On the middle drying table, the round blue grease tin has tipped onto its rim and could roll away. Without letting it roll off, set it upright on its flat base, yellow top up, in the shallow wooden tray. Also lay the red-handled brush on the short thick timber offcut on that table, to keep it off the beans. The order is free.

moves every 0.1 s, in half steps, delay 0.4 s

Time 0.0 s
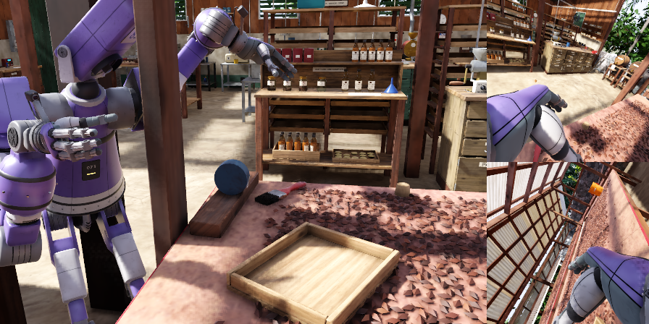C518 R434538437598483498499507400096t515488623i521606624m504606625r487607622e364616473 L528526546563566459450494413096t515512623i521394624m504394625r487393622e468504615

hold
Lt500501499i500498499
Lt500508497i500491496m500495498r500498499
Lt499515492i500485492m500486492r500491495
Lt501520487i500479486m500484489r500485490
Lt501517487i500482485m500485488r500483488
Lt499510490i500489489
Lt499506494m500492493r500492494
Li500498498m500495496r500494495
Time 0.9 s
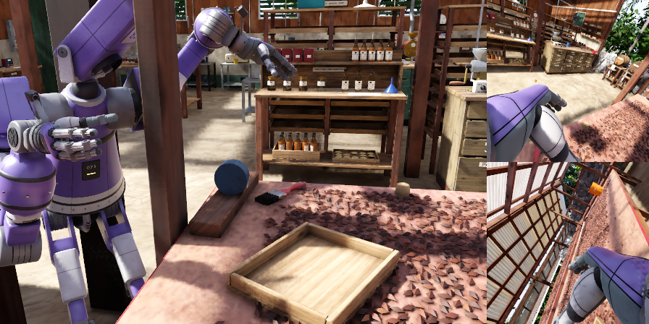C518 R434538437598483498499507400096t515488623i521606624m504606625r487607622e364616473 L528526546563566459450494413096t515519620i521389622m504388623r487390620e468504615

Lt500499501i500501501m500499500r500498498
L507516507498498502500t500494506i500507506m500507507r500505504
L516538521497496508500t500489509i500511509m500511509r500505504
L519558533495492516500t500491507i500505503m500502501r500506505
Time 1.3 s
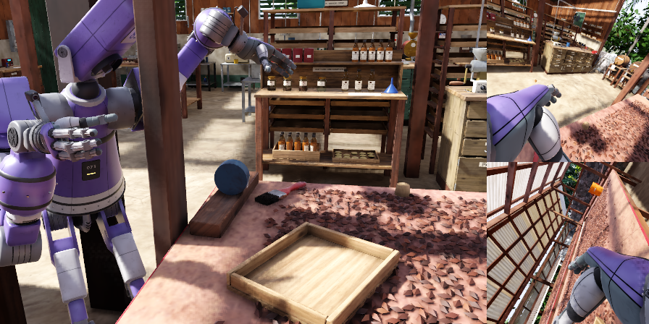C518 R434538437598483498499507400096t515488623i521606624m504606625r487607622e364616473 L528526546563566459450494413096t515536607i521371608m504373610r487373608e468504615

L517570539492486523500t501500500i500502501m500502501r500502502
L511572539488482529500t500501499i500502502m500502502r500505504
L505566534489482531500t500500499
L499562532489482531500t500497501m500503502
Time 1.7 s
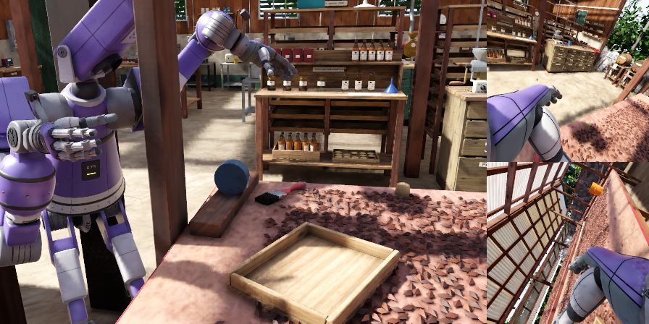C518 R434538436598483498499507400096t515488623i521606624m504606625r487607622e364616473 L529530548562567459452492413096t515531612i521377613m504377615r487375609e469506617

L492562529489482531500t500497502
L488558527489484531500t500499501
L484554523491484531500
L482552522491482531500t500499500
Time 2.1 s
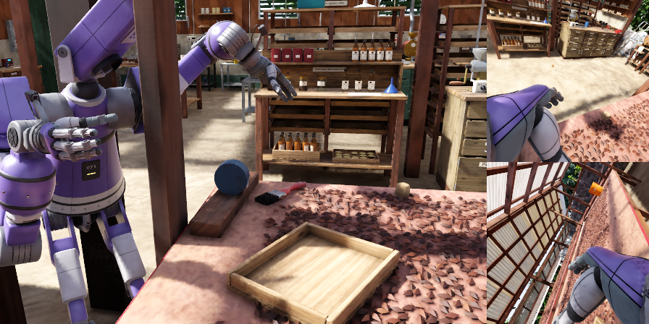C518 R434538437598483498499507400096t515488623i521606624m504606625r487607622e364616473 L531545556552575460465477409096t515528613i521380616m504380617r487380613e471513621

L478550520489482531500t500492504i500507503m500504501
L475546518489482531500t500499501i500501500m500500501
L473542516489482531500i500499499m500499500
L473540512489482531500
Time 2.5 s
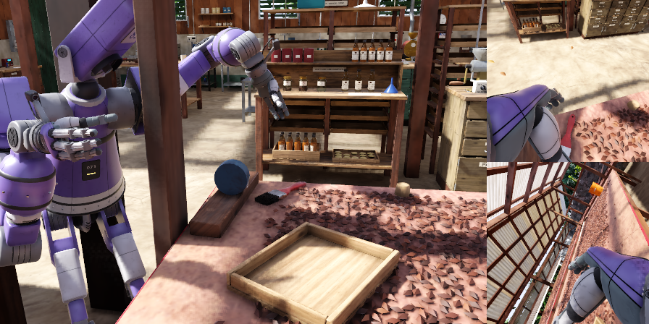C518 R434538437598483498499507400096t515488623i521606624m504606625r487607622e364616473 L529558562539582459483463409096t515526615i521381616m504381617r487381614e471517623

L471536510489484531500
L471534508489484531500
L471530508489482531500
L470528506491482531500
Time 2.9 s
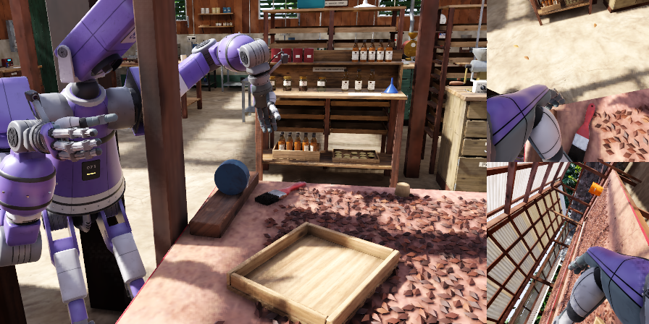C518 R434538437598483498499507400096t515488623i521606624m504606625r487607622e364616473 L523568566525586456506453412096t515523617i521383617m504382618r487381614e470519625

L468526505489484533500
L470522502489484531500
L470518500489484531500
L474516500488484529500
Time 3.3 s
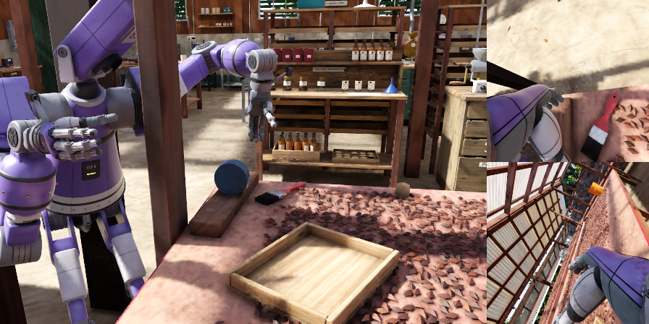C518 R434538437598483498499507400096t515488623i521606624m504606625r487607622e364616473 L516576568511586451528450418096t515524616i521382616m504381618r487381614e469521626

L474516498489482531500
L476514498489482531500e504514504
L478512496489484531500
L482510496489484531500
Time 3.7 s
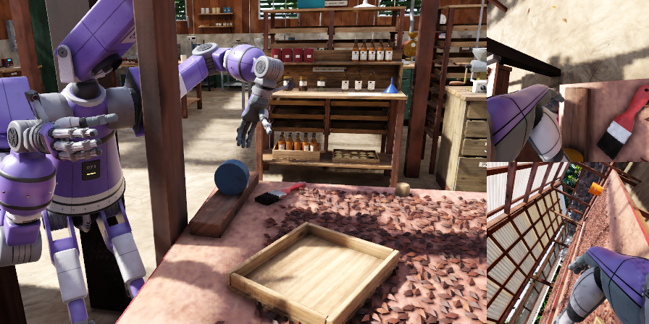C518 R434538437598483498499507400096t515488623i521606624m504606625r487607622e364616473 L509580568498583444550452427096t515524616i521382616m504381618r487381614e469522627

L483508493489484531500
L485506491489482531500
L487504491489482531500
L489506489488484529500
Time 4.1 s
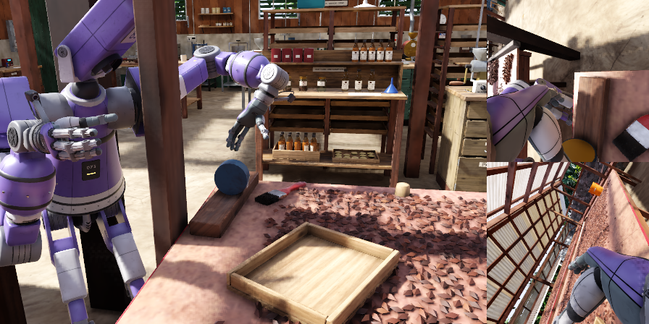C518 R434538437598483498499507400096t515488623i521606624m504606625r487607622e364616473 L503583567487576436569461439096t515524616i521382616m504381618r487381614e470524627

L491508485488484529500
L490516477490484527500
L489526467492488521500
L494522470495494512500
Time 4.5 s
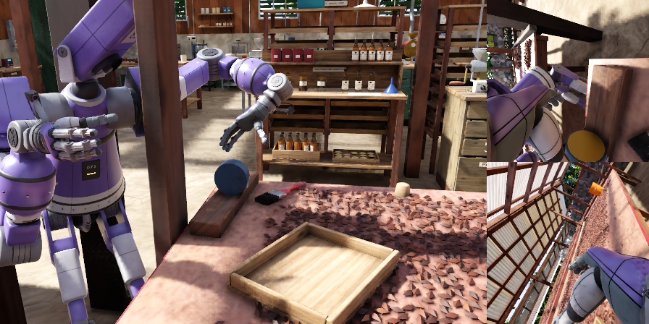C518 R434538437598483498499507400096t515488623i521606624m504606625r487607622e364616473 L499584565480566428584474452096t515524616i521382616m504381618r487381614e472526627

L497510486
hold
hold
L500504498
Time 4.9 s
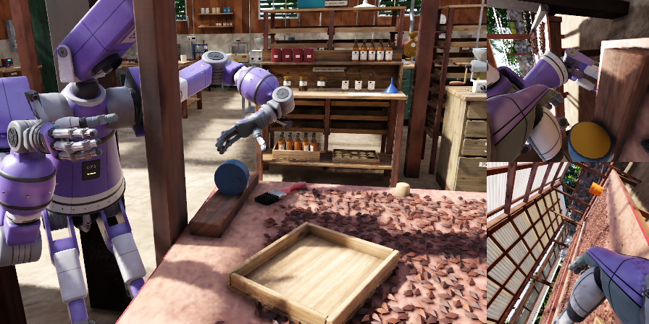C518 R434538437598483498499507400096t515488623i521606624m504606625r487607622e364616473 L497587560476556421592488464096t515524616i521382616m504381618r487381614e476529625

L492520481
L485536463
L480542453500502500500
L480542450
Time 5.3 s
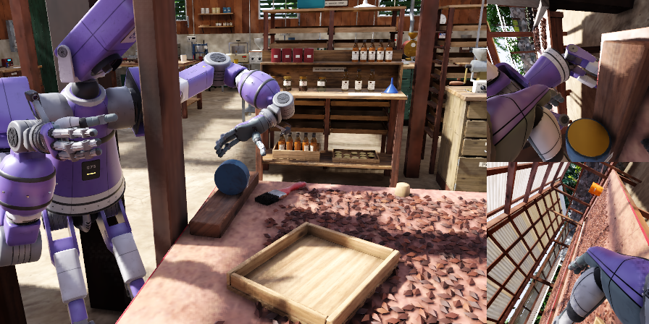C518 R434538437598483498499507400096t515488623i521606624m504606625r487607622e364616473 L497589558475555420593490464096t515524616i521382616m504381618r487381614e477530625

L484536457
L487530463e519522488
L490522471
L492516475
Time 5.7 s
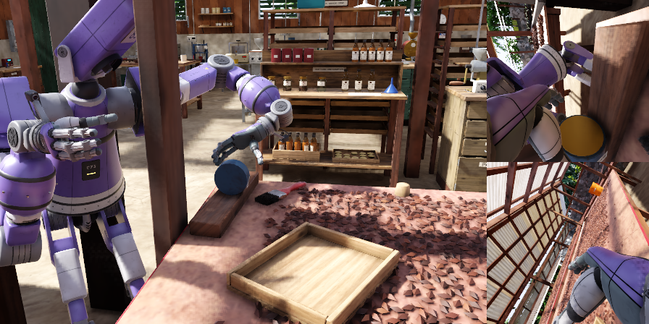C518 R434538437598483498499507400096t515488623i521606624m504606625r487607622e364616473 L494595551475555420593490464096t515524616i521382616m504381618r487381614e480532623

L495510486
hold
L500500500
hold
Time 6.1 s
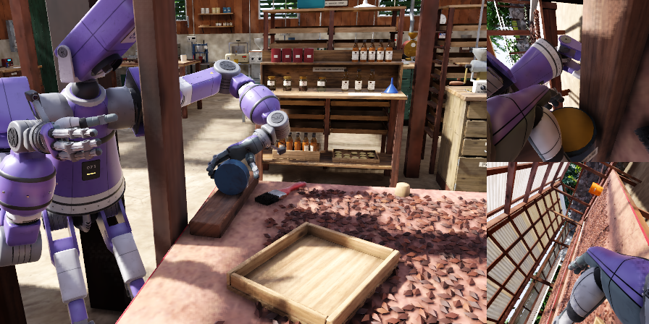C518 R434538437598483498499507400096t515488623i521606624m504606625r487607622e364616473 L491602543475555420592490463096t515524616i521382616m504381618r487381614e485537620

hold
hold
Lt500496502i500504503m500505503r500505503
Lt500495503
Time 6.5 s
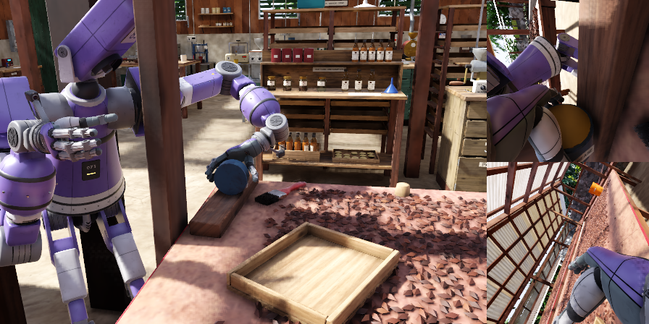C518 R434538437598483498499507400096t515488623i521606624m504606625r487607622e364616473 L490603541475555421593490463096t515524616i521382616m504381618r487381614e486537619

Li500504503m500505503r500505503
Li500505503m500505503r500504503
Lt500498501i500505503m500505503r500504503
Li500505503m500505503r500504503
Lt500498501i500505503m500505503r500505503
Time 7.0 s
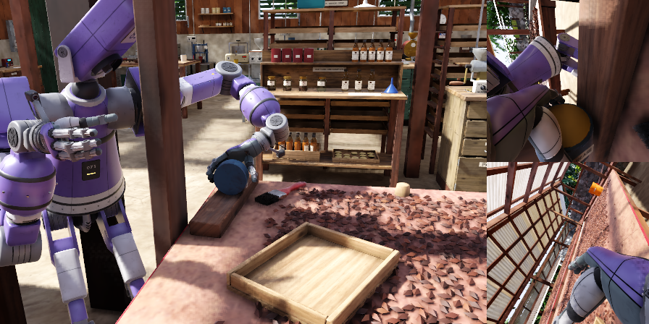C518 R434538437598483498499507400096t515488623i521606624m504606625r487607622e364616473 L490603541475555421592490463096t515521618i521385619m504385620r487385617e486537619

Lt500496503i500500499m500505502r500506502
Lt500496503i500499499m500505501r500506501
Lt500495502m500505500r500506500
Lt500493502m500505500r500505500
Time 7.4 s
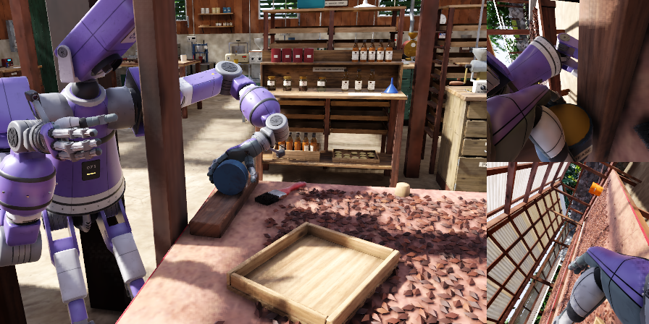C518 R434538437598483498499507400096t515488623i521606624m504606625r487607622e364616473 L490603541475555421592490463096t515518620i521389622m504391624r488390620e486537619

Li500501500m500501500r500501500
Lt500484505i500507503m500505501r500501501
Lt500475506i500512504m501510502r500504501
Lt501473505i500515504m501513501r501506501
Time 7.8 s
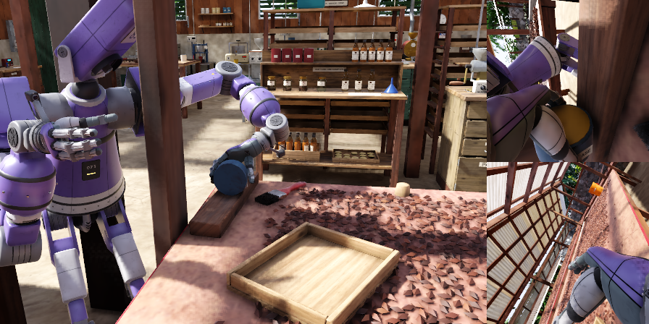C518 R434538437598483498499507400096t515488623i521606624m504606625r487607622e364616473 L490603541475555420593490463096t515515622i521389621m504396625r488397621e486537619

Lt500478503i499515504m501514501r501507501
hold
Lr501507501
L500496500
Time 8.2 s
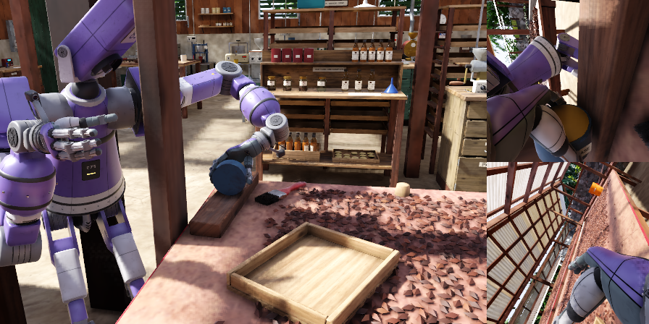C518 R434538437598483498499507400096t515488623i521606624m504606625r487607622e364616473 L490603541475555421592490463096t515507625i521390622m503394625r487396622e486537619

L500486500
L500476500
L500468500t496481503r501504501
L500462500
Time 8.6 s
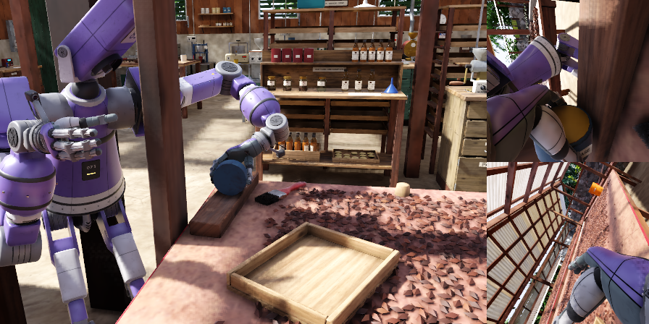C518 R434538437598483498499507400096t515488623i521606624m504606625r487607622e364616473 L490603541475555421593490463096t516506625i521393623m503396626r487398622e486537619

L500456500
L498462500r501506501
L500478502
hold
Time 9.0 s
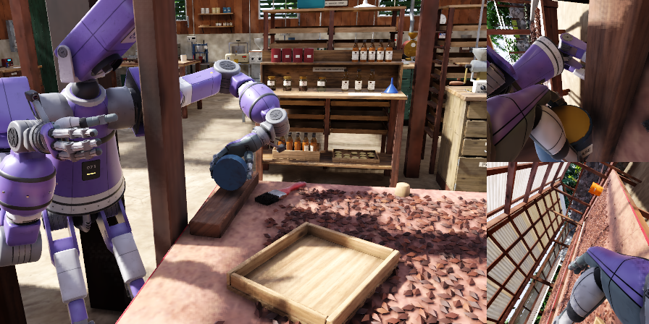C518 R434538437598483498499507400096t515488623i521606624m504606625r487607622e364616473 L490598541475555421592490463096t516506625i521393623m504397626r487399622e484536620

hold
hold
L504478478500498502500
L510458455502494506500
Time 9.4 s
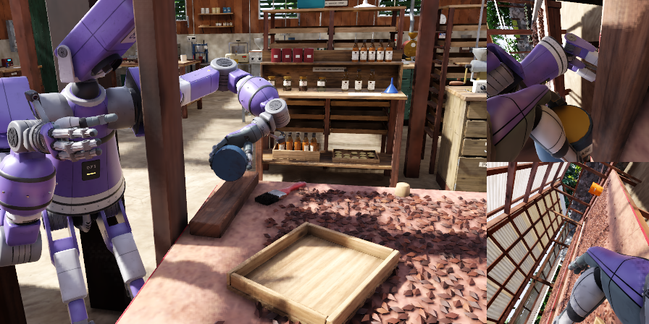C518 R434538437598483498499507400096t515488623i521606624m504606625r487607622e364616473 L490592541475555421592490463096t515508624i521393623m504396626r487398622e482534621

L515456437509488511500t496480503i498512503
L516466428516480519500
L516476430518476523500
L513482439516476523500
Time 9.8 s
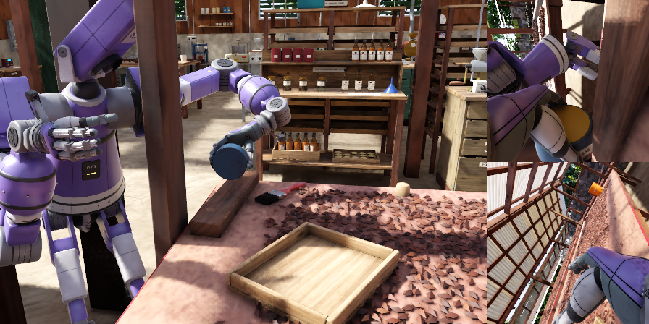C518 R434538437598483498499507400096t515488623i521606624m504606625r487607622e364616473 L491589538475555420593491464096t515508624i522392623m504396626r487398622e483535621

L513486445516474523500
L513488445518474525500
L512490447518476523500
L514492447516476523500
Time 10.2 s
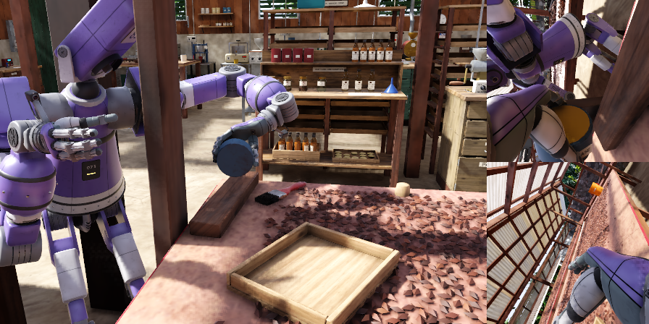C518 R434538437598483498499507400096t515488623i521606624m504606625r487607622e364616473 L494583524478561424597507478096t515507625i521392623m504396626r487398622e491540614

L513492445516474523500
L514494447518474523500
L515494445518474523500
L516494447516476523500t497482503m501513501r502507501
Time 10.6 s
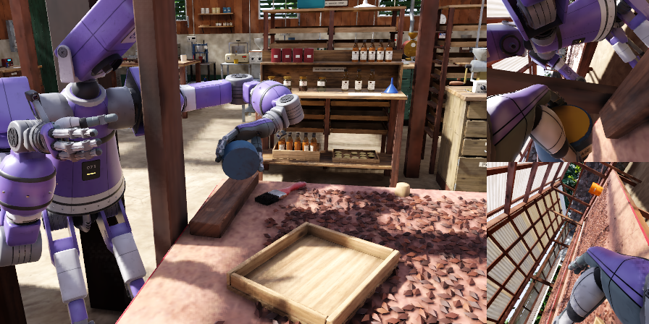C518 R434538436598483498499507400096t515488623i521606624m504606625r487607622e364616473 L497581512481568429597526498096t515507625i521393623m504396626r487398622e496545607

L516496447518476523500
L516496447518476523500
L516496447516474523500e513514465
L516498447516474523500e513510463
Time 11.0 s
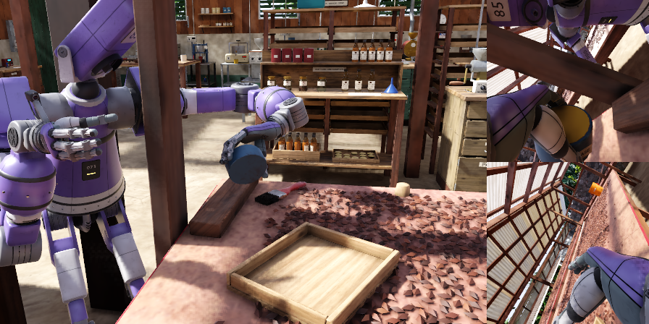C518 R434538437598483498499507400096t515488623i521606624m504606625r487607622e364616473 L500580500481574435589541521096t515507624i521393623m504396626r487398622e500552600

L516500449518476523500
L516500447518474523500
L518500446518474521500
L518502448518476521500
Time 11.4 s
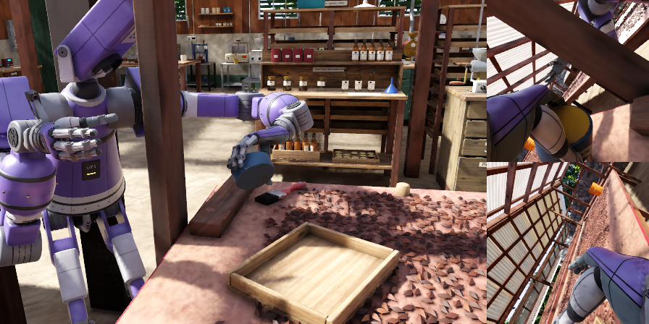C518 R434538437598483498499507400096t515488623i521606624m504606625r487607622e364616473 L503580488479578442575551542096t514509624i521393623m504396626r488398622e504557591

L518502450516476523500
L516502451516474523500
L516504451518474523500t499481503i498511502r501507501
L518504450518476523500
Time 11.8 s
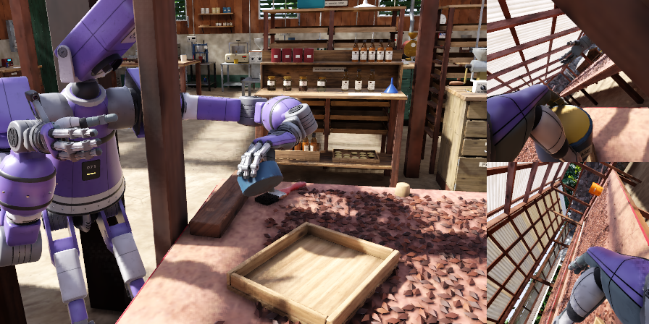C518 R434538437598483498499507400096t515488623i521606624m504606625r487607622e364616473 L507581477476583449556555562096t514509624i521393623m504396626r488398622e506560582

L518506448518476523500
L518508450516474521500
L516508452516474521500
L516508452518476523500
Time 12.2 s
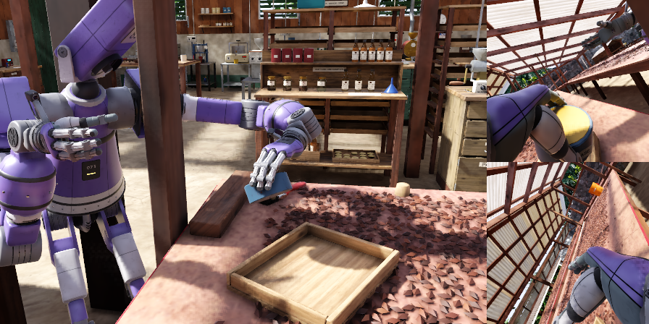C518 R434538437598483498499507400096t515488623i521606624m504606625r487607622e364616473 L510582466470584456534553578096t514508624i521394623m504397626r487399622e507561574

L516510451518476523500
L516514454518474521500
L516516454518474521500
L516520452516474523500
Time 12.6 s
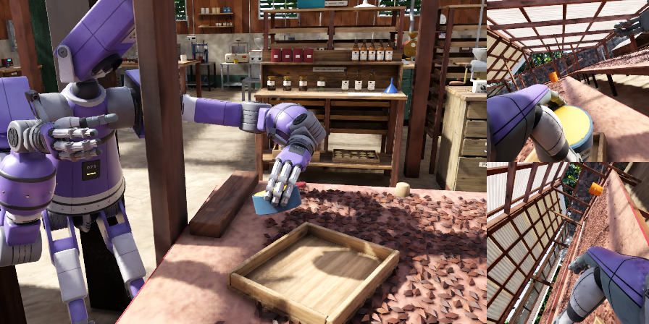C518 R434538437598483498499507400096t515488623i521606624m504606625r487607622e364616473 L514584455463584461510545589096t514508624i521395623m504397626r487400622e508561564

L518532448516476521500
L518544448516478519500t500482503i498509502m501511500
L511556463511486513500
L505558484504492506500
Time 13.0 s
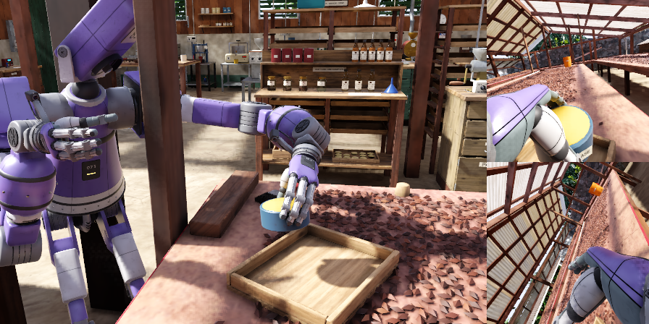C518 R434538437598483498499507400096t515488623i521606624m504606625r487607622e364616473 L517587445456583465486532594096t514508624i521395623m504397626r487400622e507560553

L502540498502496502500
hold
L500498500
hold
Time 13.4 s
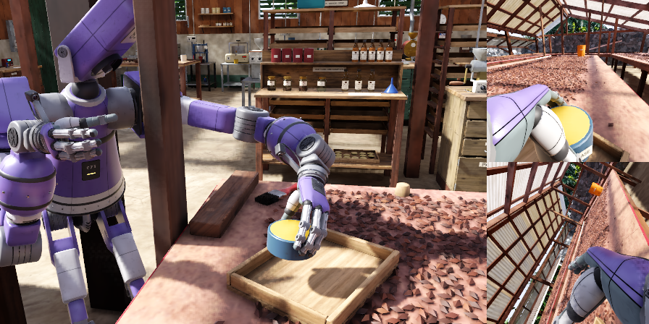C518 R434538436598483498499507400096t515488623i521606624m504606625r487607622e364616473 L520598436450580467470520593096t514508624i520395623m504397626r487400622e504561541

L502500500500500498500
L504514498498500496500
L506530496496500494500
L504536498495498492500
L500534500497498492500
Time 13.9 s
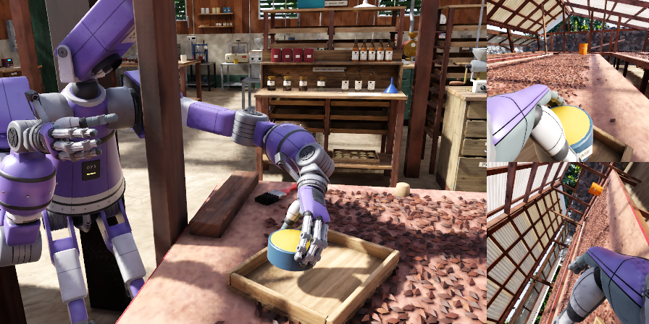C518 R434538436598483498499507400096t515488623i521606624m504606625r487607622e364616473 L520601436450580466469520593096t514508624i520395623m504397626r487400622e503564540

L500528502
L500520500
L500516500
L500512500
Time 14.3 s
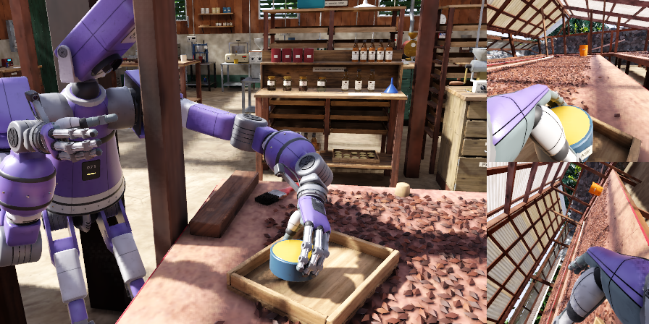C518 R434538436598483498499507400096t515488623i521606624m504606625r487607622e364616473 L521608435454581464469524592096t514507624i520395623m504397626r487400622e503567539

L500508500
L500504500
L500504500
L500506502
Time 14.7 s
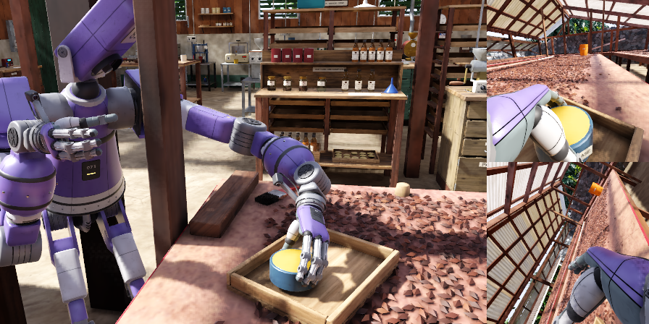C518 R434538436598483498499507400096t515488623i521606624m504606625r487607622e364616473 L521613435455582464470524592096t514508624i520395623m504397626r487400622e502570539

hold
hold
Lt500473503i500513504m500510500r500502500
hold
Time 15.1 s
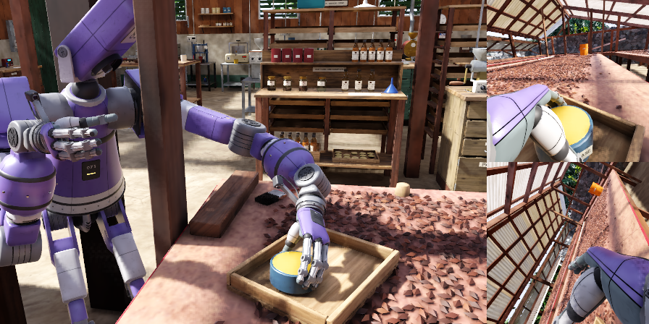C518 R434538437598483498499507400096t515488623i521606624m504606625r487607622e364616473 L521614435455582464469524592096t515508624i520394623m504398626r487400622e501570538

hold
L498508500500500500500
hold
hold
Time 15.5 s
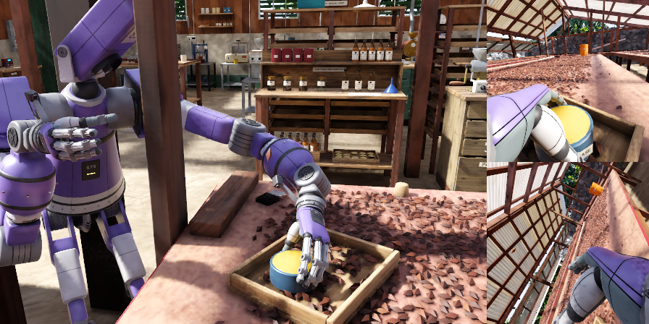C518 R434538437598483498499507400096t515488623i521606624m504606625r487607622e364616473 L521613435455581463469524592096t516506625i521393623m504397626r487399622e501570538

L500508502
hold
hold
hold
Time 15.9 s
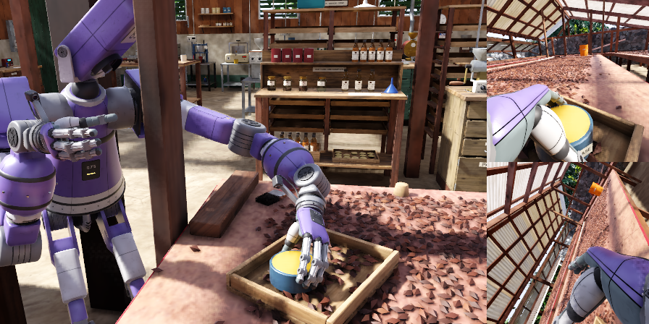C518 R434538437598483498499507400096t515488623i521606624m504606625r487607622e364616473 L521613435455581463469525592096t517506625i521392623m503396626r487398622e501570539

hold
hold
hold
hold
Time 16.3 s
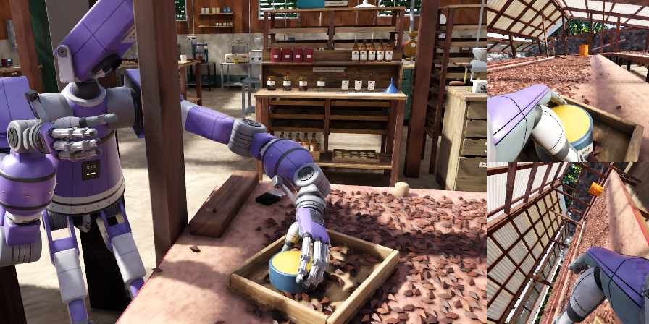C518 R434538437598483498499507400096t515488623i521606624m504606625r487607622e364616473 L521613435455581463469525592096t517506625i521392623m503396626r487398622e501571539

hold
hold
hold
hold
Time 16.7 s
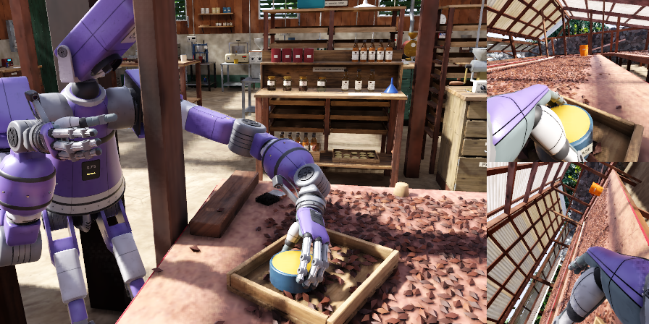C518 R434538437598483498499507400096t515488623i521606624m504606625r487607622e364616473 L521613435455581463469525592096t517506625i521392623m503396626r487398622e501570539

hold
hold
hold
hold
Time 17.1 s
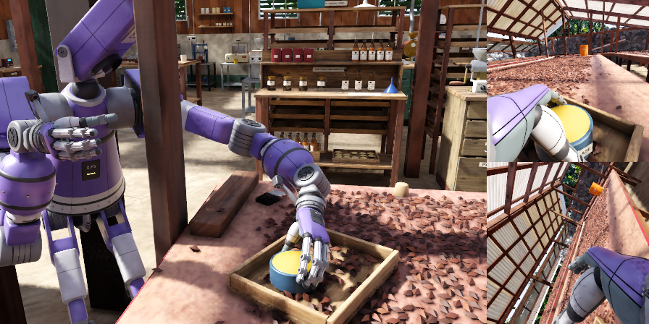C518 R434538437598483498499507400096t515488623i521606624m504606625r487607622e364616473 L521613435455581463469525592096t517506625i521392623m503396626r487398622e501570539

hold
hold
hold
hold
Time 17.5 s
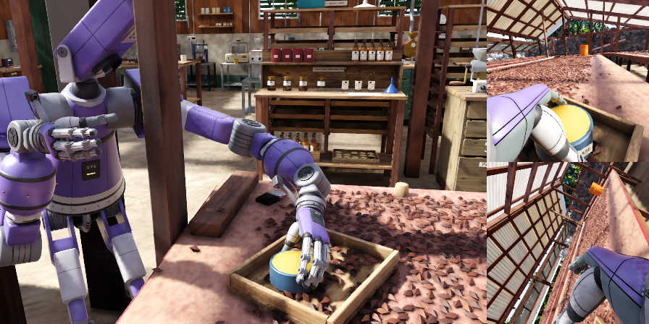C518 R434538437598483498499507400096t515488623i521606624m504606625r487607622e364616473 L521613435455581463469525592096t517506625i521392623m503396626r487398622e501570539

hold
hold
hold
hold
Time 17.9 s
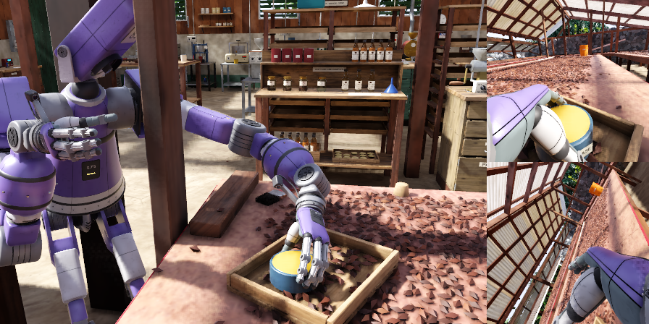C518 R434538437598483498499507400096t515488623i521606624m504606625r487607622e364616473 L521613435455581463469525592096t517506625i521392623m503396626r487398622e501570539

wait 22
L500508500
L500504496500500502500
L502500496498500504500
L513500509
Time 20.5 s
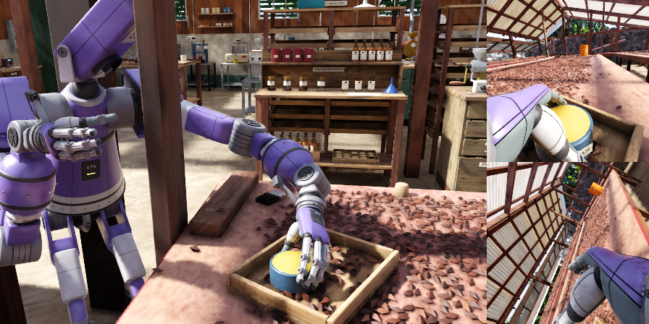C518 R434538437598483498499507400096t515488623i521606624m504606625r487607622e364616473 L521613435455581463469525592096t517506625i521392623m503396626r487398622e501570539

L524500526
L533500535500500500500
L533502539
L533502537
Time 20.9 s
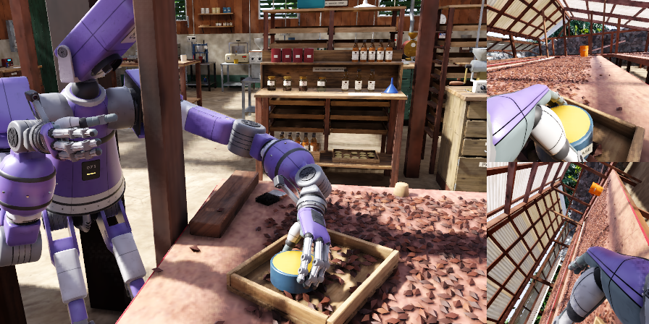C518 R434538437598483498499507400096t515488623i521606624m504606625r487607622e364616473 L521613435453580463469525592096t517506625i521392623m503396626r487398622e501571538

L531502536
L531502536
L531500536
L531500538
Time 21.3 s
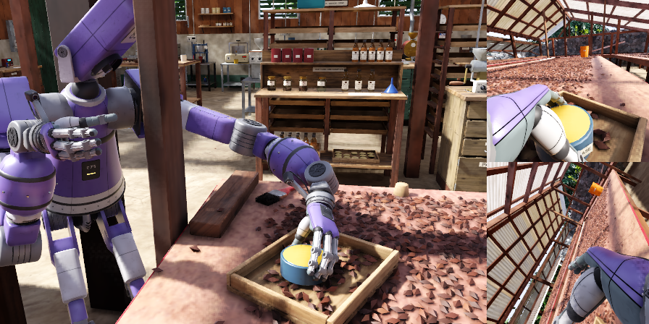C518 R434538437598483498499507400096t515488623i521606624m504606625r487607622e364616473 L528613442453580462469525592096t518506625i521392623m503396626r487398622e502571541

L529500536
L529502536
L529500532
L518492521
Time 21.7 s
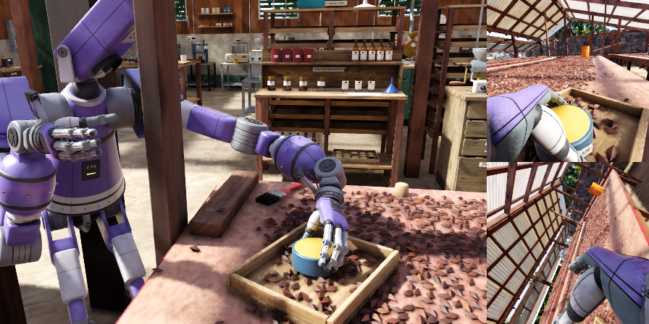C518 R434538437598483498499507400096t515488623i521606624m504606625r487607622e364616473 L534613450453580462469525592096t517506625i521392623m503396626r487398622e503571544

L504482506
L500474500
L500472498
L500480500
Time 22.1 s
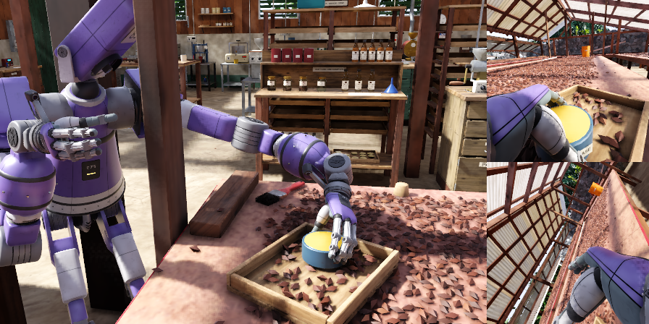C518 R434538437598483498499507400096t515488623i521606624m504606625r487607622e364616473 L541613457453580463469525592096t517506625i521393623m503396626r487398622e503570545

hold
L500496500
hold
hold
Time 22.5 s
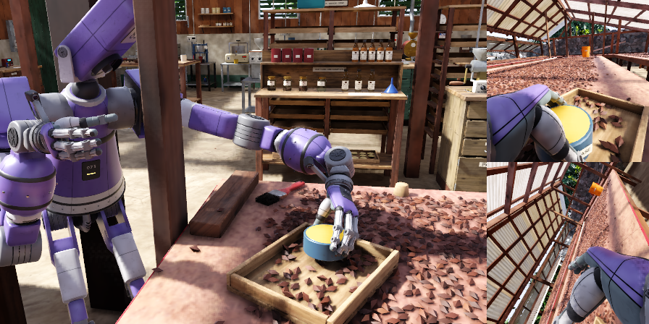C518 R434538437598483498499507400096t515488623i521606624m504606625r487607622e364616473 L541609457453580463469525592096t517506625i521393623m503396626r487398622e504568547

hold
L502480504
L507464511
L516460527
L523468540
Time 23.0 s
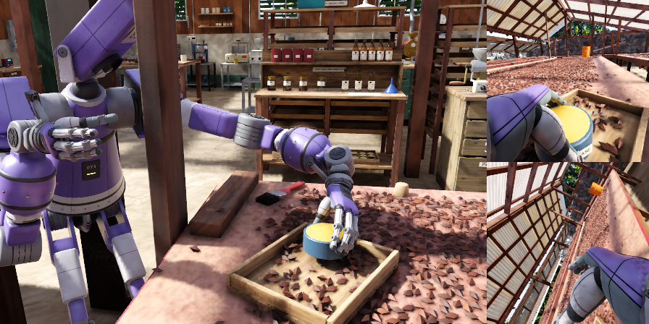C518 R434538437598483498499507400096t515488623i521606624m504606625r487607622e364616473 L541608457453580463469525592096t517506625i521393623m503396626r487398622e505568547

L526476542
L523482538
L512490521
hold
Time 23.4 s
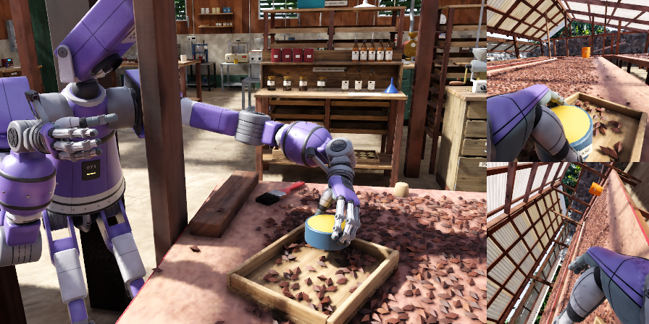C518 R434538436598483498499507400096t515488623i521606624m504606625r487607622e364616473 L542603460453580463469525592096t516506625i521393623m503396626r487398622e506565549

L500498500
hold
L498498498
L487500485498496500500
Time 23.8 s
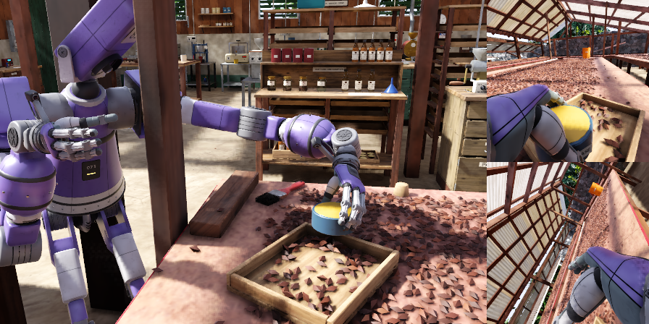C518 R434538437598483498499507400096t515488623i521606624m504606625r487607622e364616473 L547599467453580463469525592096t516506625i521393623m503396626r487398622e507563553

L473504468496490502500
L455508448496492504500
L444512432495498506500
L439514423493500509500
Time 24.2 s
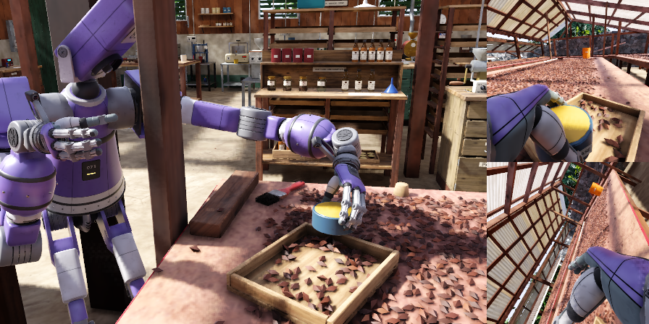C518 R434538437598483498499507400096t515488623i521606624m504606625r487607622e364616473 L547599467453580463469525592096t516506625i521393623m503396626r487398622e507563552

L439516421491500509500
L440520425489500509500
L446524430489500509500
L459530447493500507500
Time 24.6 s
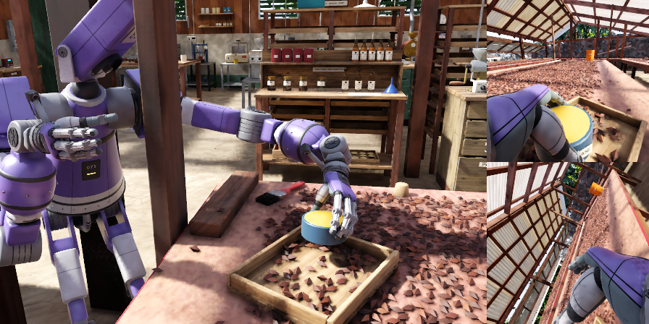C518 R434538437598483498499507400096t515488623i521606624m504606625r487607622e364616473 L538601456453577458464526590096t516506625i521393623m503396626r487398622e506566554

L471530464494498504500
L487526485498498502500
L496520494
L500512500
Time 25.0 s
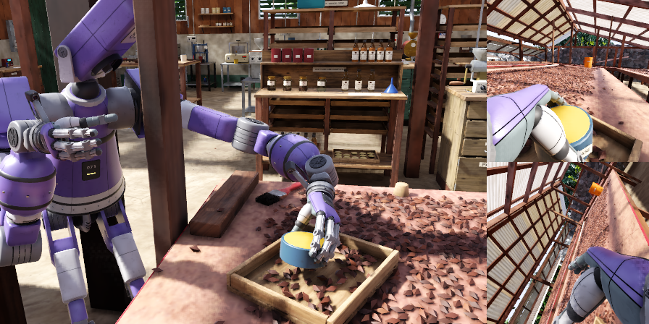C518 R434538437598483498499507400096t515488623i521606624m504606625r487607622e364616473 L525606440447571453462530588096t516506625i521393623m503396626r487398622e503572545

L502504506
L509502513
L518502523502500498500
L527502530
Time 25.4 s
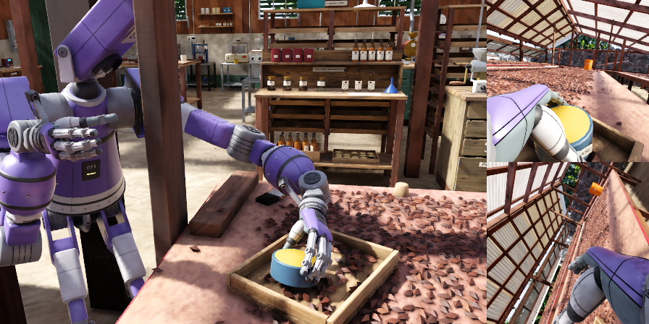C518 R434538437598483498499507400096t515488623i521606624m504606625r487607622e364616473 L521611435446569451461531587096t516506625i521393623m503396626r487398622e500576541

L529502534504500498500
L529502536504500498500
L531500538506500496500
L533502539506500496500
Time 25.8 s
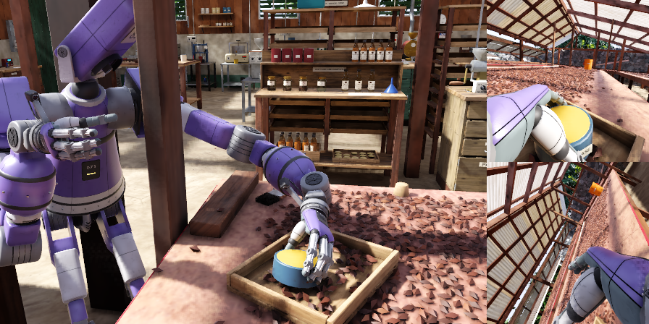C518 R434538436598483498499507400096t515488623i521606624m504606625r487607622e364616473 L523612437446569452461531587096t516506625i521393623m503396626r487398622e501576542

L533502537506500498500
L529500534506500500500
L527500532506502498500
L522502526
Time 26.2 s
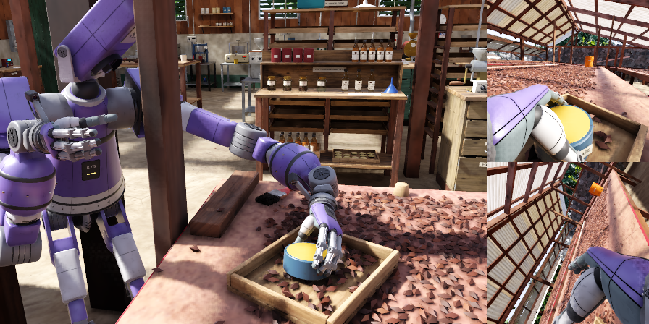C518 R434538437598483498499507400096t515488623i521606624m504606625r487607622e364616473 L530613445448572454462529588096t516505625i522393623m503396626r487398622e502574545

L517500517504500498500
L510500499508500495500
L502500482511500493500
L492500473511500493500
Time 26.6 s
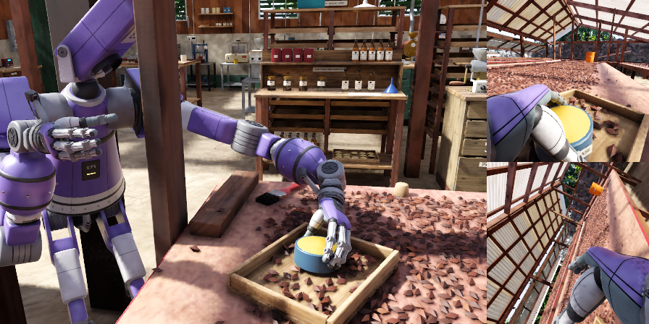C518 R434538437598483498499507400096t515488623i521606624m504606625r487607622e364616473 L536613453449575457463526589096t517505625i521393623m503396626r487398622e503573547

L484498471509500491500
L476498476505500492500
L473498484503500494500
L476498496
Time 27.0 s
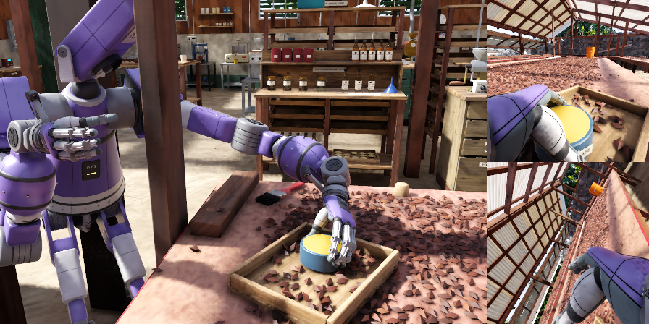C518 R434538437598483498499507400096t515488623i521606624m504606625r487607622e364616473 L538614453451578461464523590096t517505625i521393623m503396626r487398622e503571544

L480496506498500498500
L493498513496500500500
L503494518496500502500
L511488517496500502500
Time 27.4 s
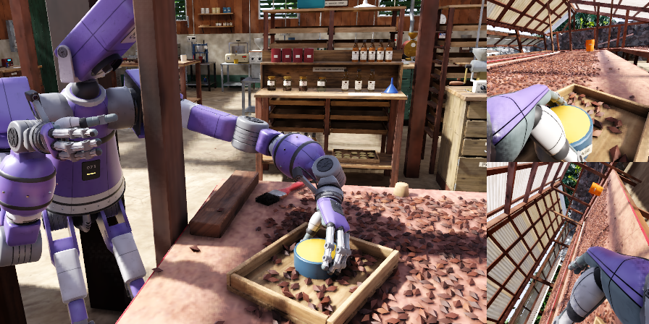C518 R434538436598483498499507400096t515488623i521606624m504606625r487607622e364616473 L534614448456583465465520592096t517505625i521393623m503396626r487398622e504569545

L513480515494500500500
L518466519494500500500
L522454528
L531448538498500500500
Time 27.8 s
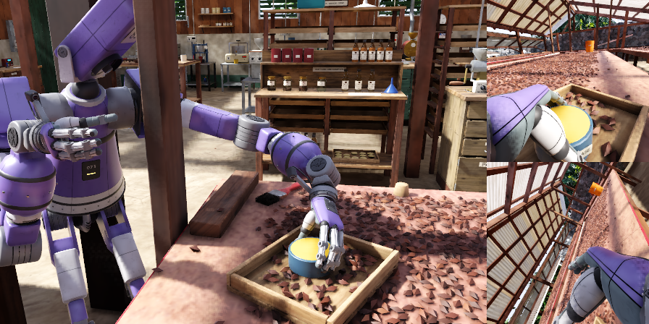C518 R434538436598483498499507400096t515488623i521606624m504606625r487607622e364616473 L532614450456582464465521591096t517505625i521393623m503396626r487398622e505570550

L536454543
L538462543
L534474541
L520484526
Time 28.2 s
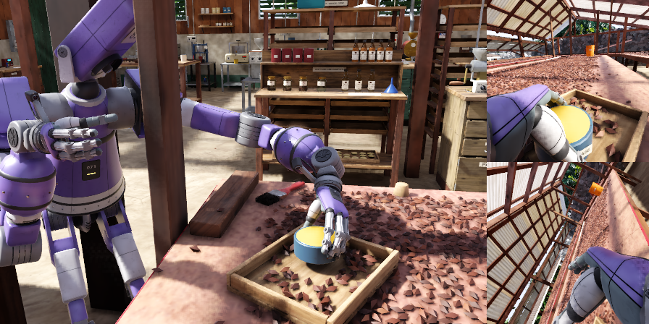C518 R434538436598483498499507400096t515488623i521606624m504606625r487607622e364616473 L536607455456581461465524590096t517505625i521393623m503396626r487398622e506568554

hold
hold
hold
L484502479500500502500
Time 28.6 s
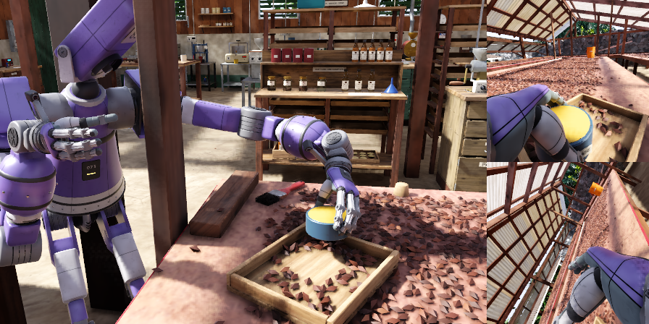C518 R434538436598483498499507400096t515488623i521606624m504606625r487607622e364616473 L544600464456580461465525590096t517505625i521393623m503396626r487398622e507564557

L470508458
L461514447502502502500
L461520447502502502500
L468526456502500504500
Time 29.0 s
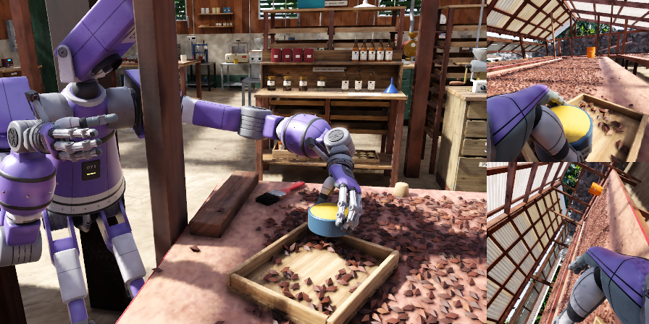C518 R434538437598483498499507400096t515488623i521606624m504606625r487607622e364616473 L544599464456580461465525590096t517505625i521393623m503396626r487398622e507564558

L477532470
L489530485
L493528493
L496524498
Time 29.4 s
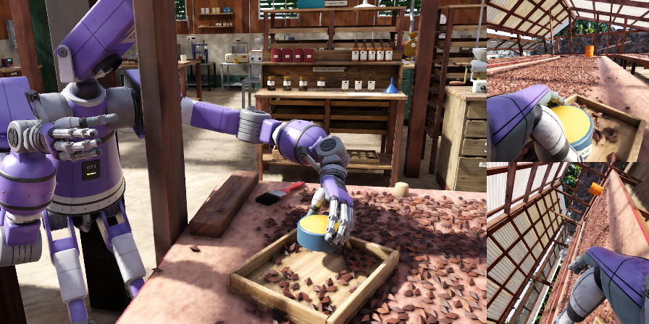C518 R434538437598483498499507400096t515488623i521606624m504606625r487607622e364616473 L536603453453580462465523591096t517505625i521393623m503396626r487398622e506565552

L500518500
L502512500
L500512500
L500508500
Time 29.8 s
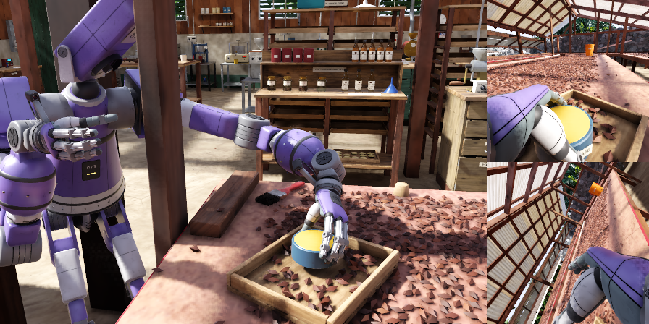C518 R434538437598483498499507400096t515488623i521606624m504606625r487607622e364616473 L533610450453580463465522591096t517505625i521393623m503396626r487398622e505569548

L500506500
L500502500500500500500
hold
hold
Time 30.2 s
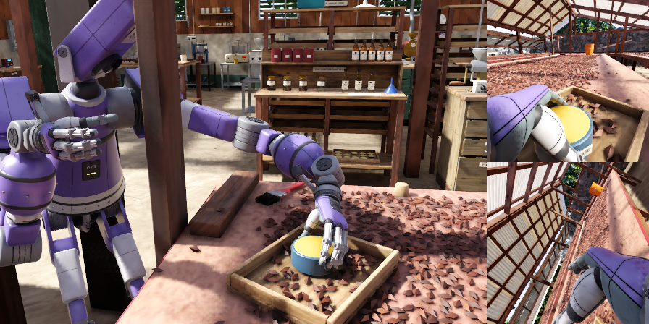C518 R434538436598483498499507400096t515488623i521606624m504606625r487607622e364616473 L533613450453580462465522591096t517505625i521393623m503396626r487398622e504570547

L500500500t499487502i500507502m501506500r501502500
Lt501500500i500501500m500501500r500500501
L500486502t500501500i500499499m500499500r500499500
L500468502t500501500i500498499m500498500r500498500
L500454502t500501500i500497498m500498499r500497500
L498450500t500501500i500496498m500498499r500497500
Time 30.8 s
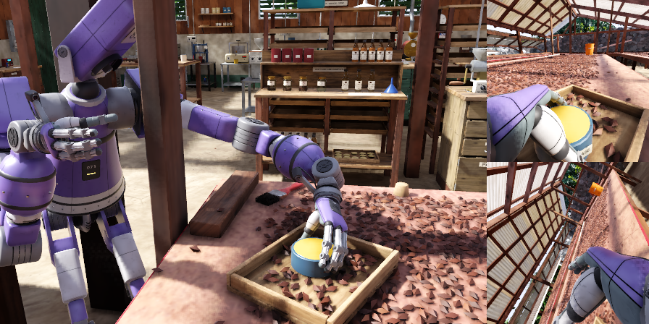C518 R434538437598483498499507400096t515488623i521606624m504606625r487607622e364616473 L533614450453580462464522591096t517506625i521393623m503396626r487398621e504571547

L500436504t500510496i500492495m500493496r500490496
L499424516t499512495i500493497m501494497r501492496
L498430546i500497498
L494450577t499504497i500501501m501498499
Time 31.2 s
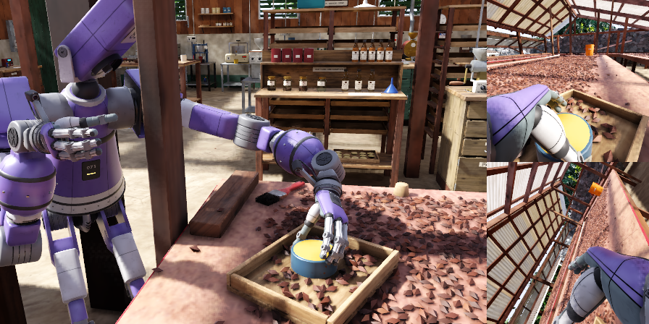C518 R434538437598483498499507400096t515488623i521606624m504606625r487607622e364616473 L533608450453580462464522591096t517508624i521391622m503393625r486395622e505568549

L496472597i500504502e505474604
L495490605e499482602
L493500605
L493500605
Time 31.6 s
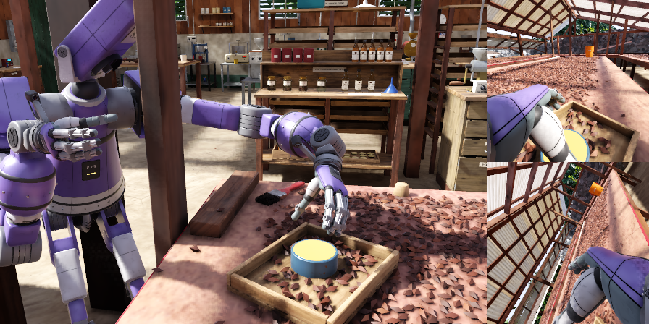C518 R434538436598483498500507400096t515488623i521606624m504606625r487607622e364616473 L533594455453580462464522591096t516519620i522383618m503387622r487387618e507561556

L495500605
L495500609
L495500605
L495500607
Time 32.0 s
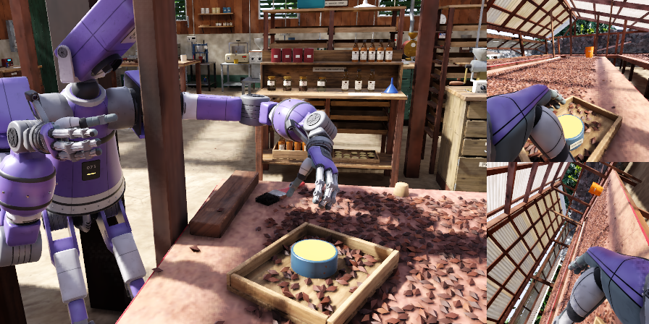C518 R434538436598483498500507400096t515488623i521606624m504606625r487607622e364616473 L532590476453580462464522591096t516519619i521387620m504386621r487386618e507557579

L495500607502498502500
L495500605506494500500
L493498603512486497500
L492496601518476497500e436456572
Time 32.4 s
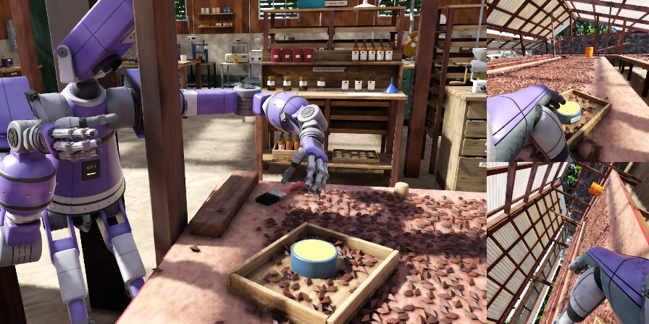C518 R434538437598483498500507400096t515488623i521606624m504606625r487607622e364616473 L531590499453580462464522591096t516519619i522387620m504386621r487386618e501553598

L492498597520472496500e433458564
L492498595520472494500e430454556
L492498599522470494500e428448548
L492502593522470496500e432438532
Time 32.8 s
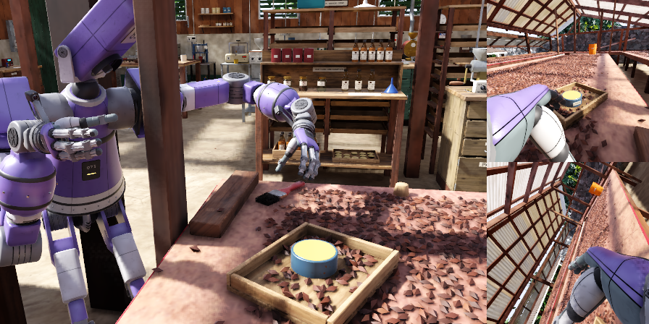C518 R434538437598483498500507400096t515488623i521606624m504606625r487607622e364616473 L530590522456582463459519589096t516519619i522387620m504386621r487386618e491544614

L491518585520472496500e443428515
L490534569518474495500e460430497
L491548541514482497500e487450487
L495550512508490499500e509478483
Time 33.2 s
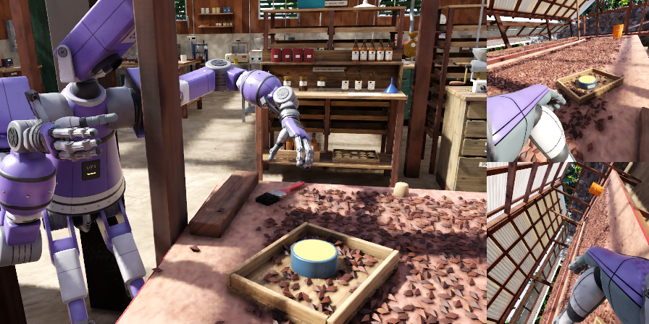C518 R434538437598483498500507400096t515488623i521606624m504606625r487607622e364616473 L529590544468589467441508580096t516519619i522387620m504386621r487386618e476534626

L498534502504496500500
hold
hold
hold
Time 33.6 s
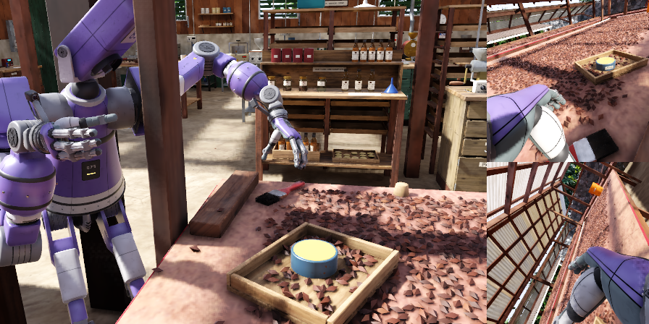C518 R434538437598483498499507400096t515488623i521606624m504606625r487607622e364616473 L527596559476593473427501568096t516519619i522387620m504386621r487386618e467520627

hold
Lt500500501i500501501m500501500r500501500
Lt500498502i501503502m501502501r500523503
Lt500494504i502506504m502505503r501555491
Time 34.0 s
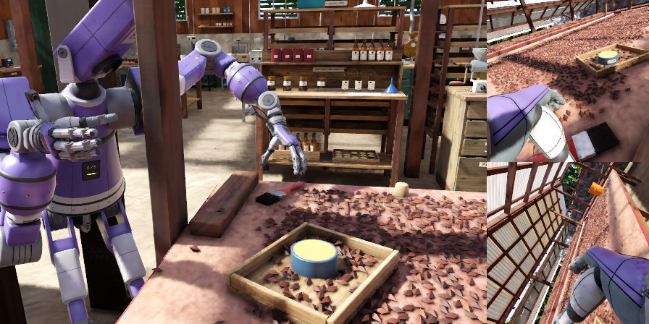C518 R434538437598483498499507400096t515488623i521606624m504606625r487607622e364616473 L527601559477594474426500567096t516519619i522387620m504386621r487386618e469520626

Lt500493504i502506504m502506504r502568461
Lm501505503r502546450
Lr502519463
Lr501503486
Lr500501494
L500504498t499493501i500503501m500503500r500500495
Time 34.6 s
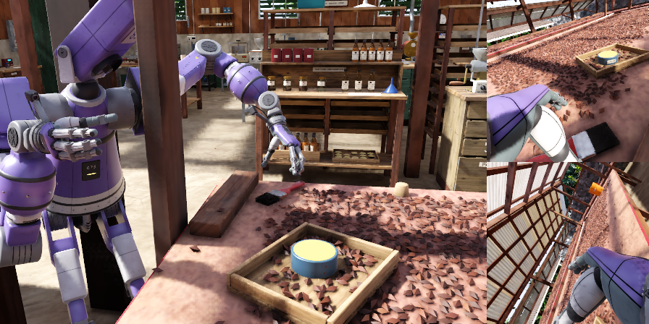C518 R434538437598483498499507400096t515488623i521606624m504606625r487607622e364616473 L527601559477594474426500567096t515515622i523391623m506391624r488442607e469520626

L495524492t500489501i500509501m500509500
L491546489t500487501i500512500m500512500
L491554489t500488500i500510499m501512500
L493554491t500495500i500509499m501512500
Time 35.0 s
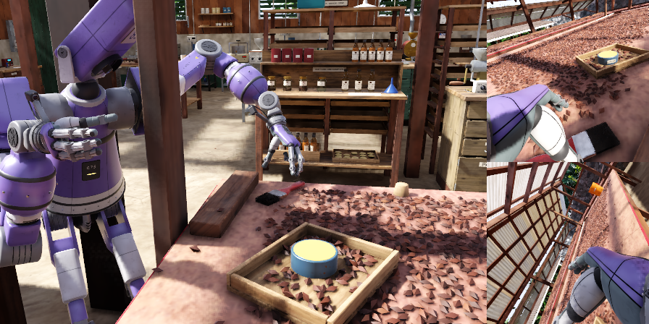C518 R434538437598483498499507400096t515488623i521606624m504606625r487607622e364616473 L527601559477594474426500567096t515512623i524395625m506393625r490460570e469520626

L496544494t500495500i500505500m500505500
L498538498t500497500i500504500m500505500
L500530500t500494500m500501500
L500524500t500488500i500504501m500504500r500499498
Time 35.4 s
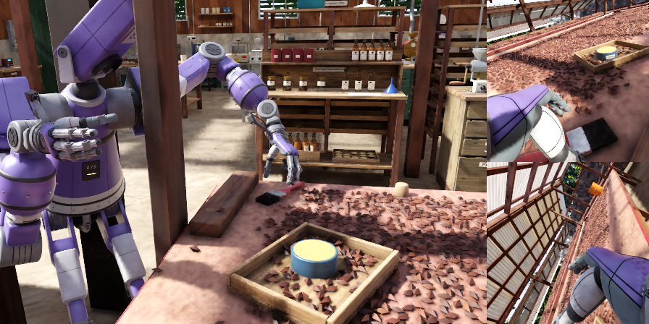C518 R434538437598483498499507400096t515488623i521606624m504606625r487607622e364616473 L525609557477594474426500567076t515498624i523408625m506405625r490460566e472523625

L500514500t499500500i501500500m500502500r500499500
Lt500503500m500501500
Li500498500r500500501
hold
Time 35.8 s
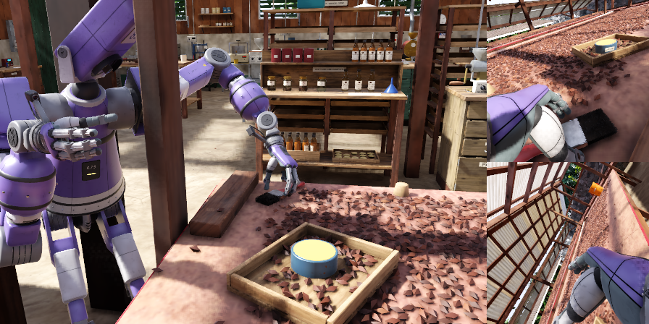C518 R434538437598483498499507400096t515488623i521606624m504606625r487607622e364616473 L525617556477594474426500567065t515493624i523414625m506412625r490460566e476527625

Lt500497500i500504500m500503500
Lt500495500m500505500
Li500504500
Lt500496500i500505500m500505500
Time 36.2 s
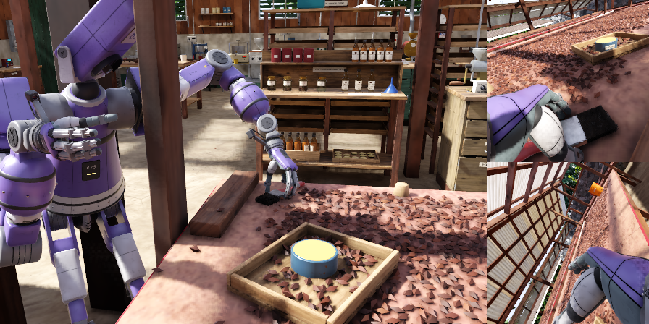C518 R434538437598483498499507400096t515488623i521606624m504606625r487607622e364616473 L525619556477594474426500567063t515492624i524413626m506414625r490459566e476528624

Lt500496500i500505500m500505500
Lt500496500i500505500m500505500
Lt500496500i500505500m500505500
Lt500501500i500501500m500501500
L500502500t500490499i499504500m500504499r500500499
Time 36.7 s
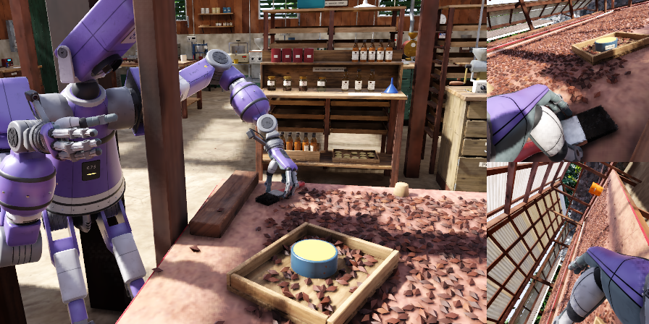C518 R434538437598483498499507400096t515488623i521606624m504606625r487607622e364616473 L525619556477594474426500567053t515487624i524419626m507419625r490459566e476528624

Lt501480497i499508499m499508498r500500497
Lt502472494i499512498m499512497
Lt502474494r500500497
L500500500t502473494i499515497m500514496r500500497
L500492500t502474494
L500482500r500500497
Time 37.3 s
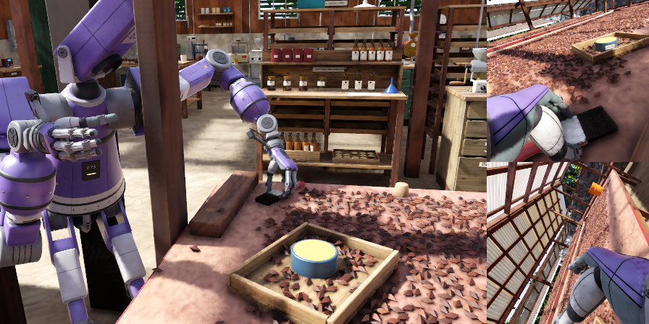C518 R434538437598483498499507400096t515488623i521606624m504606625r487607622e364616473 L525619556477594474426500567047t515484625i524423626m507423625r490459565e476528624

L500472500
L500466500t502474494i498509499m499515496r500499497e486486505
L500458500e484480503
L500458500e484476501
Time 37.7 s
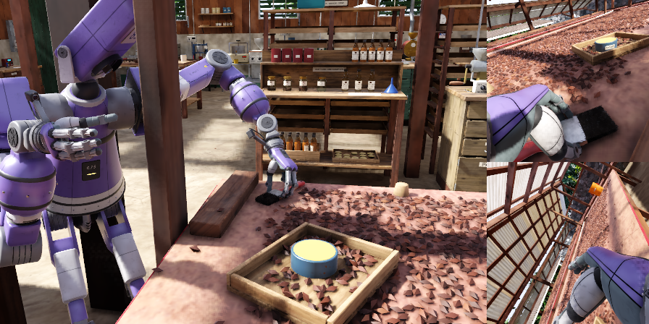C518 R434538437598483498499507400096t515488623i521606624m504606625r487607622e364616473 L525618556477594474426500567045t515483624i524424625m507423625r490459561e476528624

L500474500i499508498m500516495r500499498
hold
L500498500
hold
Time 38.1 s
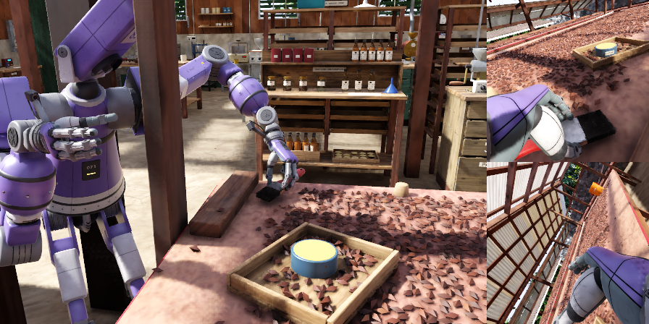C518 R434538437598483498499507400096t515488623i521606624m504606625r487607622e364616473 L525611556477594474426500567042t516482624i523428625m506422626r490458558e473524625

L500496500500502500500
L498480498500510500500
L494464495500518500500
L489464493500528500500t500475494r500499500
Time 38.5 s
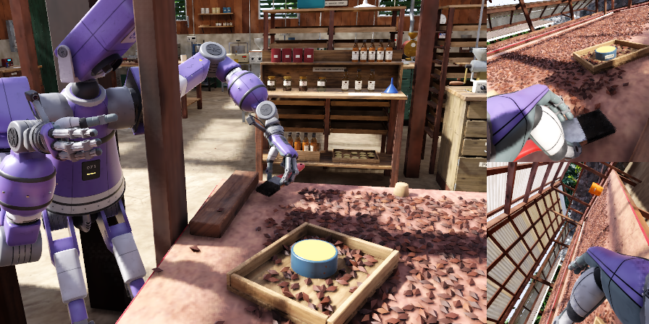C518 R434538437598483498499507400096t515488623i521606624m504606625r487607622e364616473 L525608556477594474426500567042t516482624i523428625m506422626r490458556e472522625

L485474493500534500500
L483482493500538500500
L482484496500538502500
L480488496500536502500e514522499
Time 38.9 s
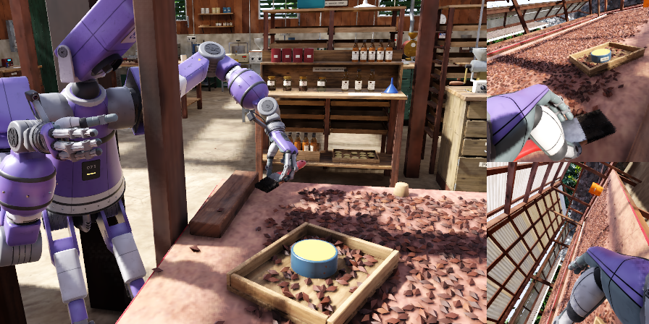C518 R434538437598483498499507400096t515488623i521606624m504606625r487607622e364616473 L524604556475594476431500572042t516482624i523428625m506422626r490458556e471521625

L480490496500536500500e514522499
L480490498500536500500e516516495
L480490498502536502500e517514493
L478492500502538502500
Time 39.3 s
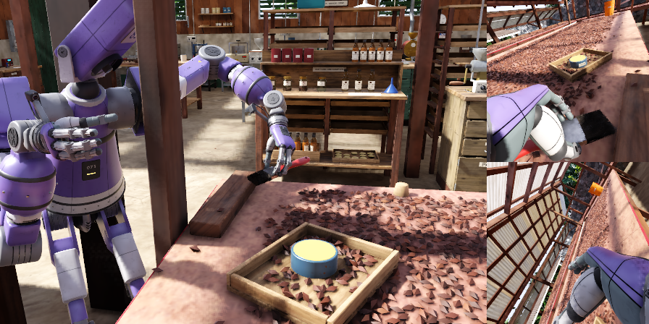C518 R434538437598483498499507400096t515488623i521606624m504606625r487607622e364616473 L520599555469594484452500588042t515482624i523428625m506422626r490457556e472525626

L478492500500538500500
L478494502500536500500
L478494502500536502500
L478494504500536502500
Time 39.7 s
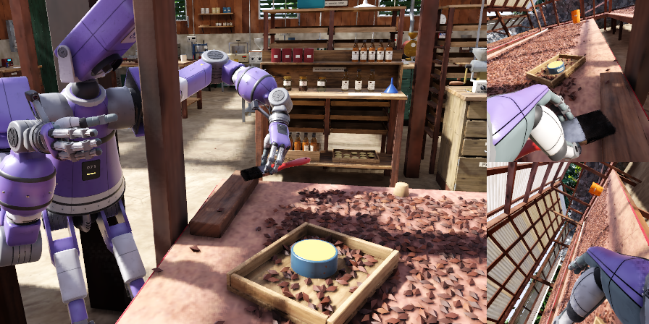C518 R434538437598483498499507400096t515488623i521606624m504606625r487607622e364616473 L515597554466594493477499597042t515482624i523428625m506422626r490457556e475528625

L480496504500536500500
L478496504502538500500
L478496504502536502500
L478496504500536502500e515516491
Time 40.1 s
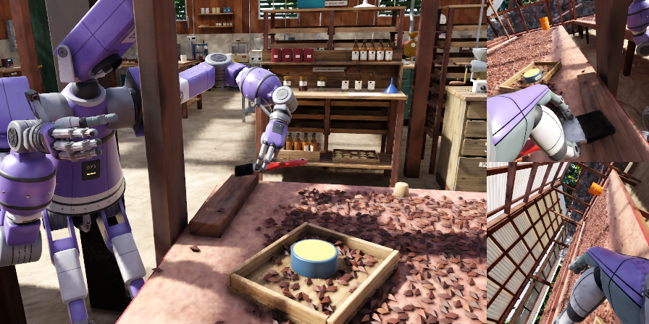C518 R434538437598483498499507400096t515488623i521606624m504606625r487607622e364616473 L510595555465594503506499600042t515482624i523428625m506422626r490457556e479531623

L480496506500536502500e515518491
L481496508500536502500t499475494
L483496507500536500500
L481498508500538500500
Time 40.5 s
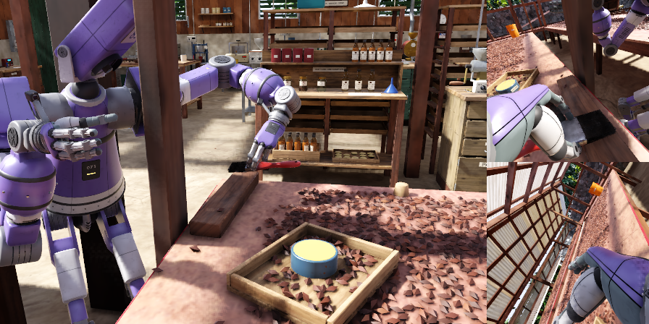C518 R434538437598483498499507400096t515488623i521606624m504606625r487607622e364616473 L506595557467593513532498595042t515482624i523428625m506422626r490457556e482532621

L483498507502536502500
L483498507502538502500
L483498507500536500500
L485500507500536500500
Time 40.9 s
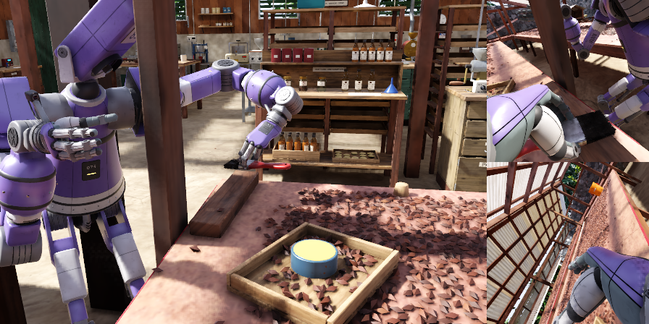C518 R434538437598483498499507400096t515488623i521606624m504606625r487607622e364616473 L502594558471593522557499582042t514482624i523428625m506422626r490457556e485535619

L485500509500536502500
L487500509500536502500
L487500507500536500500
L487502509502536500500t502475494m500517495
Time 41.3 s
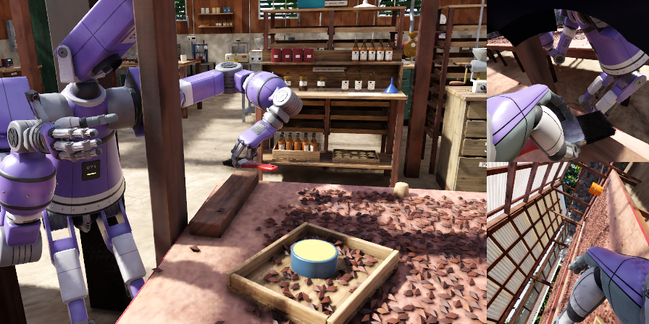C518 R434538437598483498499507400096t515488623i521606624m504606625r487607622e364616473 L498593560478593529577498563042t513482624i523428625m506422626r490457556e488537616

L489504509502538502500
L491506507500538502500
L491508507500536500500
L493510509500536500500
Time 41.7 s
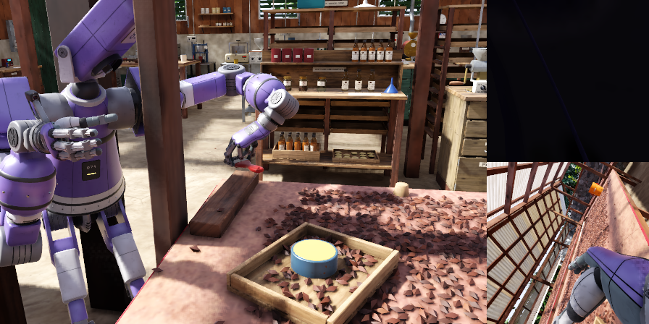C518 R434538437598483498499507400096t515488623i521606624m504606625r487607622e364616473 L496594563486593534592499540042t513482624i523428625m506422626r490457556e490539614

L495512506500536502500
L498516504500536502500
L500520504500534500500
L502530504500530500500
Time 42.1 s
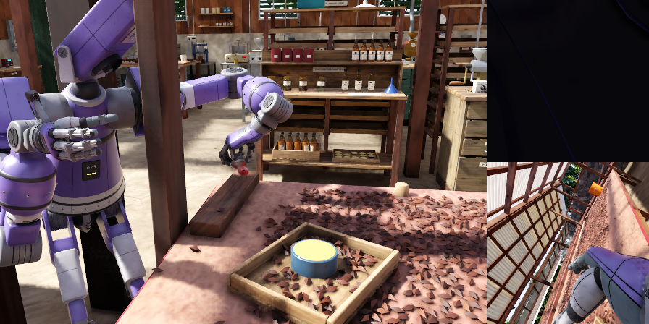C518 R434538437598483498499507400096t515488623i521606624m504606625r487607622e364616473 L494595564496593538599499513042t514482624i523428625m506422626r490457556e493541611

L502536502502522500500
L502534500500512500500
L502526500500504500500
L500520500
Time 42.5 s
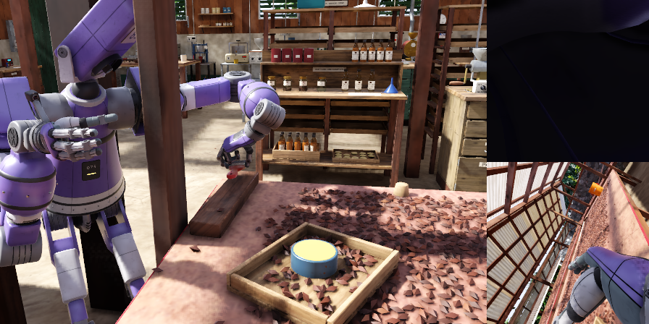C518 R434538437598483498499507400096t515488623i521606624m504606625r487607622e364616473 L494598566505593537599500486042t514482624i523428625m506422626r490457556e495544609

L500516500
L500512500
L500510500
L500508500
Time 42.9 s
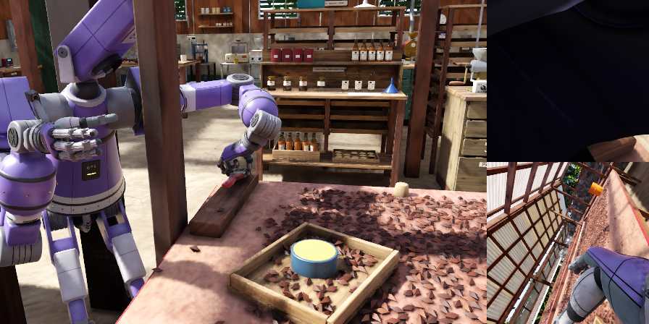C518 R434538437598483498499507400096t515488623i521606624m504606625r487607622e364616473 L494605566509592537597500475042t514482624i523428625m506422626r490457556e497546606

hold
hold
L500502502t501487498i500504499m500509498
L500500502t500501500i500501500m500501500
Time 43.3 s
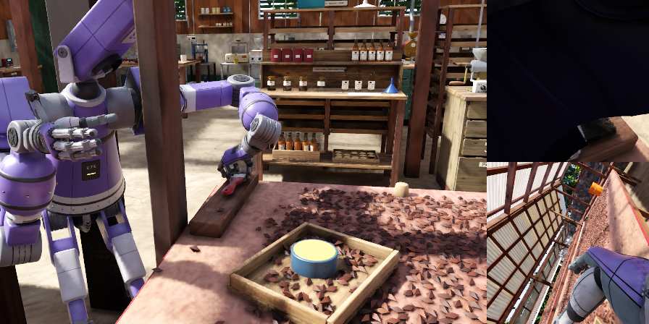C518 R434538436598483498499507400096t515488623i521606624m504606625r487607622e364616473 L494608566509592537597500475042t514482624i523428625m506422626r490457556e497547606

Li500499500m500499500
L500498500t500501500i500498500m500498500
L500486500t500501500i500496500m500498500
L500470500t500502500i500496500m500497500
L500458500498500500500t500508500i500490501m500492500r500502504
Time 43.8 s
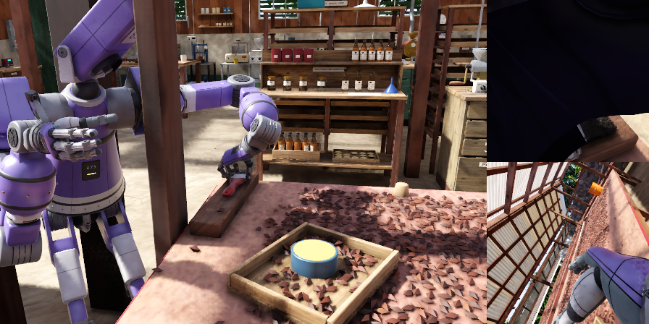C518 R434538437598483498499507400096t515488623i521606624m504606625r487607622e364616473 L494608566509592538597500475045t514484624i524428625m506422626r490457556e497547606

L502450502496496500500t501510500i500488501m500490500r500503506e491490513
L511442511488488501500i500490500m500494499r500503507e478480528
L520434522480480504500r500501505e463462543
L531434534476476504500i500498500r500500504e454450548
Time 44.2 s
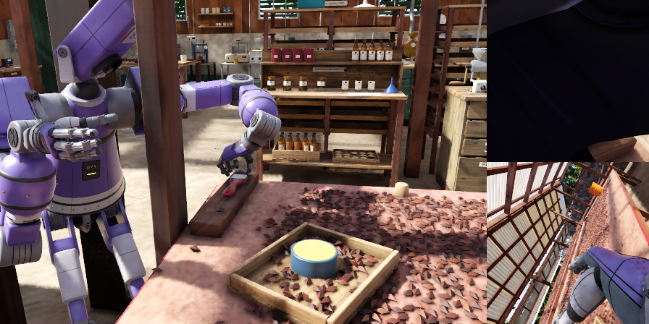C518 R434538437598483498499507400096t515488623i521606624m504606625r487607622e364616473 L494604566509592537597500475050t514486624i524424625m506418626r490457556e497546607

L539440539476474504500e453444540
L539446539480478504500e458444528
L535452535484484501500r500500501e467448515
L522470522490492501500e481468508
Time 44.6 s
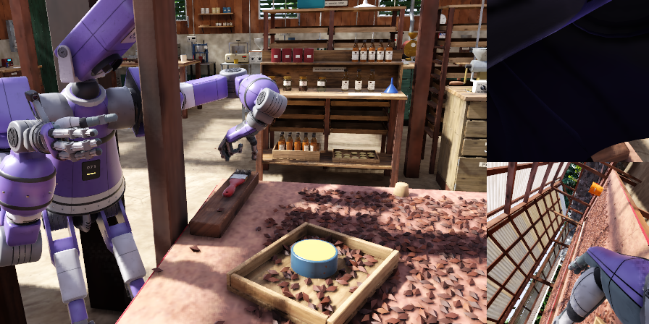C518 R434538437598483498499507400096t515488623i521606624m504606625r487607622e364616473 L497591569504596527599500486068t515495624i524412625m506411625r490460564e492541613

L509488507
L502500500500500500500
hold
hold
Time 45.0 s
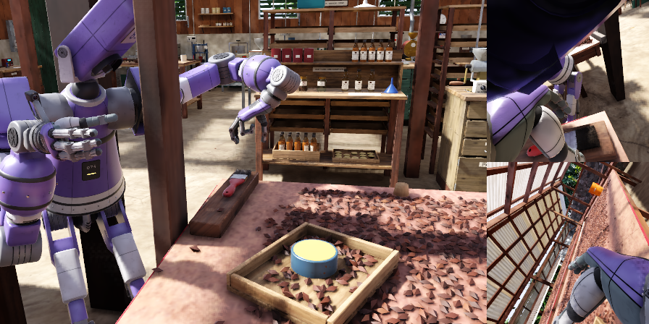C518 R434538437598483498499507400096t515488623i521606624m504606625r487607622e364616473 L505580576499599513600501501069t515495624i524412626m506411625r490460566e483529619

hold
L500500500
hold
hold
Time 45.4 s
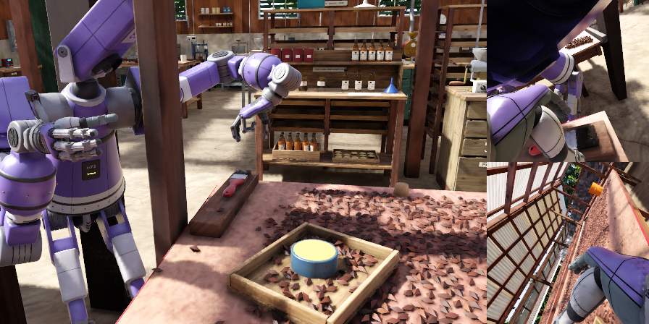C518 R434538437598483498499507400096t515488623i521606624m504606625r487607622e364616473 L505579576499599513600501501069t515496624i524412626m506411625r490460566e482528619

hold
hold
hold
hold
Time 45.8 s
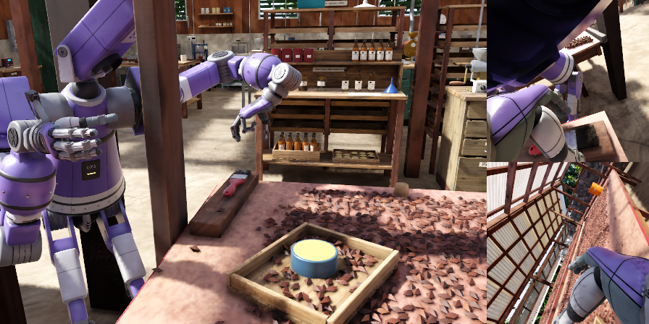C518 R434538437598483498499507400096t515488623i521606624m504606625r487607622e364616473 L505579576499599513600501501069t515496624i524412626m506411625r490460566e482528619

hold
hold
hold
hold
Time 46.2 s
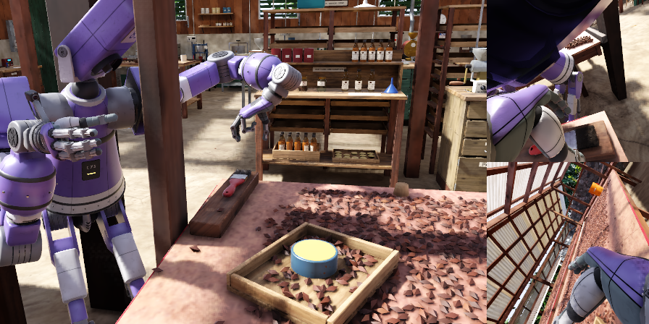C518 R434538437598483498499507400096t515488623i521606624m504606625r487607622e364616473 L505579576499599513600501501069t515496624i524412626m506411625r490460566e482528619

done
